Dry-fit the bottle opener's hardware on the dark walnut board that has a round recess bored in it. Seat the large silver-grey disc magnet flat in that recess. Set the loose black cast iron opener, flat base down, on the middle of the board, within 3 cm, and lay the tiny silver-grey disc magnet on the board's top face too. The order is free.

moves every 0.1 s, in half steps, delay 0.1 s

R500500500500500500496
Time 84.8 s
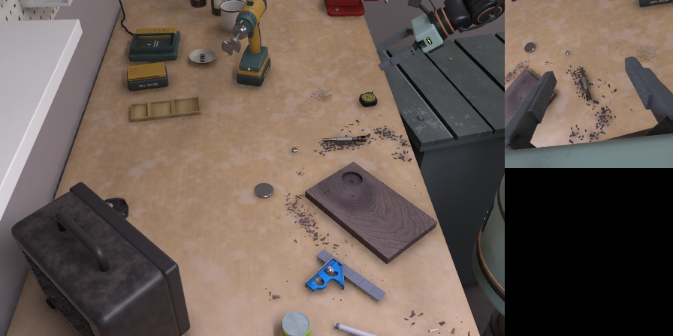C543 R571665516420559507512505599080e636547468

R485512494
R462530487502498500490
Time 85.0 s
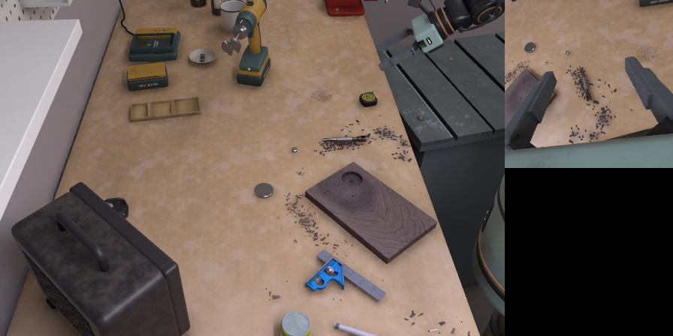C543 R570666515420559507512505599080e635547468

R434552477502494500500
R415568472502494500489
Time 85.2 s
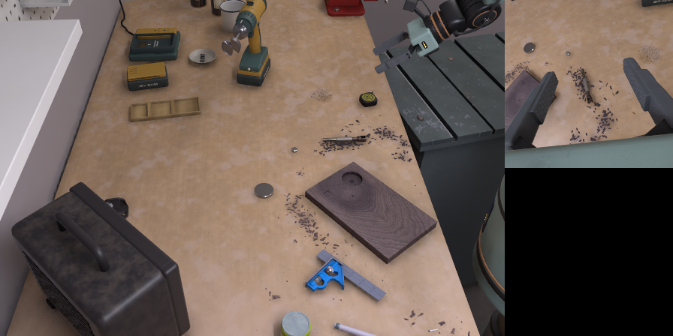C543 R565669514420559506511504599070e632549471

R404578468502494500500
R400582466502494500494
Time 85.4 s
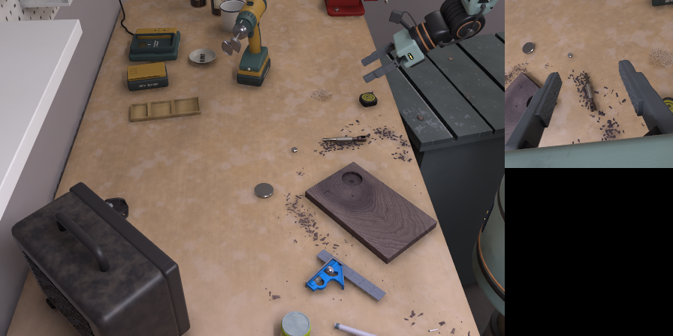C543 R555678511420560505509504600061e626554476

R400582464504492499500
R400582464504492499495
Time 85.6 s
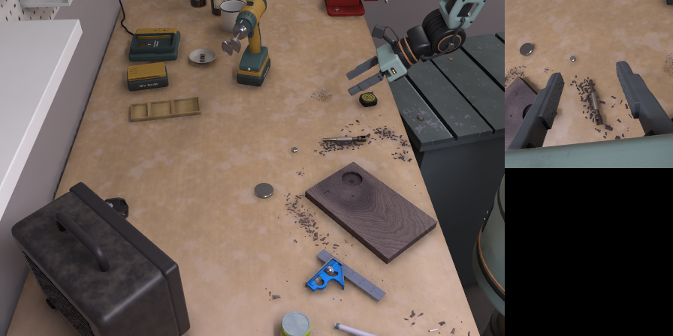C543 R548684508420560503507503600059e618560479

R400582464504494499500
R400582464502494500495
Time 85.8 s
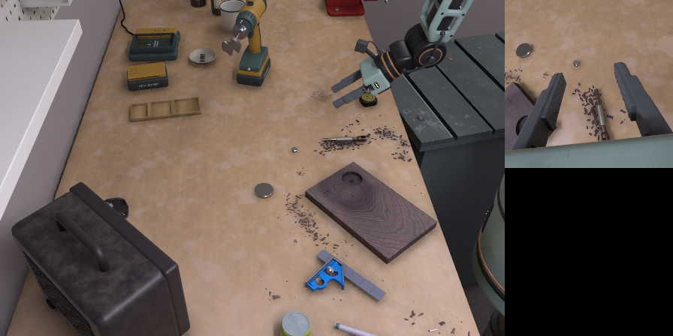C543 R537693504420560502504502600050e611566482

R400580466502494502500
R404576468502494502497
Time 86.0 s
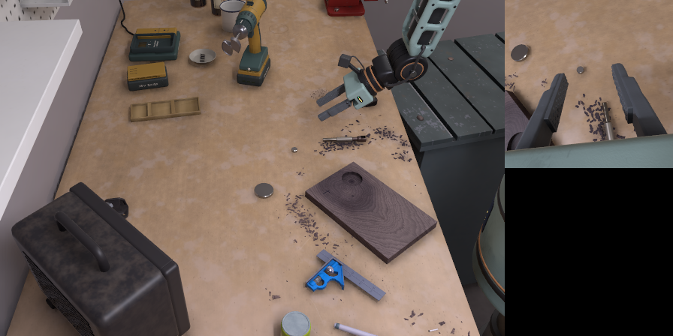C543 R530698502420560501502502600049e603573484

R417566472502494500500
R434552477502496500500
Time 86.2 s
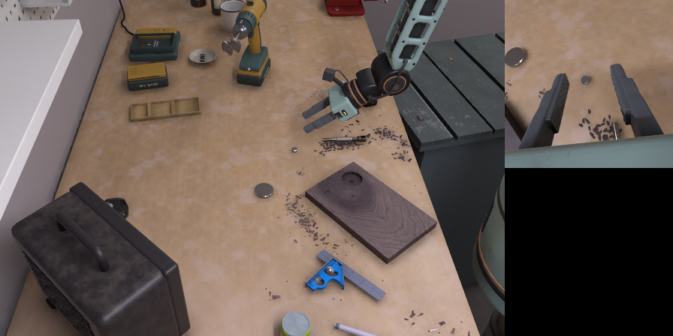C543 R520706499420560499500501600046e596579484

R460532486502498500500
R481516493
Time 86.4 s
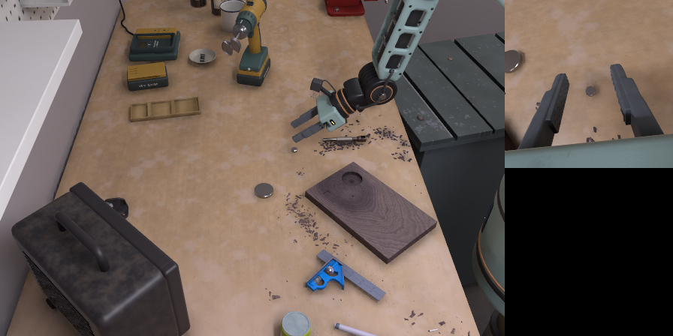C543 R517709498420560499499501600046e593583484

hold
hold
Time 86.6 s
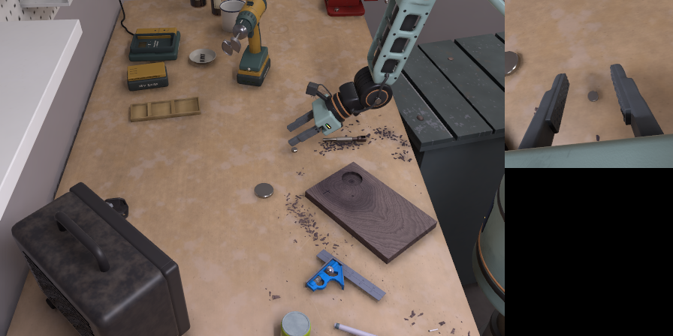C543 R517709497420560499499500600046e592584484

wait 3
R502498502
hold
hold
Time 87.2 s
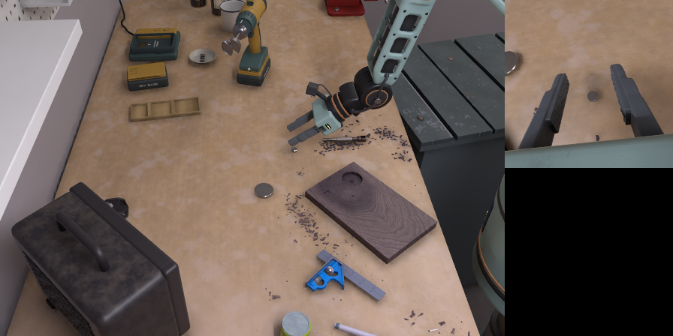C543 R517709498420560499500500600046e592584484

R500498500
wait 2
R502514498500500500481
R502530498
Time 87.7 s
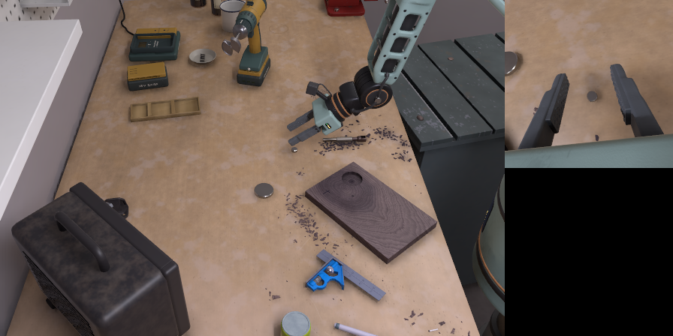C543 R517709498420560499500500600046e592584484

R503544495
R502544498
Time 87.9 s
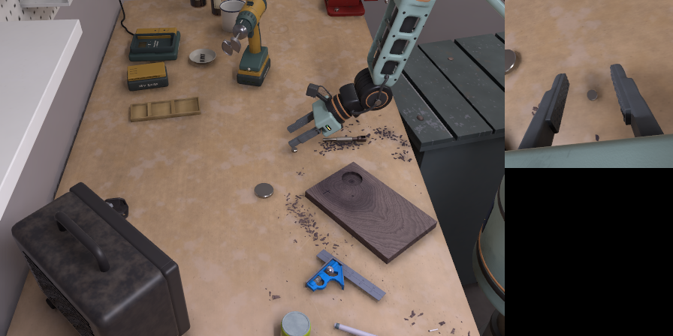C543 R517713497420560499499500600046e590587485

R503540495
R503534495
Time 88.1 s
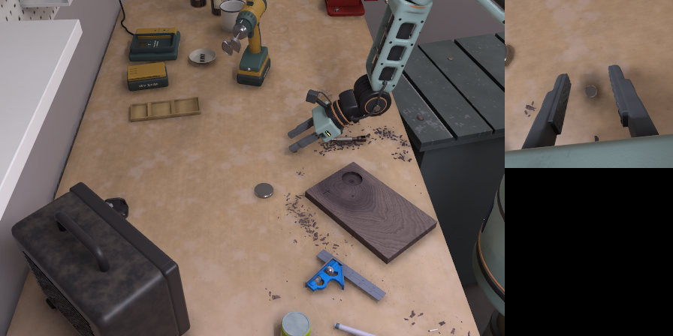C543 R517716497420560499500500600026e589590486

R502522498
hold
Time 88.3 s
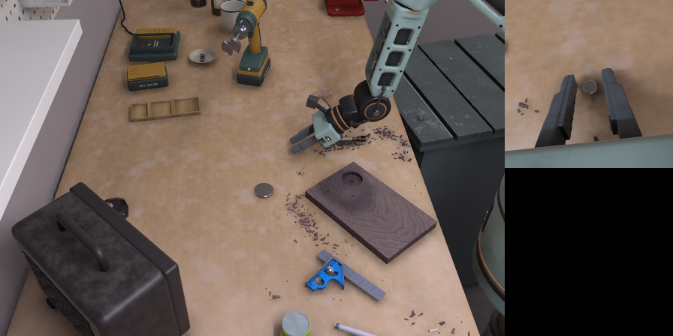C543 R517719497420560499499500600027e588592486

hold
R500500500500500500481
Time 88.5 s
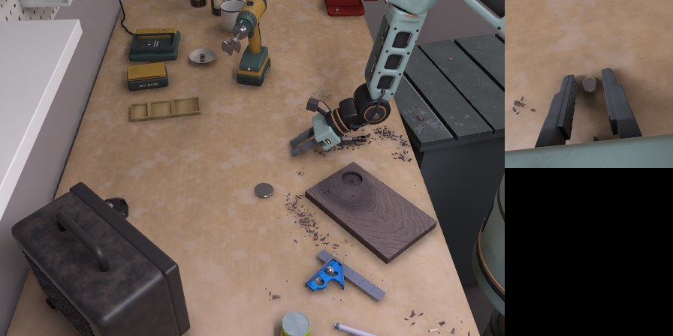C543 R517720497420560499499500600026e588593486

hold
hold
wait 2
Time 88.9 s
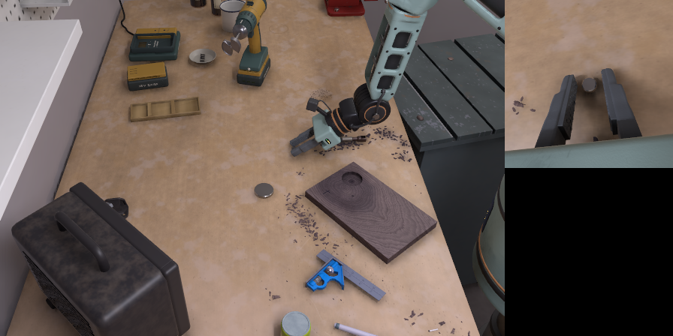C543 R517720497420560499499500600015e588593486

hold
hold
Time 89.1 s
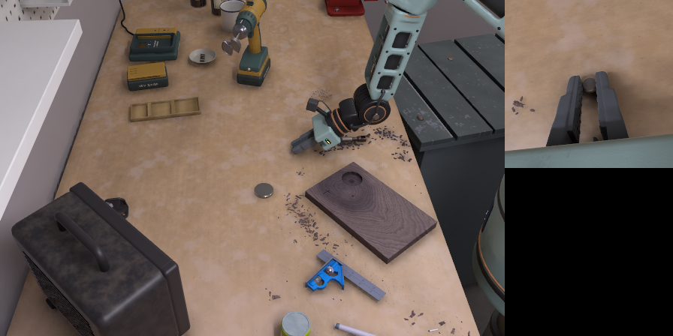C543 R517720497420560499499500600014e588593486

hold
R502474498500496500500
R503448492500490500500
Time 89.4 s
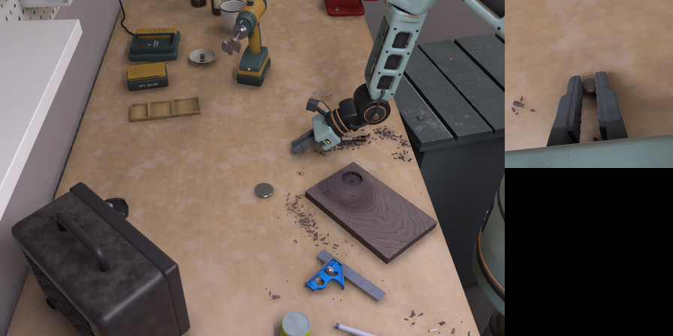C543 R517720497420560499499500600013e588592486

R510424472500484500500
R520424446500478500500
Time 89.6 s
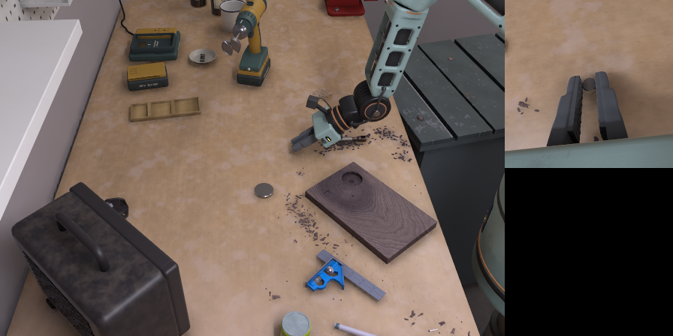C543 R518713495420560496495500600013e591587485

R532448416500476500500
R541476395500476500500
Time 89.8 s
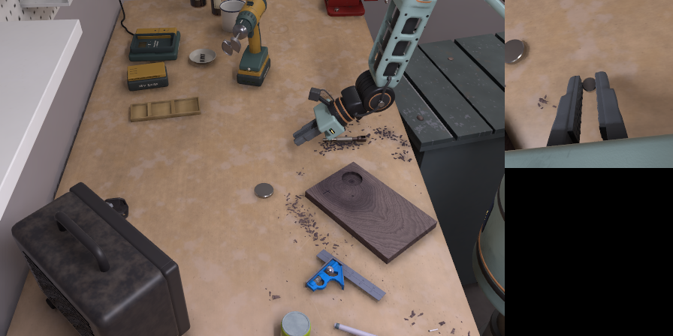C543 R520707489420560490488500599013e593581483

R545500380500478500500
R545508380500480500500
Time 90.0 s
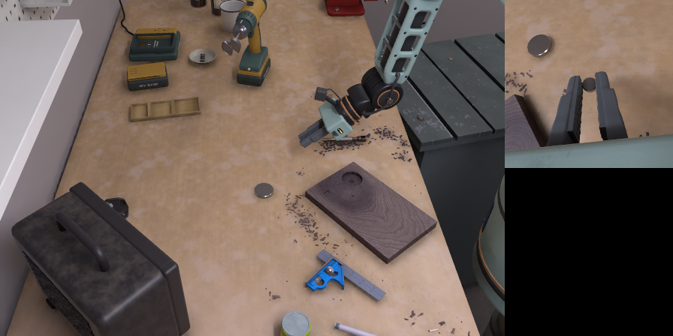C543 R524707479421560485481500598013e593579480

R543510382500480500500
R541510393500482500500
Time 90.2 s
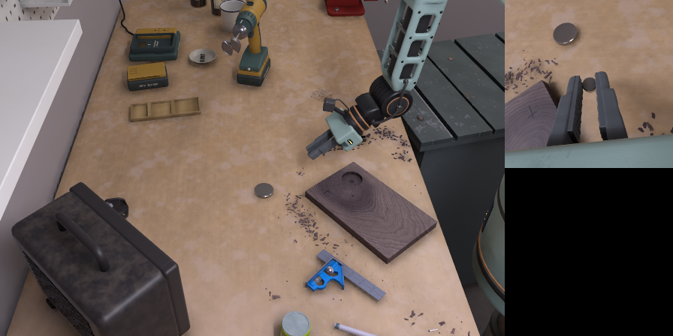C543 R528708469422560480476500597013e591578478

R534510412500484500500
R527506435500488500500
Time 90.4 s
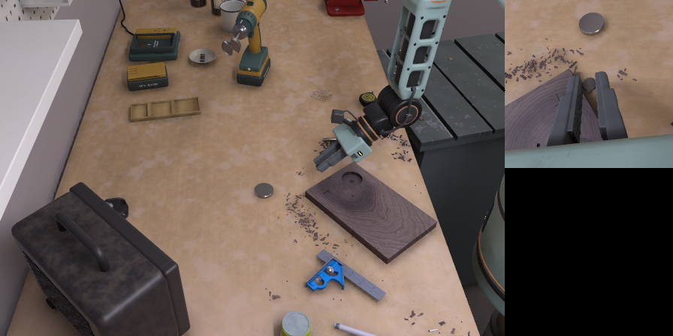C543 R531708462423560477471500596013e589579476

R515502463
hold
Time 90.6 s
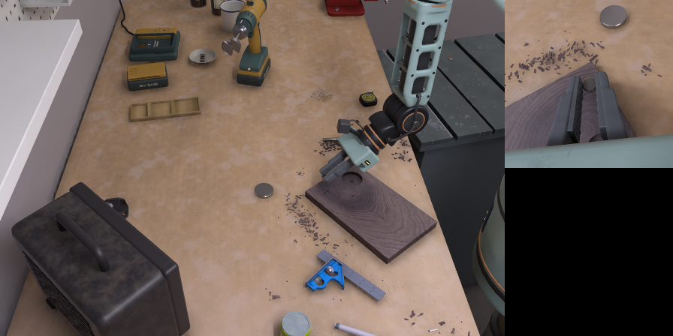C543 R533709456424560475468500595013e588579475

R501500496
hold
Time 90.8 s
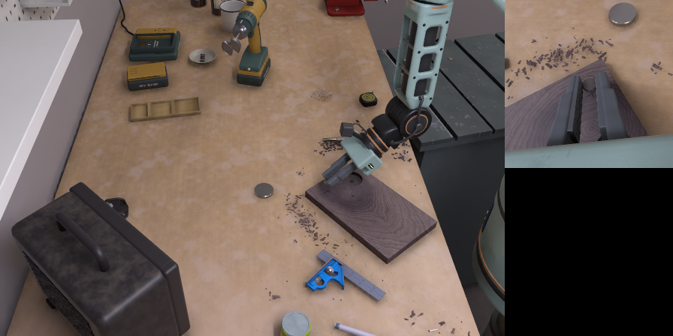C543 R533709455424560474468500595013e588579475

hold
R502514500
R502526500
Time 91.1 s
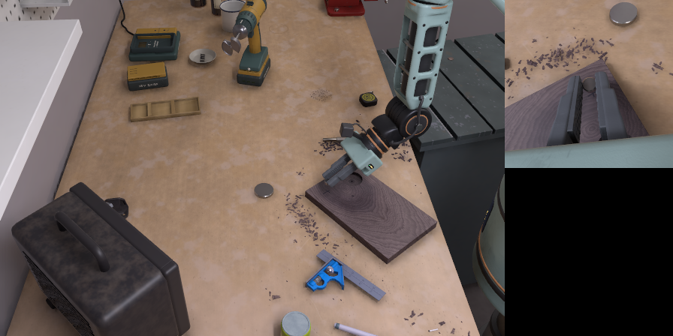C543 R533709455424560474468500595013e588579475

R502536500
R500532500498500500515
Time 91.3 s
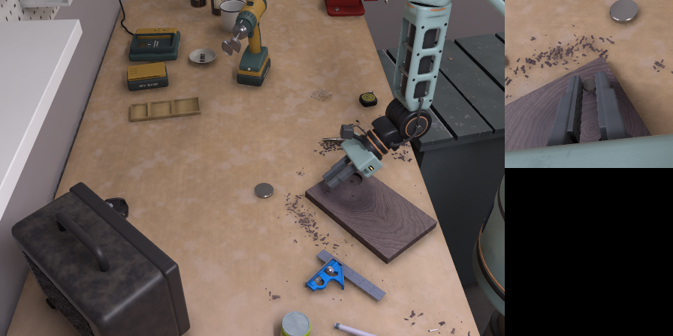C543 R534712455424560474468500595013e586583476

R500520498500500500510
hold
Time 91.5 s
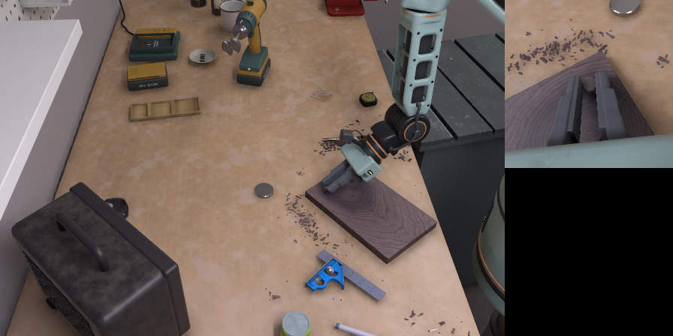C543 R534715455424560474468500595013e585585477

hold
R502500500
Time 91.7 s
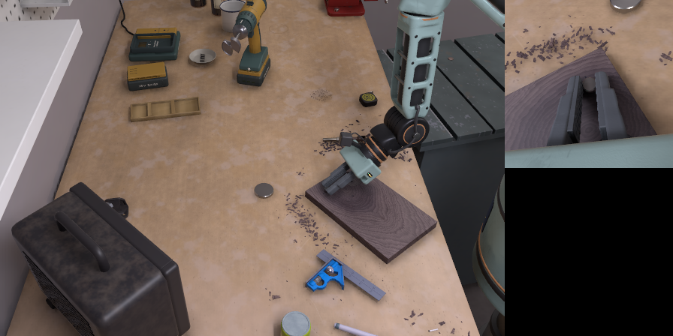C543 R533715455424560474468500595022e585585477

hold
hold
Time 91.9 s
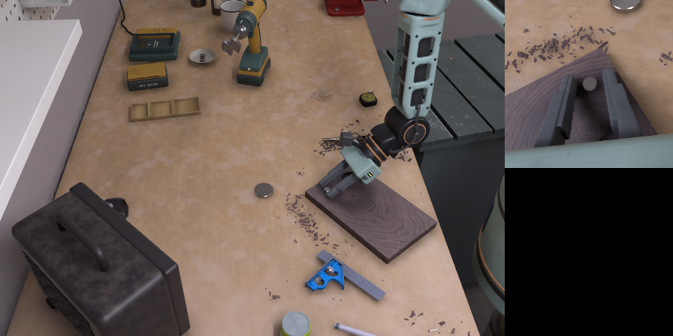C543 R534715455424560474468500595023e585585477

hold
R496474501500502500500
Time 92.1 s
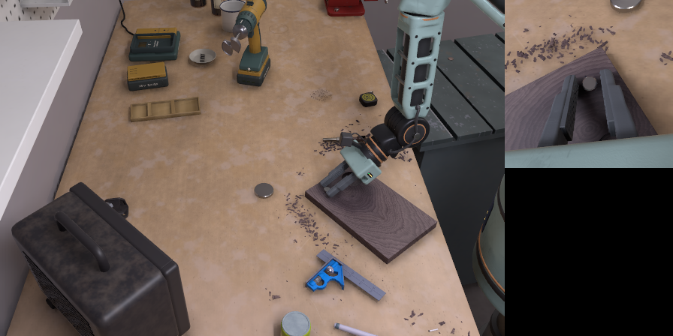C543 R534715455424560474468500595023e585585477

R486450504500504500514
R457440508500504502500
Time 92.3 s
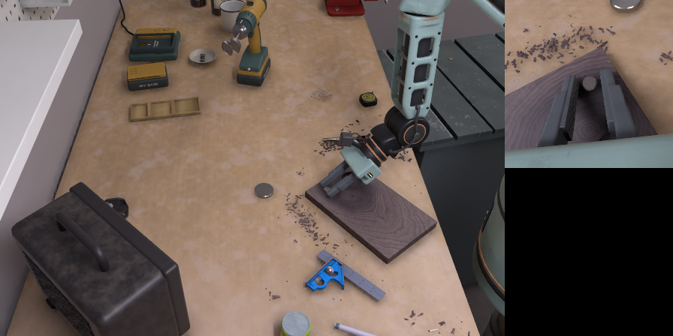C543 R533712455424560475469500595024e586582476

R425452515500504502527
R398476521500504500500
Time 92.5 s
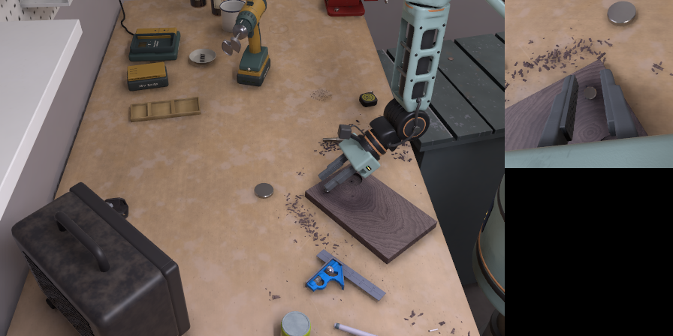C543 R530708456423559476469500595024e588578473

R386492523500506500536
R390502522500506500500
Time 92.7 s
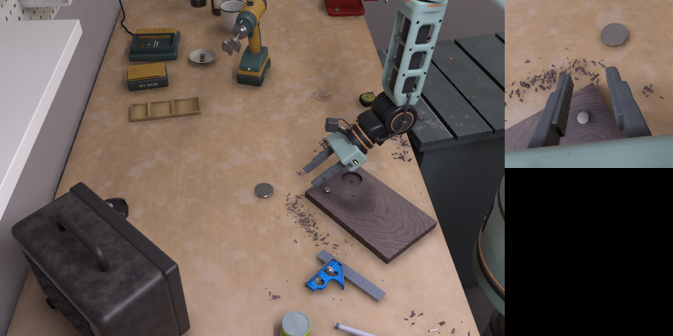C543 R520706458423559476471500596060e586578472

R396504521500506500506
R416504518
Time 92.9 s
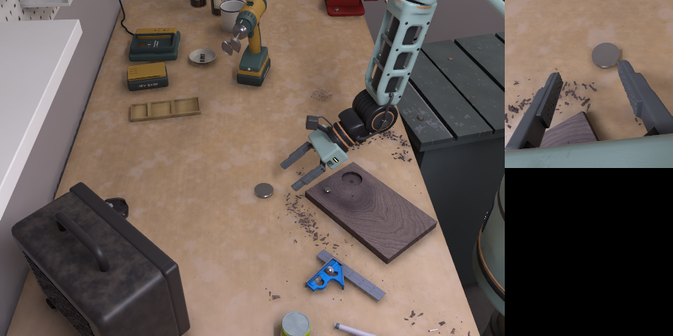C543 R510706460423559478472500596066e584581471

R439502513
R467500509500502502500
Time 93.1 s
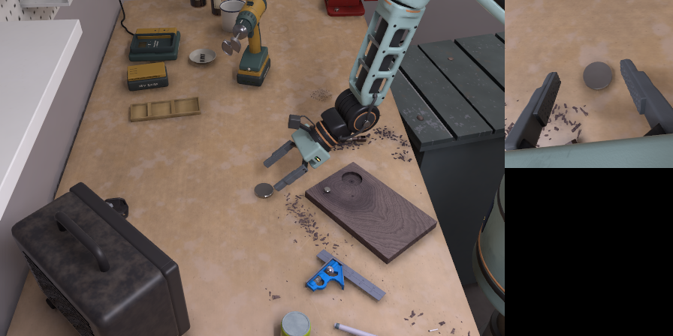C543 R501707462422559478473500596068e582583471

hold
R498500500
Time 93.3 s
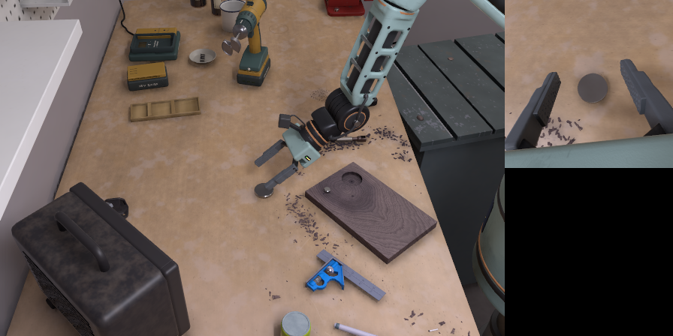C543 R500707462422559479474500597068e582584471

hold
hold
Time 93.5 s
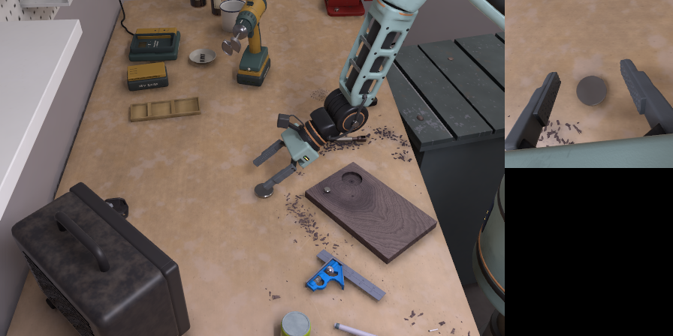C543 R500707462422559479474500597068e582584471

R500514498500500500489
R500530498
R499544496
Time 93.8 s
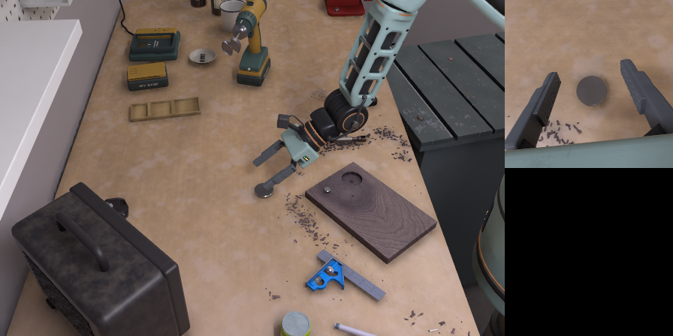C543 R500708462422559479474500597068e580586471

R499546496
R501540496
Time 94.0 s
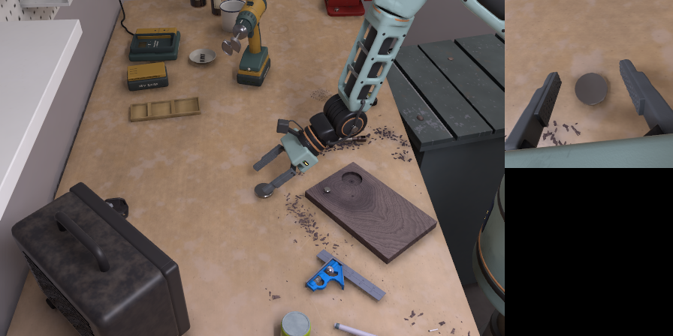C543 R499712462422559479474500597057e579589472

R501534496
R500520498
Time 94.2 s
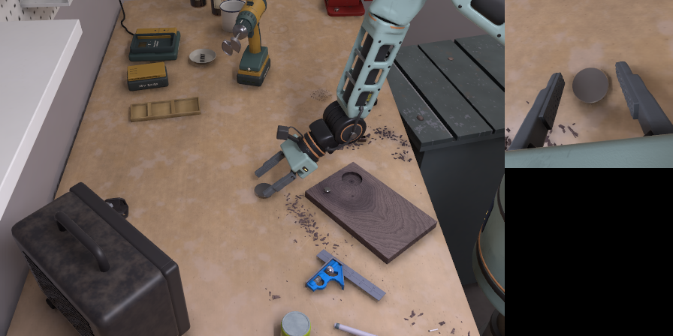C543 R499717461422559479474500597057e577592472

hold
hold
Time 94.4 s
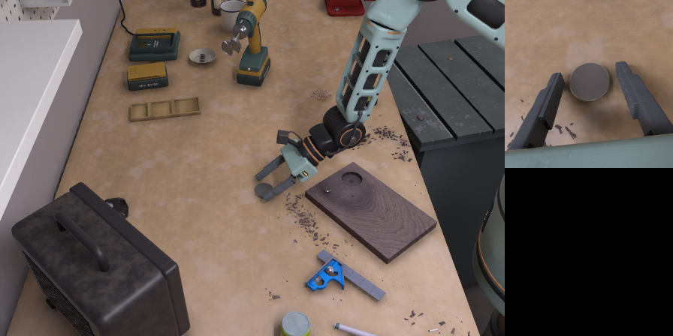C543 R499718461422559479474500597057e576593472

R502500500500500500476
hold
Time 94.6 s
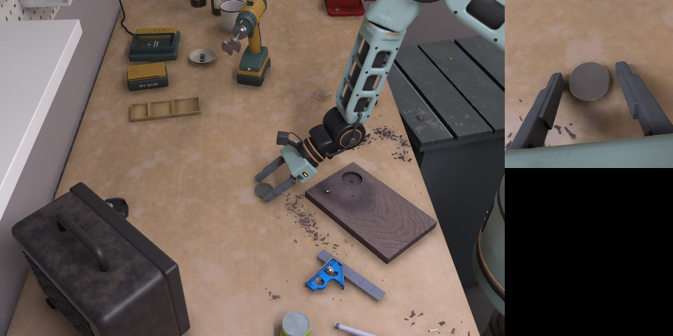C543 R499718461422559479474500597057e576593472

hold
R500498500
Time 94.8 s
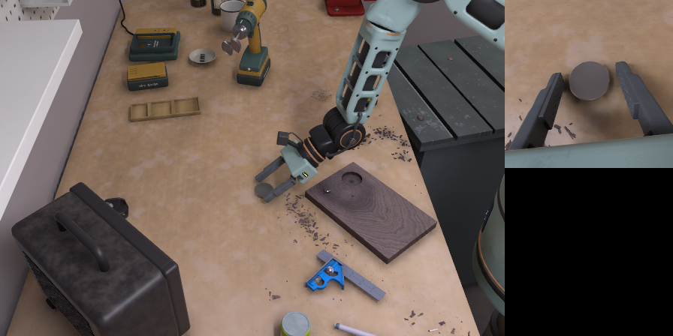C543 R500718461422559479474500597045e576593472

hold
hold
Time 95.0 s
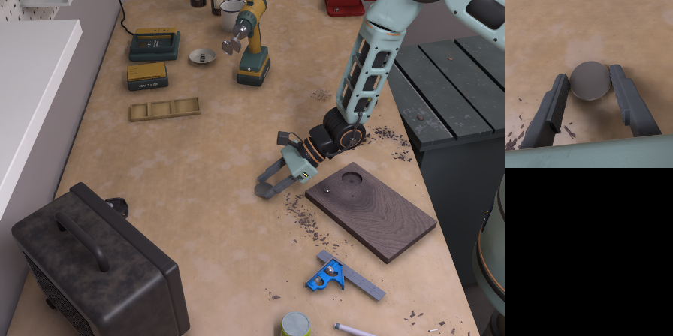C543 R499718461422559479474500597043e576593472

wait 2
R502476500
R504452499500502500500
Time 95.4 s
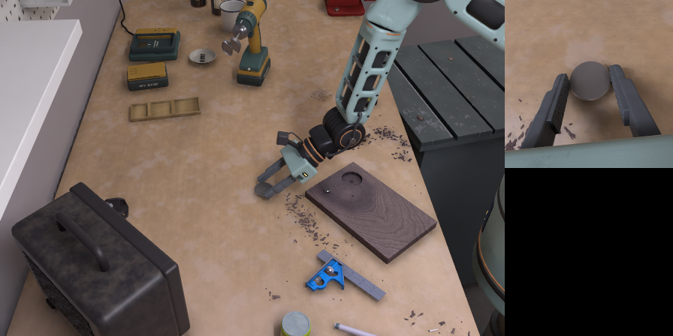C543 R499718461422559479474500597043e577592472

R522426501
R547422503500504500500
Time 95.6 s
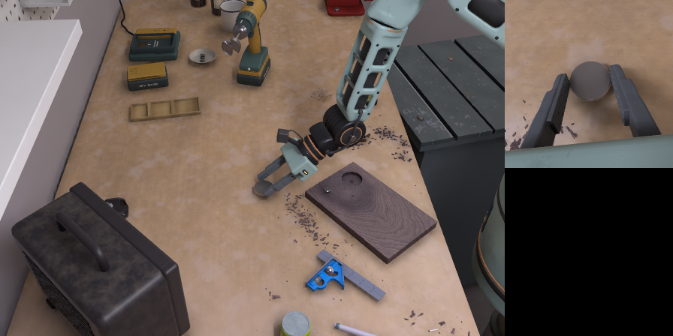C543 R500712461422559480475500597043e579587471

R578440507e553432502
R600466510500504500500e548452513
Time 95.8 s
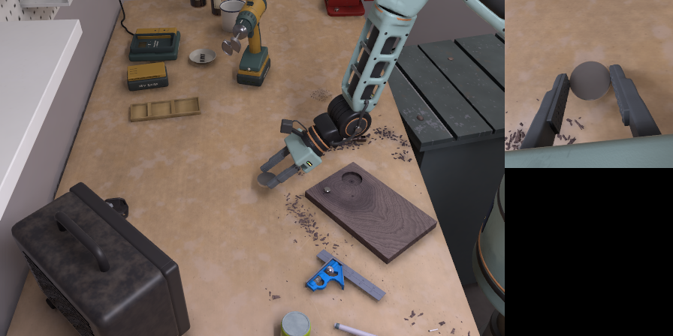C543 R504706462422559480476500597043e584580470

R613490510
R617498509500504500500
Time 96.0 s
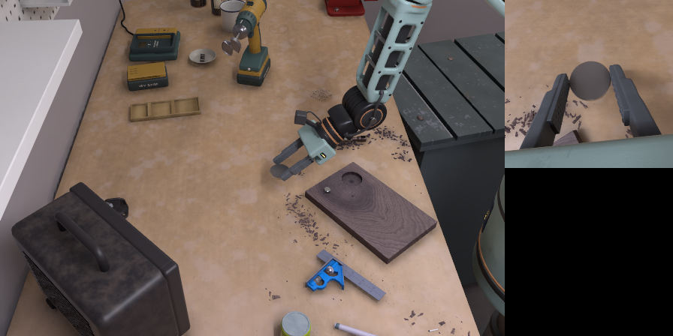C543 R514704462421559481477500597043e588577472

R619502509
R619502511500504500500
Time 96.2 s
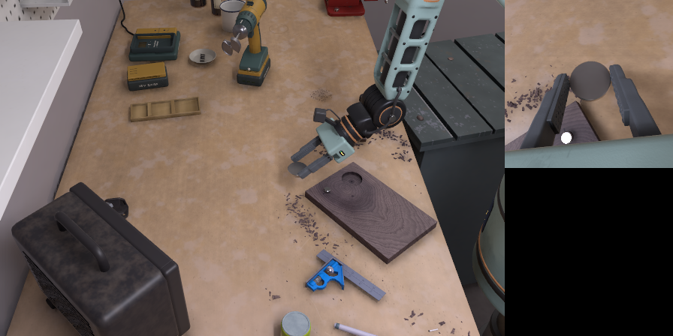C543 R526704464421559483478500598043e591575474

R613502510
R604502507
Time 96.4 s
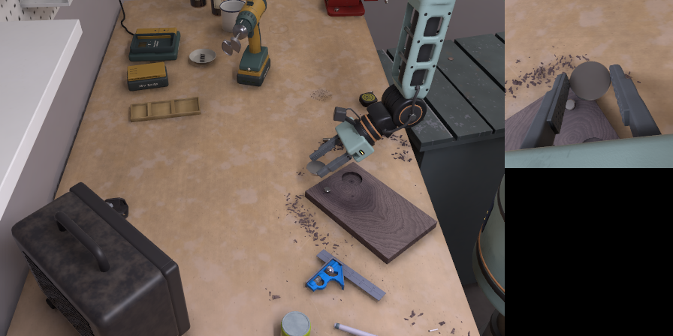C543 R534704464421559483479500598043e593575476

R584500506500502500500
R561500505
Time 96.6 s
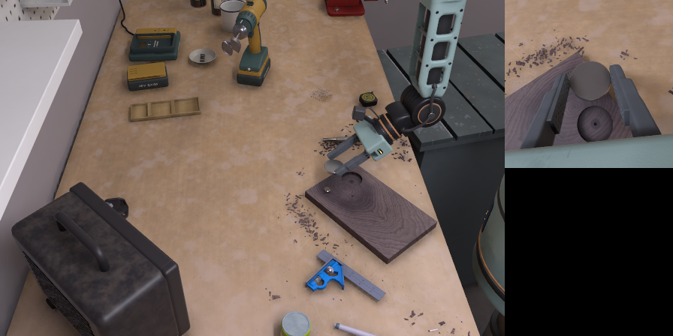C543 R543704465421559483479500598043e596574479

R535500503
hold
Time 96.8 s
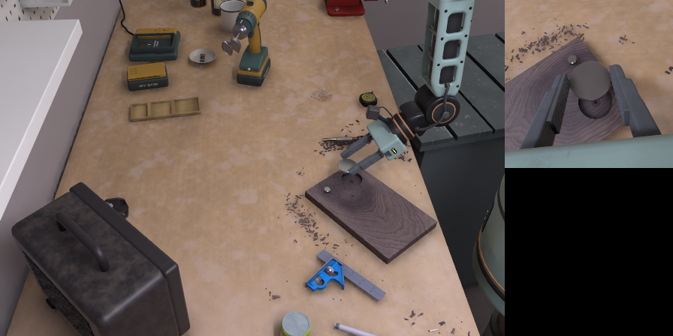C543 R548704465421559484480500598043e597574480

hold
hold
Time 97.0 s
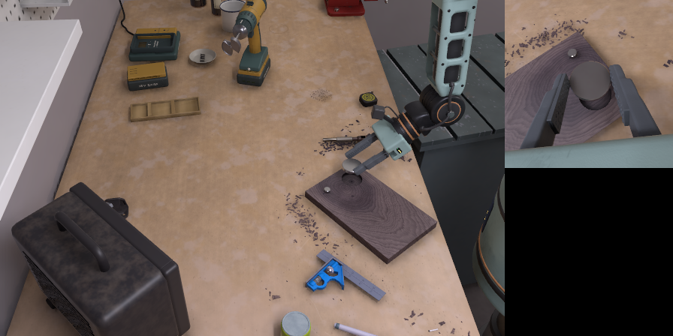C543 R550704466421559484480500598043e597575480

R502518500
R504538499
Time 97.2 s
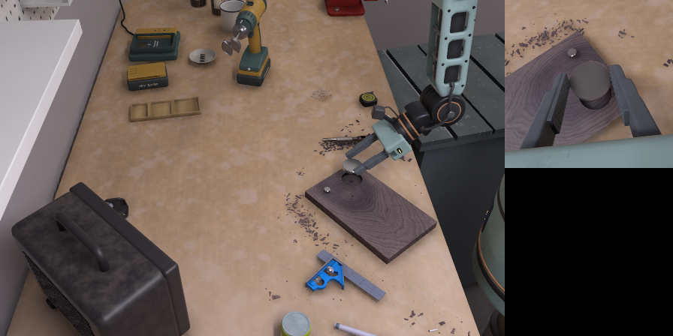C543 R550706466421559484480500598043e597575481

R504546501
R504540501
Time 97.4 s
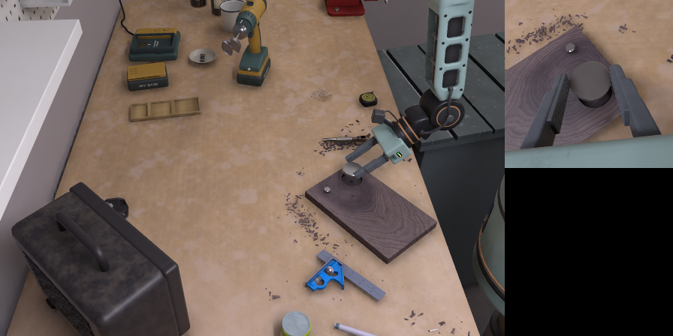C543 R550710466421559484480500598043e594580483

R502528502
R502520500500500500514
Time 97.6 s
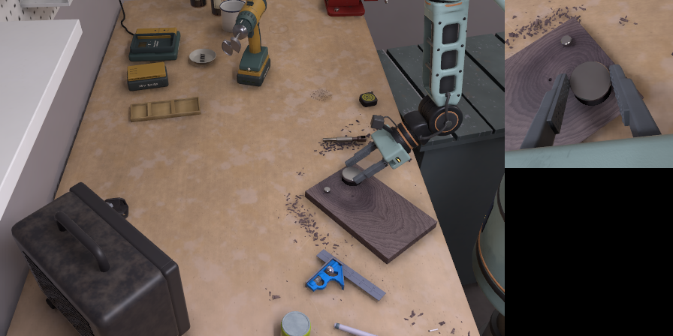C543 R550713466421559484480500598043e593583484

R500512500500500500508
hold
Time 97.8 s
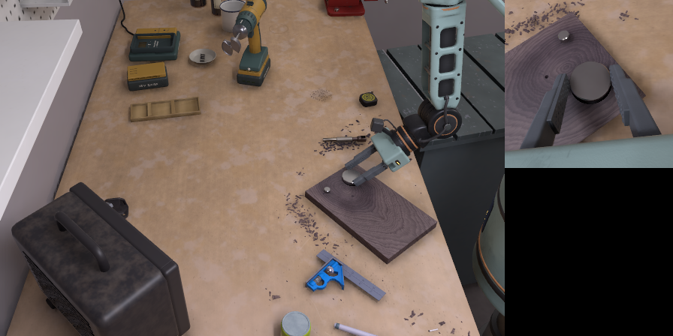C543 R550714466421559484480500598043e592585485

hold
hold
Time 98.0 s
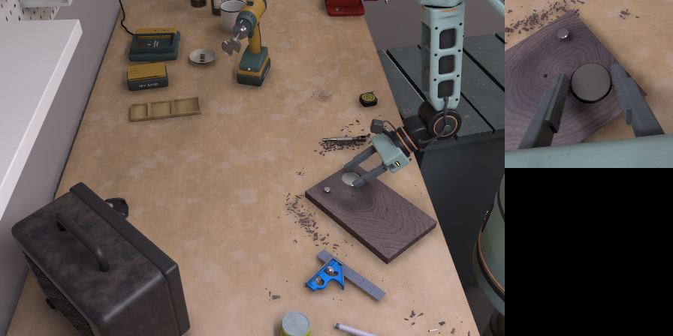C543 R550714466421559484480500598055e593584485

hold
hold
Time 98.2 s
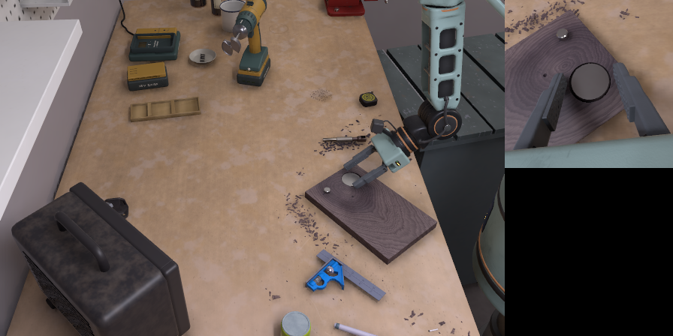C543 R550714466421559484480500598051e592585485

hold
R494470499500502500500
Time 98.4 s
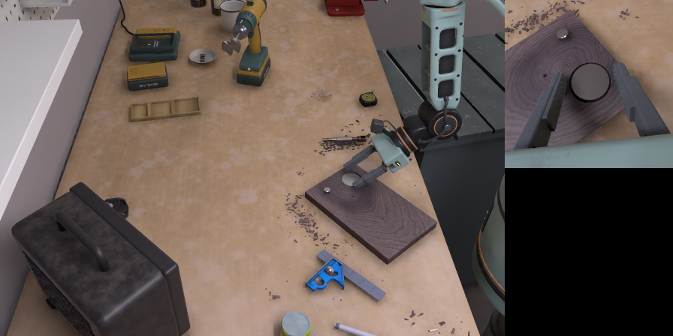C543 R550714466421559484480500598051e592585485

R481444497500502500503
R446436492500502502500
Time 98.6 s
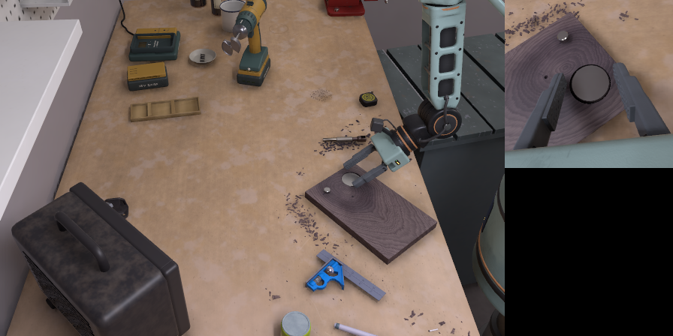C543 R549710466421559484481500598052e594580483

R409454487498502502505
R381478485498504502500
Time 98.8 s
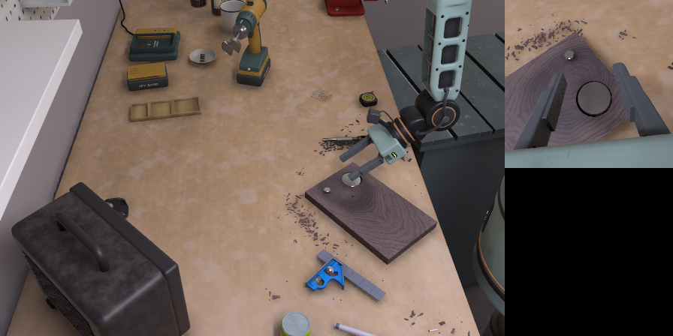C543 R542705465420558485481500598052e594576478

R370492483498504502507
R370500483501504504500
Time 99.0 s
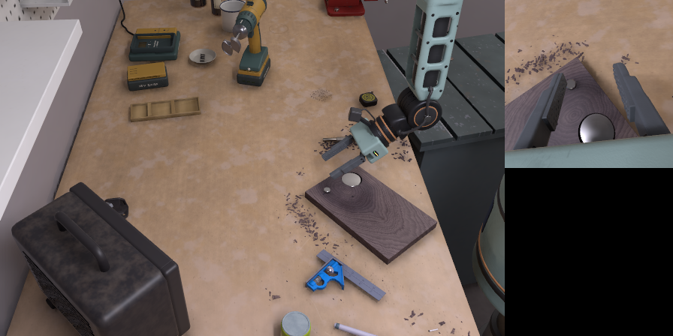C543 R531704463420558485482501598052e591576475

R368504483501504504510
R368504483
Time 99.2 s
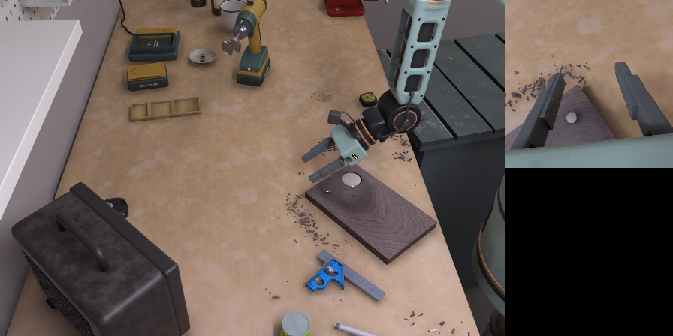C543 R519705462419557486483500599062e587578472

R368502481500504502500
R368502483500504502500
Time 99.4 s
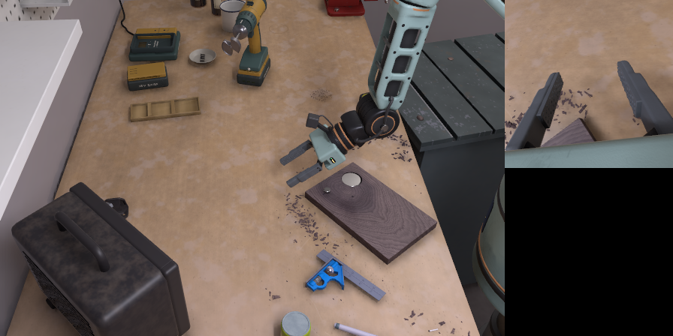C543 R508705460418556487484500599062e583580469

R368504483500504502504
R368504483500504502500
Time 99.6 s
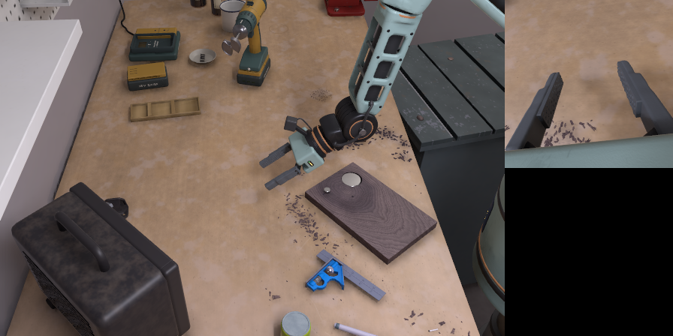C543 R496705459418556488485500599066e579583466

R370504483
R368502483501504504500
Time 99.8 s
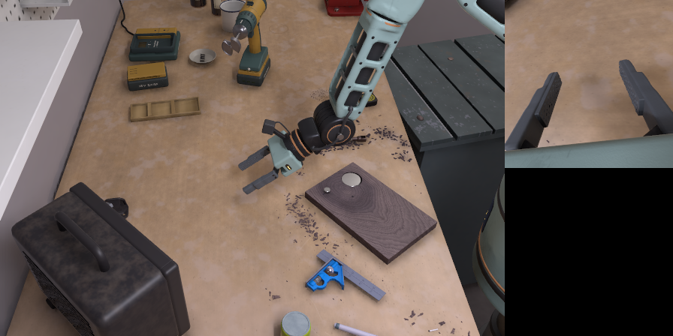C543 R481706457418555488486500599066e575587463

R370504485501504504505e459558480
R368504485
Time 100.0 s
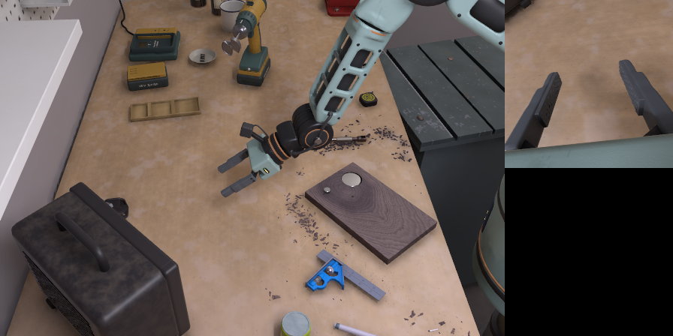C543 R472706455417554489487500599071e571592461

R370504485500504502500
R368504485500504502500
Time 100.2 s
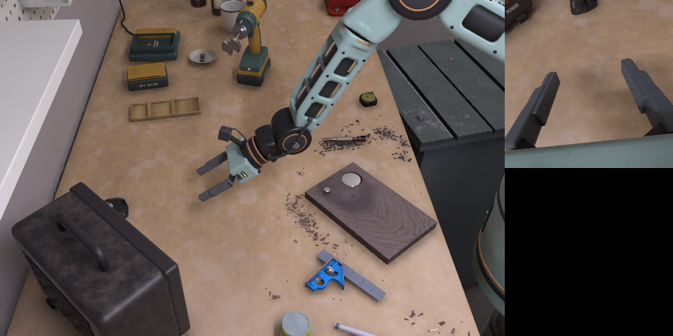C543 R458707454416554490488500599071e567598460

R370504483501504504504
R368504483
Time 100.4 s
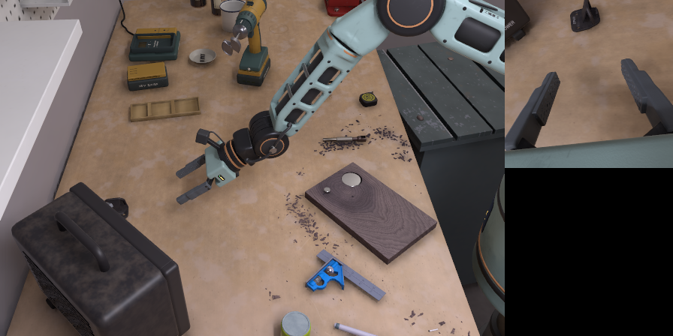C543 R449707452416553491489500599075e564605457

R370504483501502504500
R377504486500504502500
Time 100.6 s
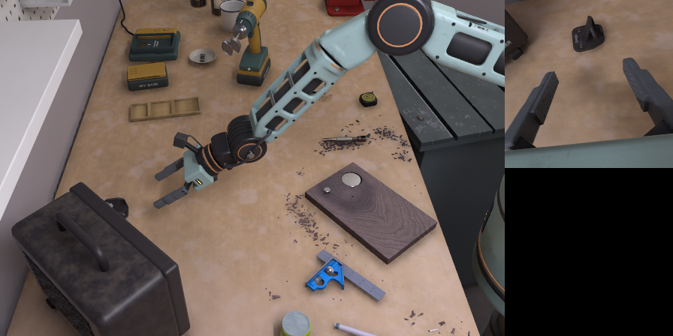C543 R437707450415553491489500599075e560614456

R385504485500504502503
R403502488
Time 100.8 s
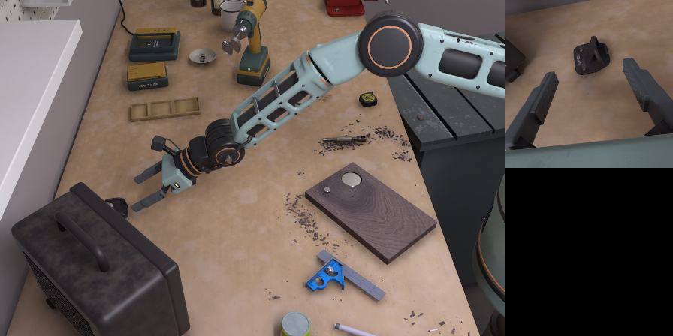C543 R424707448415552492491500600078e558626455

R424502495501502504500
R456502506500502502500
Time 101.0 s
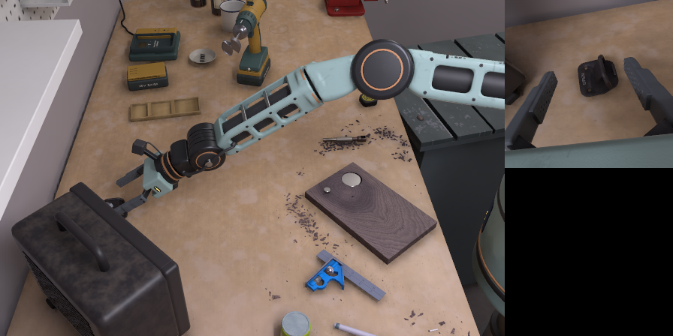C543 R418707447415552492491500600078e557639454

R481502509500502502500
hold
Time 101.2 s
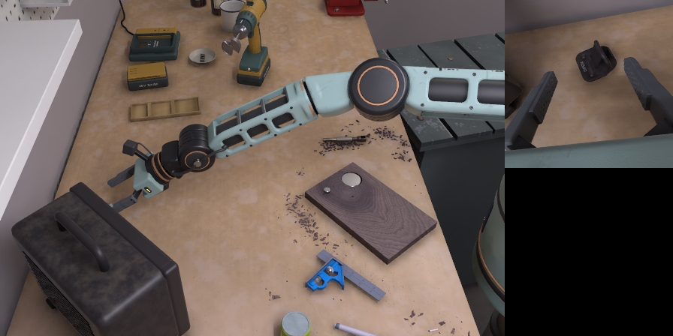C543 R416708448415552493492500600078e557645452

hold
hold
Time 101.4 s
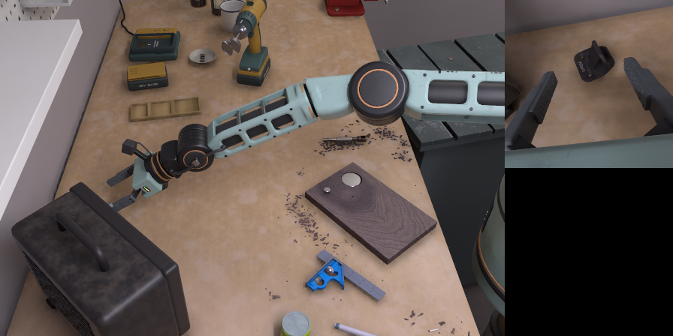C543 R416708448415552493492500600078e557645452

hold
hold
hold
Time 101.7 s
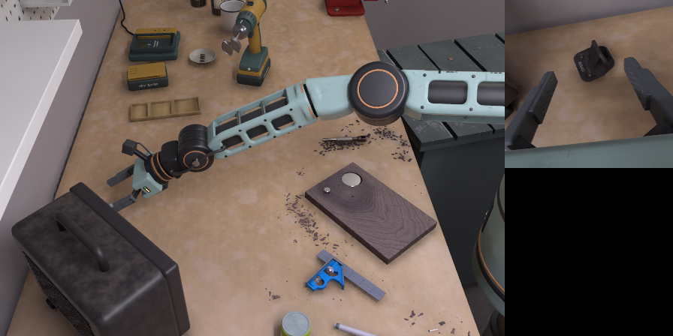C543 R416708448415551493492500600078e557645452

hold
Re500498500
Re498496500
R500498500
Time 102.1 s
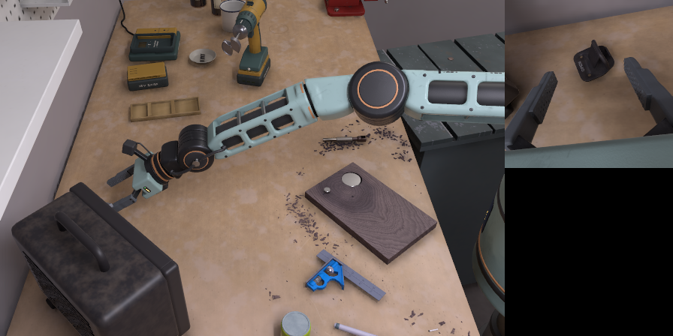C543 R416708448415551493492500600078e557645452

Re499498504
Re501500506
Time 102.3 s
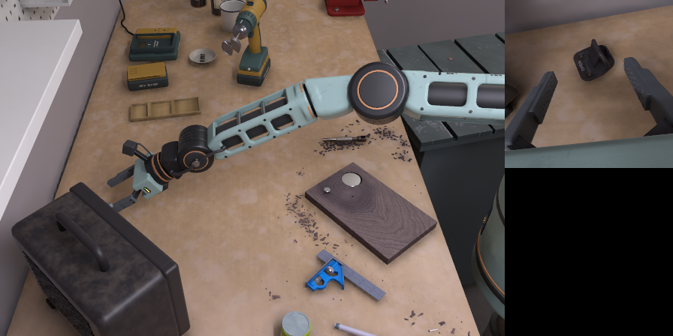C543 R416708448415551493492500600078e557645452

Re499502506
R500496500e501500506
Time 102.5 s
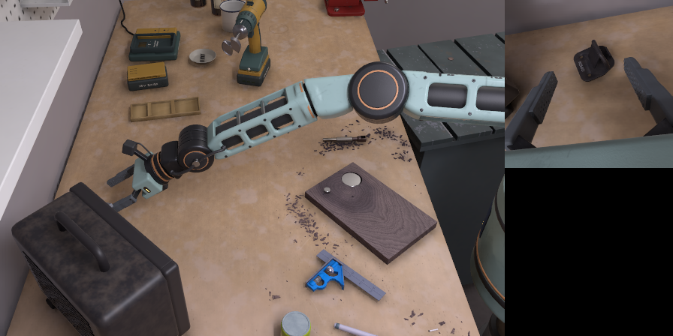C543 R416708448415551493492500600078e557645453

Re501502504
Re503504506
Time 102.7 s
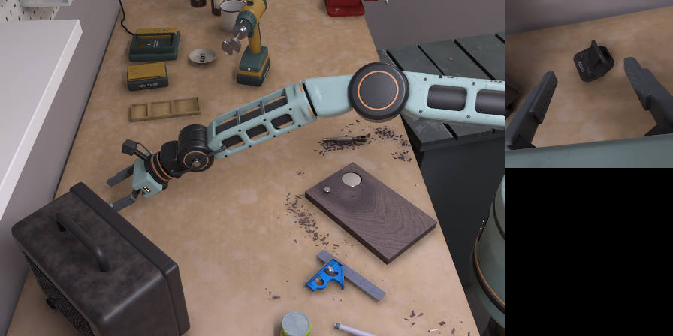C543 R416708448414551493492500600078e557645453

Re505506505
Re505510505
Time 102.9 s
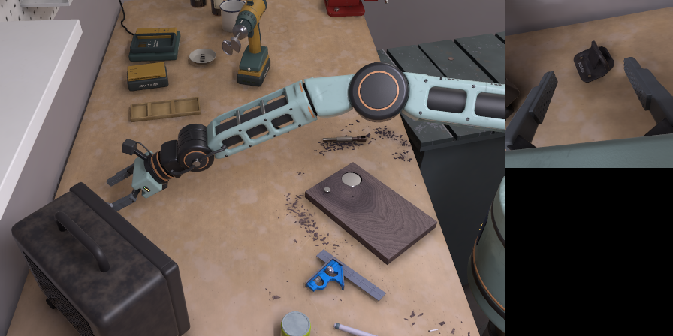C543 R416708448415551493492500600078e557646454

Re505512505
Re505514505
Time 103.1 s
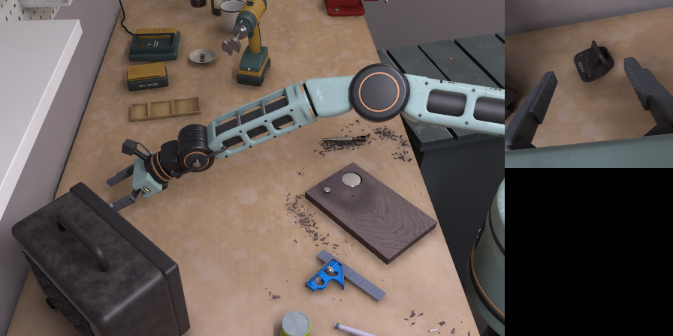C543 R416708448414551493492500600078e558647454

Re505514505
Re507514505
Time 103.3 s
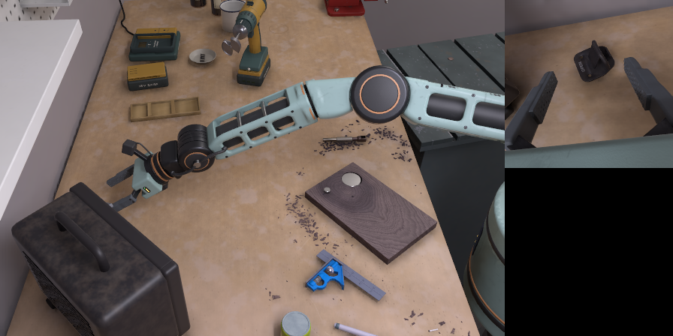C543 R416708448415551493492500600078e558648454

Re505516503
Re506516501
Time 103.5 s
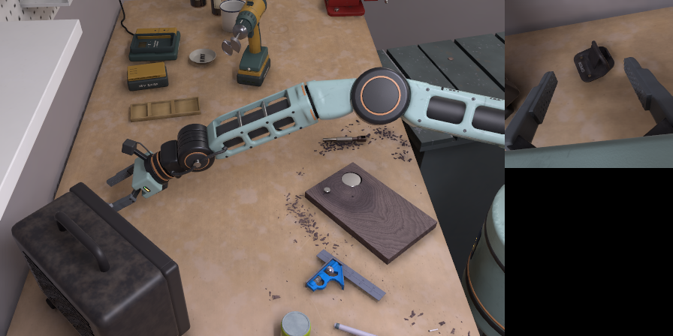C543 R416708448415551493492500600078e558649455

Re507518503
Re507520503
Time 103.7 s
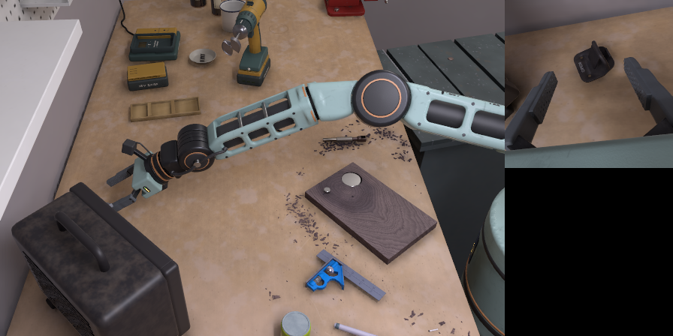C543 R416708448415551493492500600078e559651455

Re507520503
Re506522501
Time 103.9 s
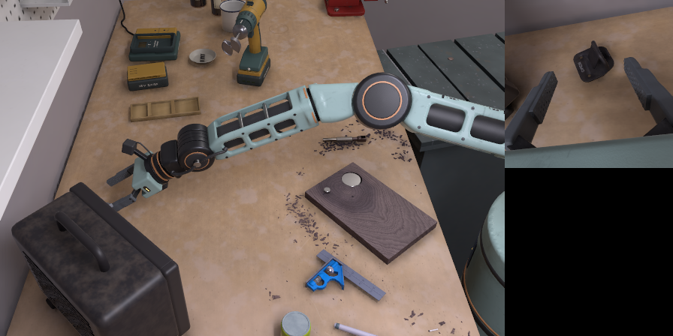C543 R416708448415551493492500600078e559653455

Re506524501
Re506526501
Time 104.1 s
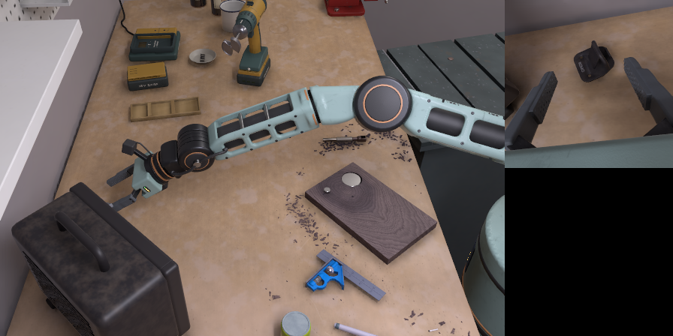C543 R416708448415551493492500600078e560655455

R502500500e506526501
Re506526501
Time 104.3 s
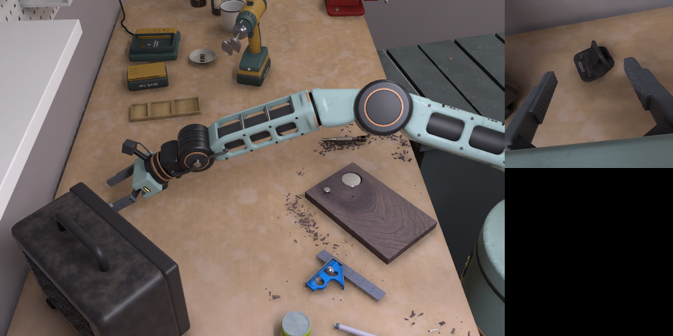C543 R416708448415552493492500600078e560657455

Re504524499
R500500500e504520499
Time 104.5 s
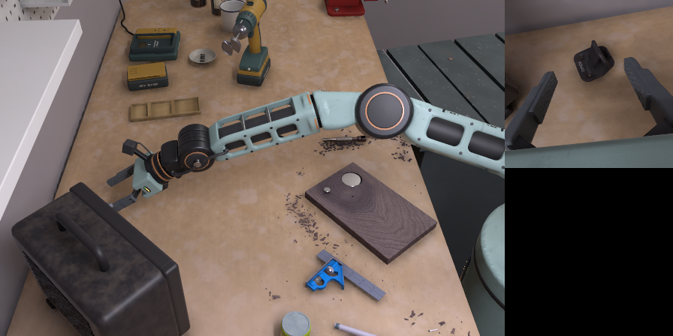C543 R416708448415551493492500600078e561659455

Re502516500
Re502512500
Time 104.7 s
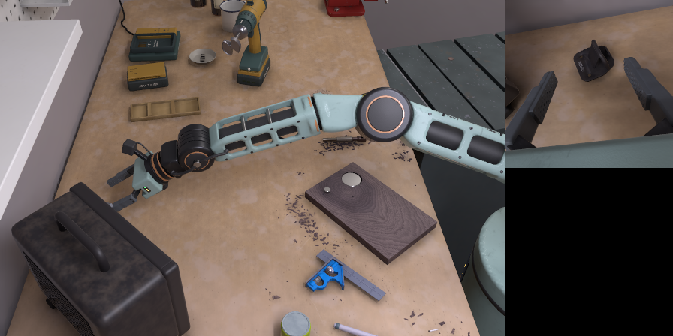C543 R416708448415551493492500600078e561661455

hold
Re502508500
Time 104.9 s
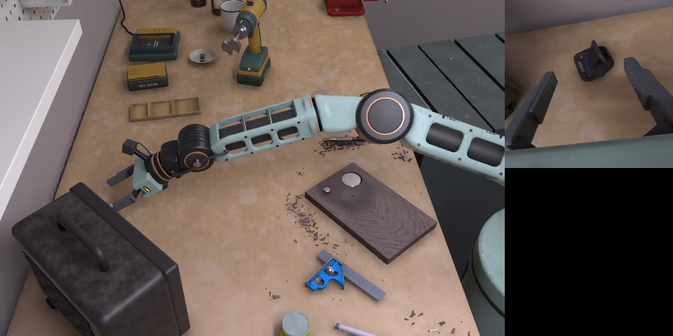C543 R416708448415551493492500600078e561662455

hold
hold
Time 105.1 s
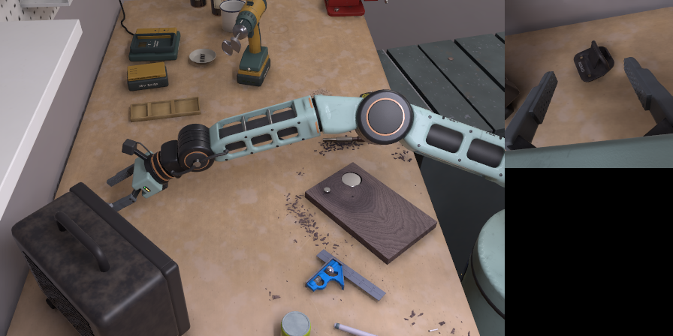C543 R416708448415552493492500600078e561662455

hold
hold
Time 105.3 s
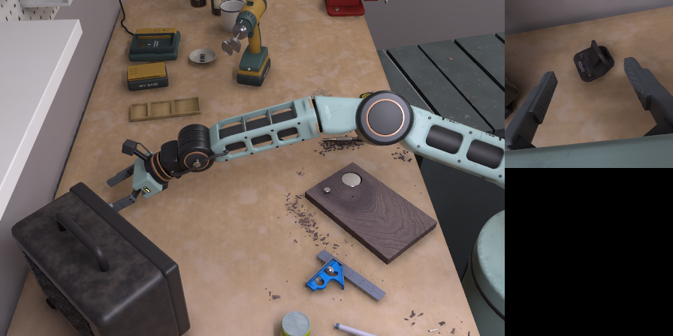C543 R416708448415551493492500600078e561662455

hold
R482502499499500506500
R461502498500502512500
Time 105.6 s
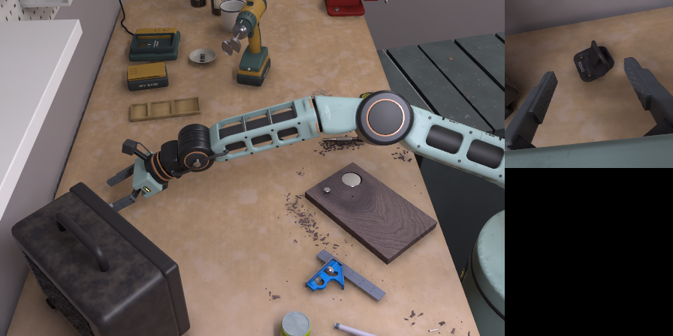C543 R416708448415551493492500600078e561663455

R443508494499502518500
R443516494499502520500
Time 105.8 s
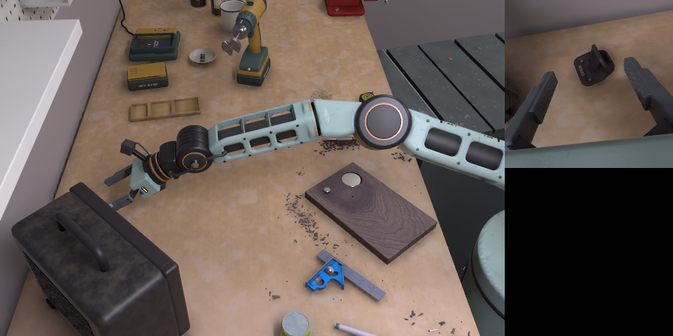C543 R411708448412547493492500600078e558670451

R460530500
R479544505499502508500
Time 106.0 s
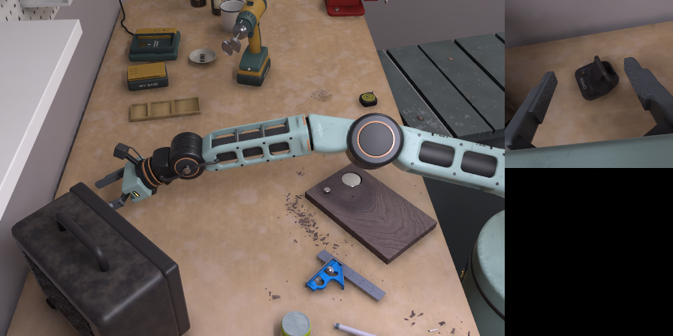C543 R407709447410543493492500600078e555680446

R492544503501502504500
R498538502500502502496
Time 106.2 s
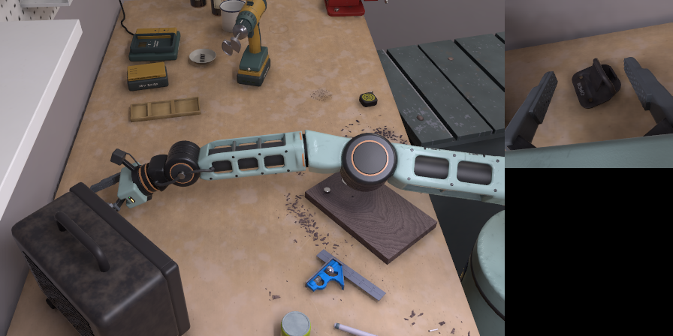C543 R406714448409541493493501600078e555685444

R500526500
R500518500
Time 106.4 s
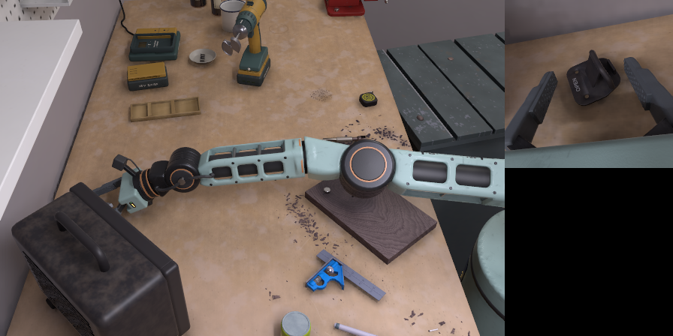C543 R405717448409541494493500600078e554687443

hold
hold
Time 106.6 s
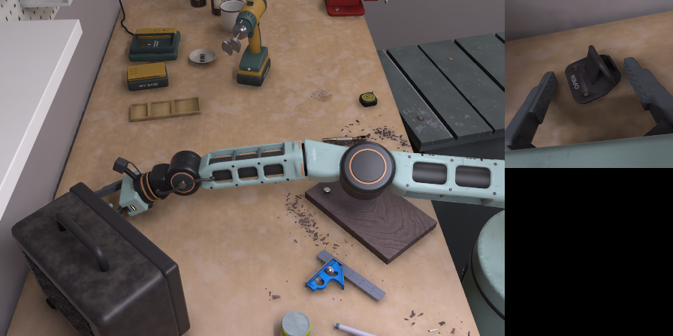C543 R405717448408540494494500600076e554687443

R502510500500500498466
hold
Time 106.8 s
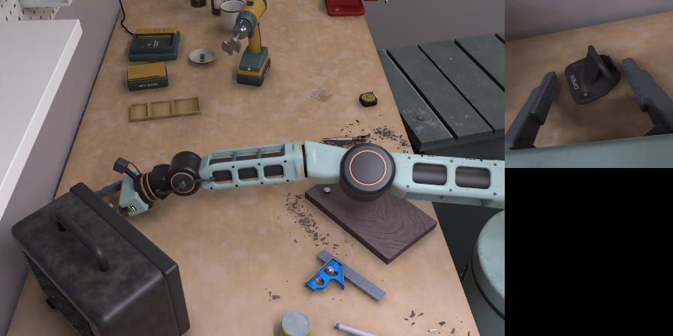C543 R405717448408539494494500600070e554688443

hold
hold
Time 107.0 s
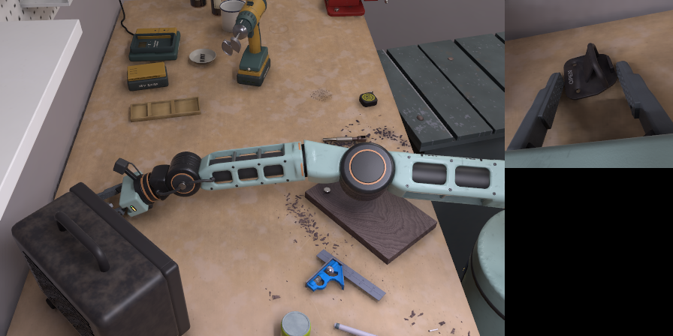C543 R405718448408539494493500600057e555687444

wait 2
R502478498500496498500
R504454497499494496500
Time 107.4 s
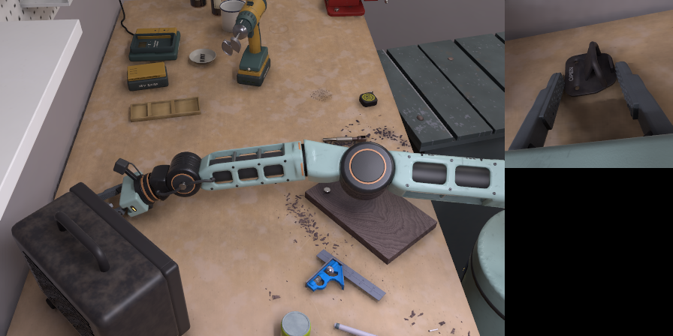C543 R405718448408539494493500600057e555687444

R514436498500492498500
R528438498500492500500
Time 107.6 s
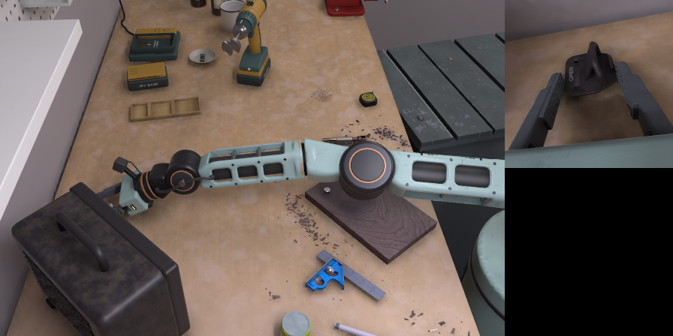C543 R406712447409541491491500600057e555684445

R538452500500490500500
R542456498500490500500e536428582
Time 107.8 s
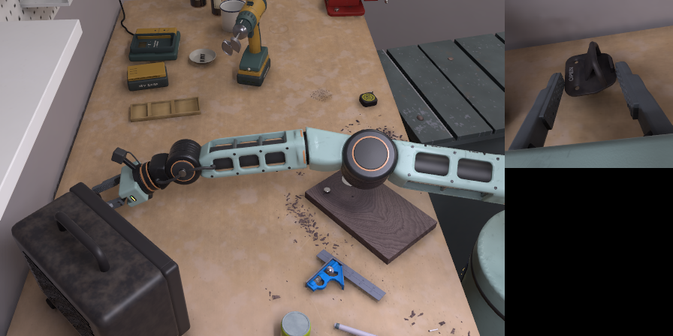C543 R408709448409540490489500599057e558675453

R556466494500488500500e544424580
R574478495500488500500e557410583
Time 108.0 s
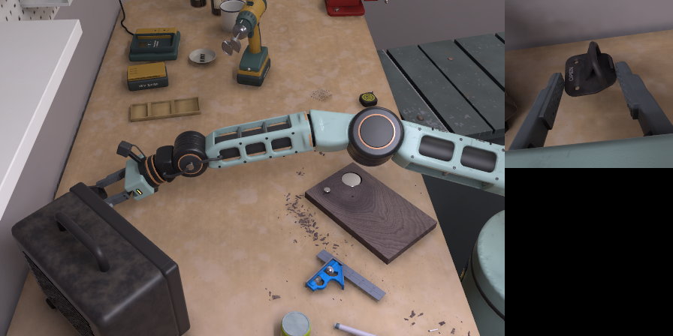C543 R413704447410541487485500599057e561669460

R594490496500488500500e568396579
R613498498500486500500e575392572
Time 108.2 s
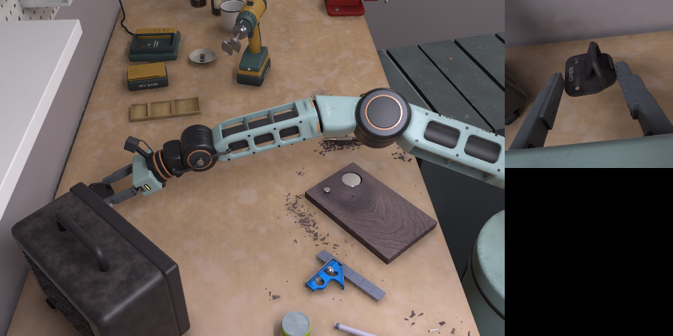C543 R418703447410540484483500598057e567660467

R627504496500486500500
R635504498500484498500
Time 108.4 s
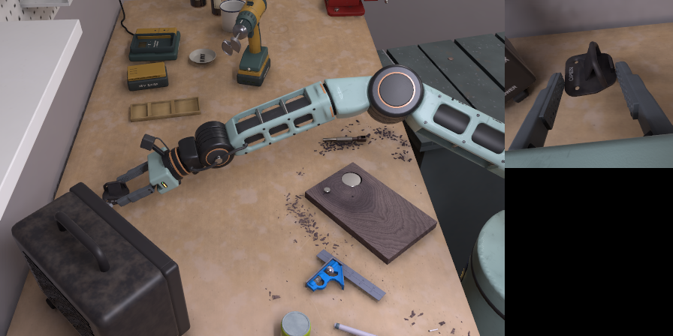C543 R431703447411540480478500597057e574650472

R637504496500484498500
R635504496500484498500
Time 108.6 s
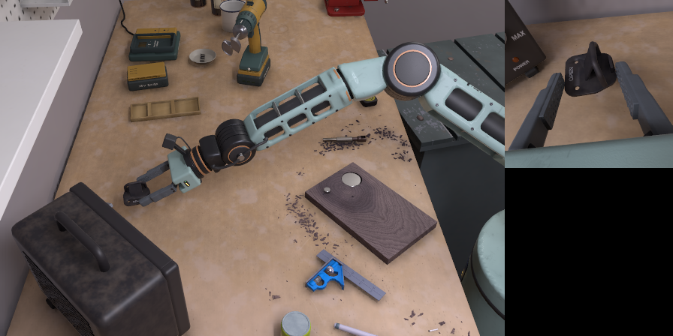C543 R443704447412541476473500596057e581642477

R637502494498484500500
R637500494498484500500
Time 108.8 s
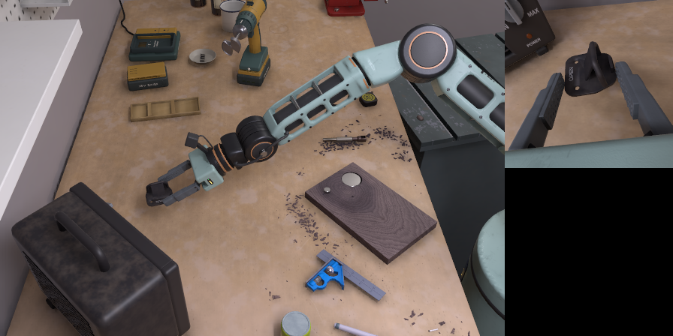C543 R452704447413541473470500595057e589636481

R637502496500484500500
R635502494500484500500
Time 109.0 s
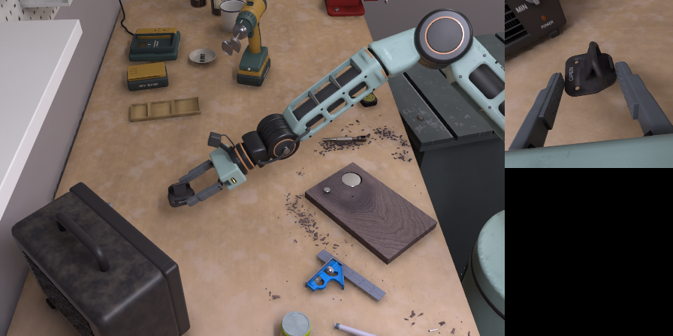C543 R464704447414540469466500594057e597632486

R635502494500484500500
R635502496500484500500
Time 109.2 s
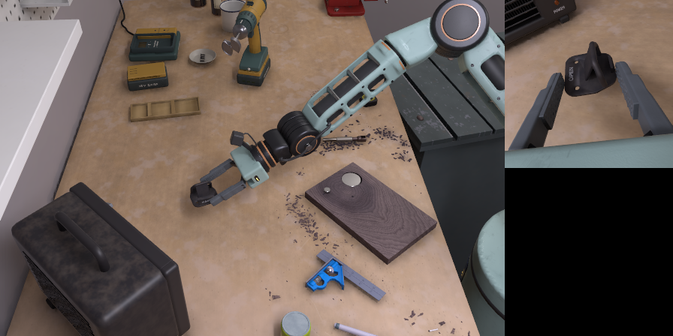C543 R476705446416541465462500592057e606629490

R635502496500482500500
R635502494500482500500e613512564
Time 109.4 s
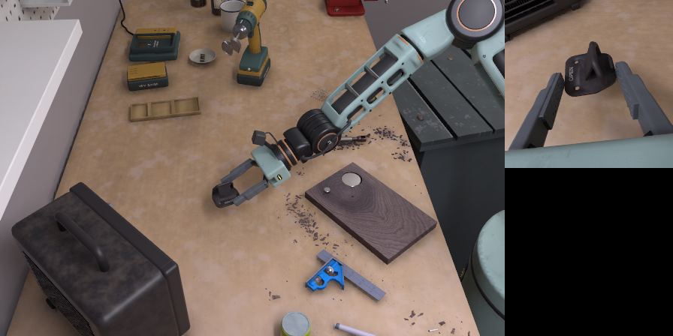C543 R488705446417541461458500591057e615627494

R635502496498484500500e619524567
R635500496498484500500
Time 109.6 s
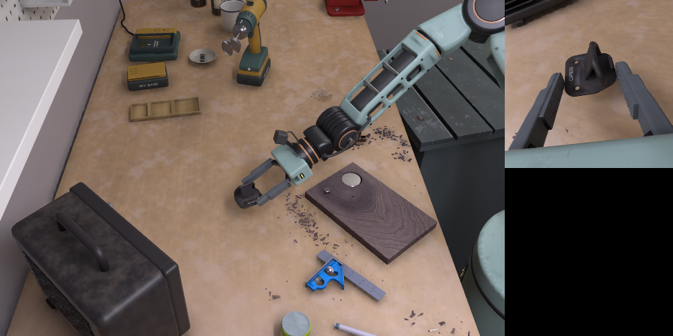C543 R500705446419541457453500588057e625628499

R635500496498484500500e628534560
R635500498500484502500e617504527
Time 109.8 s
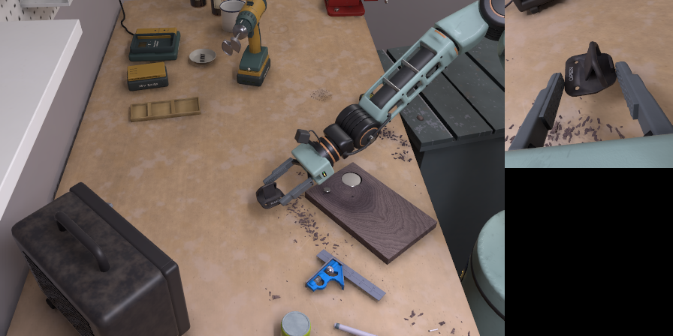C543 R515706446422541453448501586057e636631505

R637502496500484502500
R637502494500484500500
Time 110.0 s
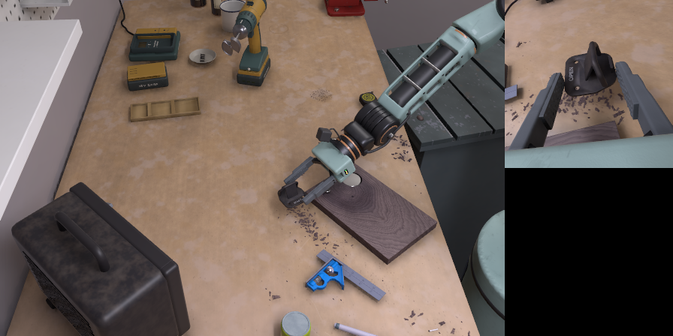C543 R527706446424541449444500583057e646629506

R635502494500484498500
R631502495500484498500
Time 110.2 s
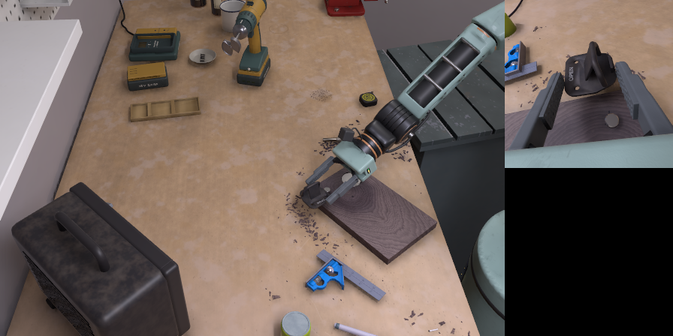C543 R536706445426541447442500581057e654623501

R625504496500484500500
R603502499498486500500
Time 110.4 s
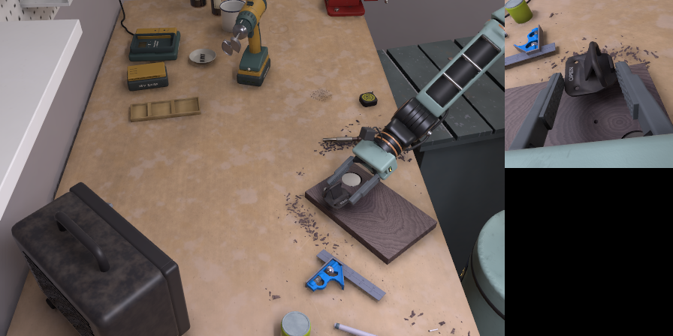C543 R547706445428541444438500579057e660618496

R577502499498490500500
R542500500
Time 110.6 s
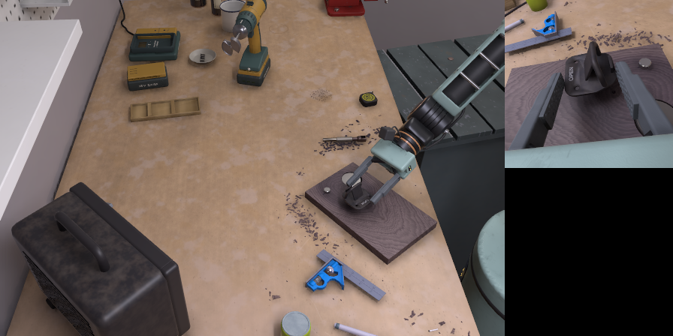C543 R557707445431541441435500576057e665615493

hold
hold
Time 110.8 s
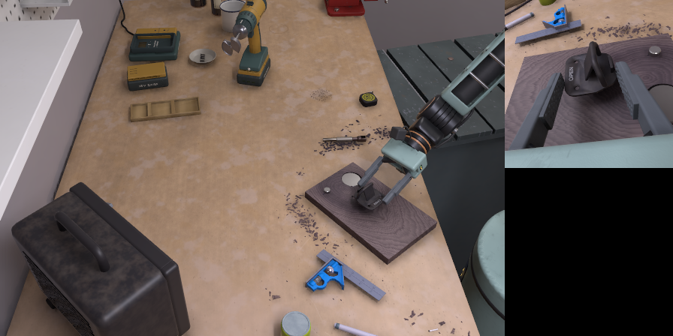C543 R560707445432541439434501575057e666614491

hold
hold
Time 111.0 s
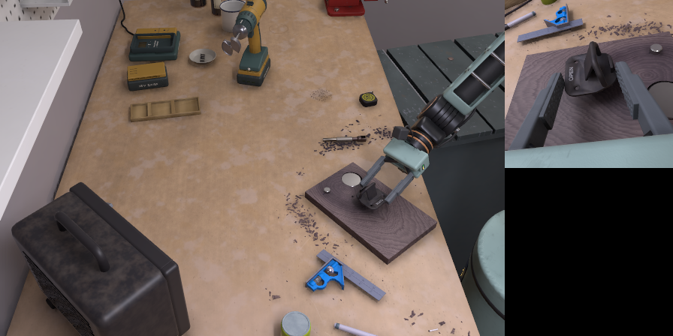C543 R560707445432541439434501575057e666614491

hold
R500512500
R500526500
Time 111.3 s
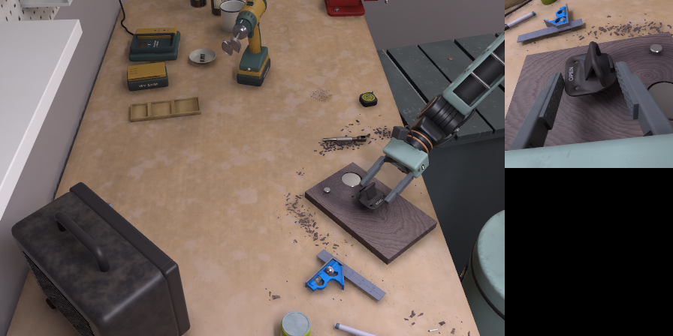C543 R560707445432541439434501575057e666614492

R500534502
R500532502
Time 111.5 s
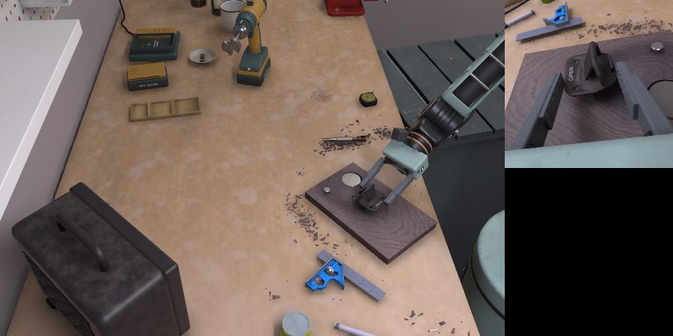C543 R560710445432540439434501575057e665618496

R500520500
R500510500
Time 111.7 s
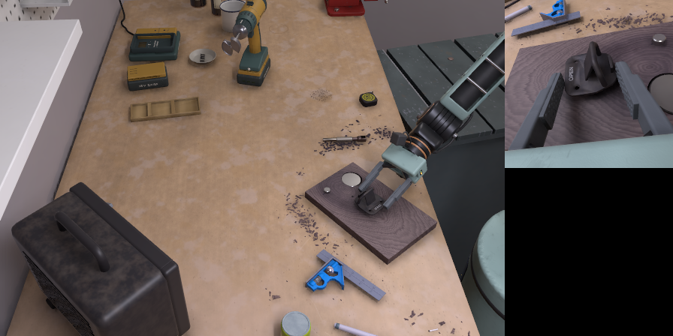C543 R560712445432540439434501575057e665620498

hold
hold
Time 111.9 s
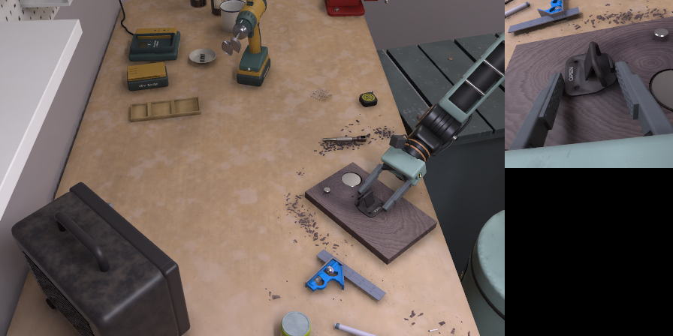C543 R560713445432541439434501575057e665621498

R500498500500500502514
R500498500500500502508
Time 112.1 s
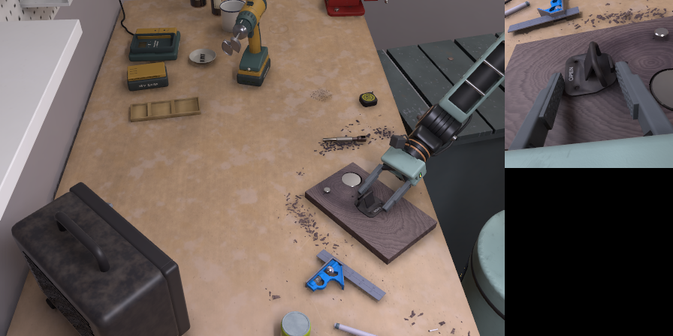C543 R560713445432541439434501575057e665621498

hold
hold
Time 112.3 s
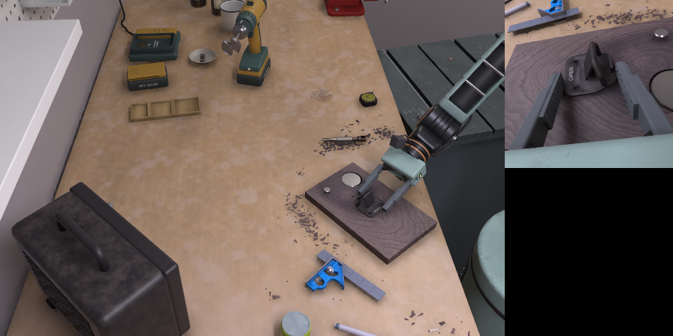C543 R560713445431540439434500575065e665621499

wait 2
R500496500500500500503
R500480500
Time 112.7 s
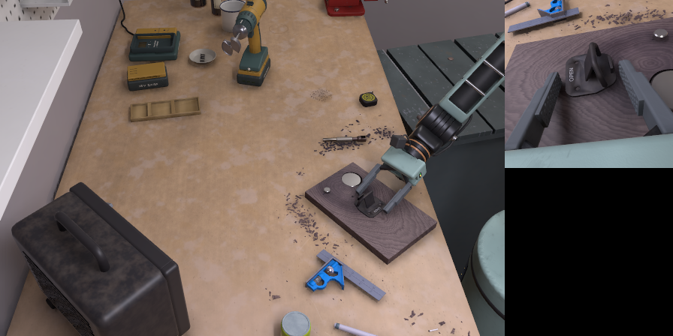C543 R560713445431540439434500575065e665621499

R502456502500500500508
R509430507e516424417
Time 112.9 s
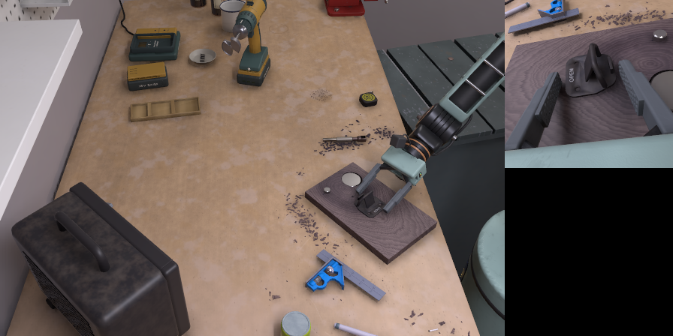C543 R560711445431540439434500575073e666618495

R518414515502500500505e525410391
R530412526e531414380
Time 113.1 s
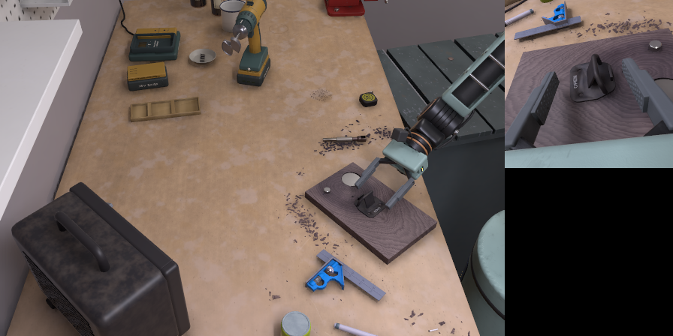C543 R561705446431540439434500575077e668610486

R539420533
R537438531
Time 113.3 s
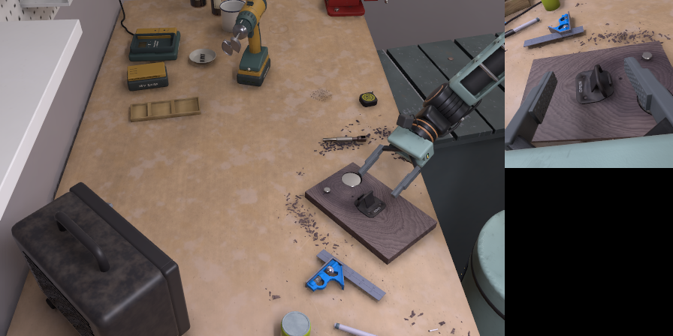C543 R564697448431541440434499575078e670602475

R530454526
R516474514498498500500
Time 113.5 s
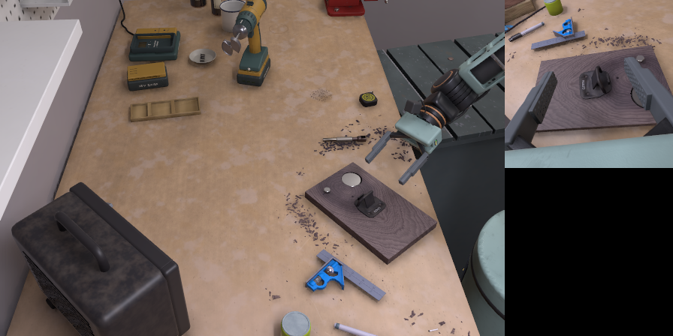C543 R568691452431541440434499575078e672598468

hold
R502496502
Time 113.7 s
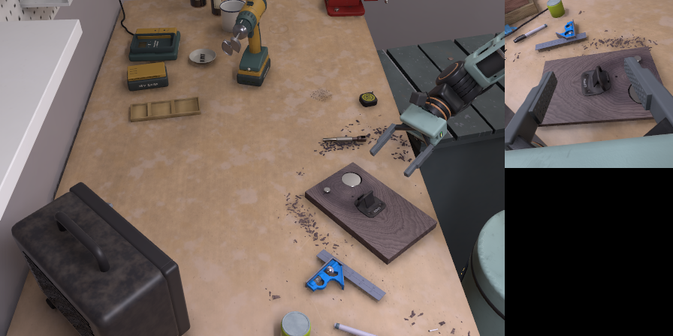C543 R568689452432541440434500575078e672598466

hold
hold
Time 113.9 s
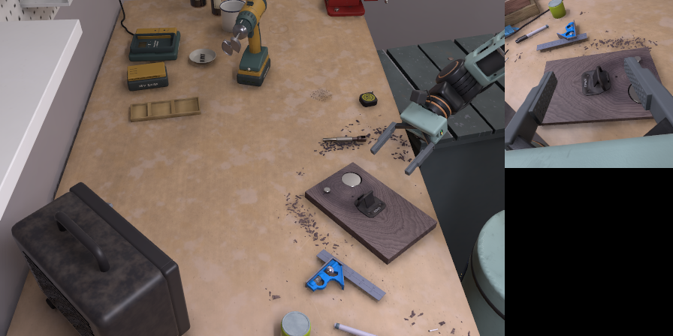C543 R568689453432541439433500575078e672598466

hold
hold
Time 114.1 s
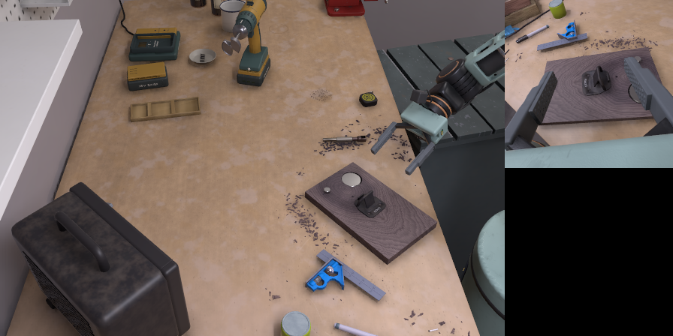C543 R568689453432541439433500575078e672598466

hold
hold
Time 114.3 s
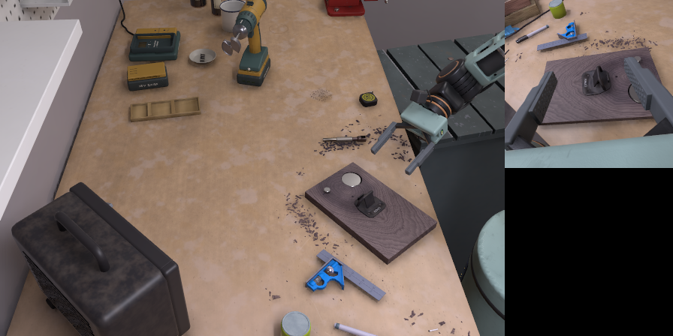C543 R568689453432540439433500575078e672598466

hold
hold
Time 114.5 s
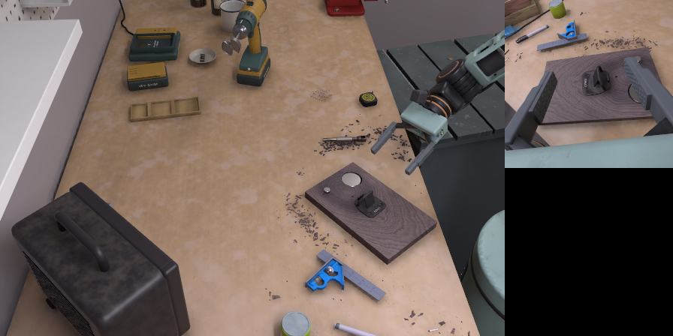C543 R568689453432540439433500575078e672598466

hold
hold
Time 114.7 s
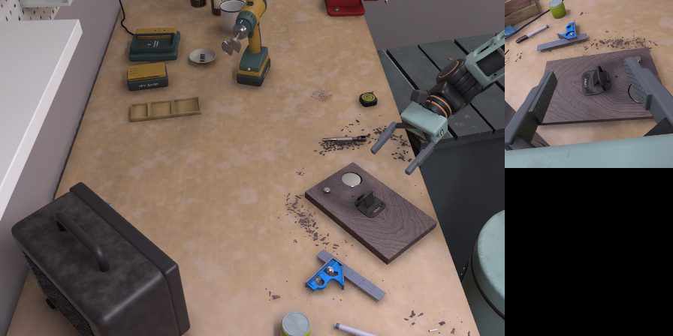C543 R568689453432540439433500575078e672598466

done
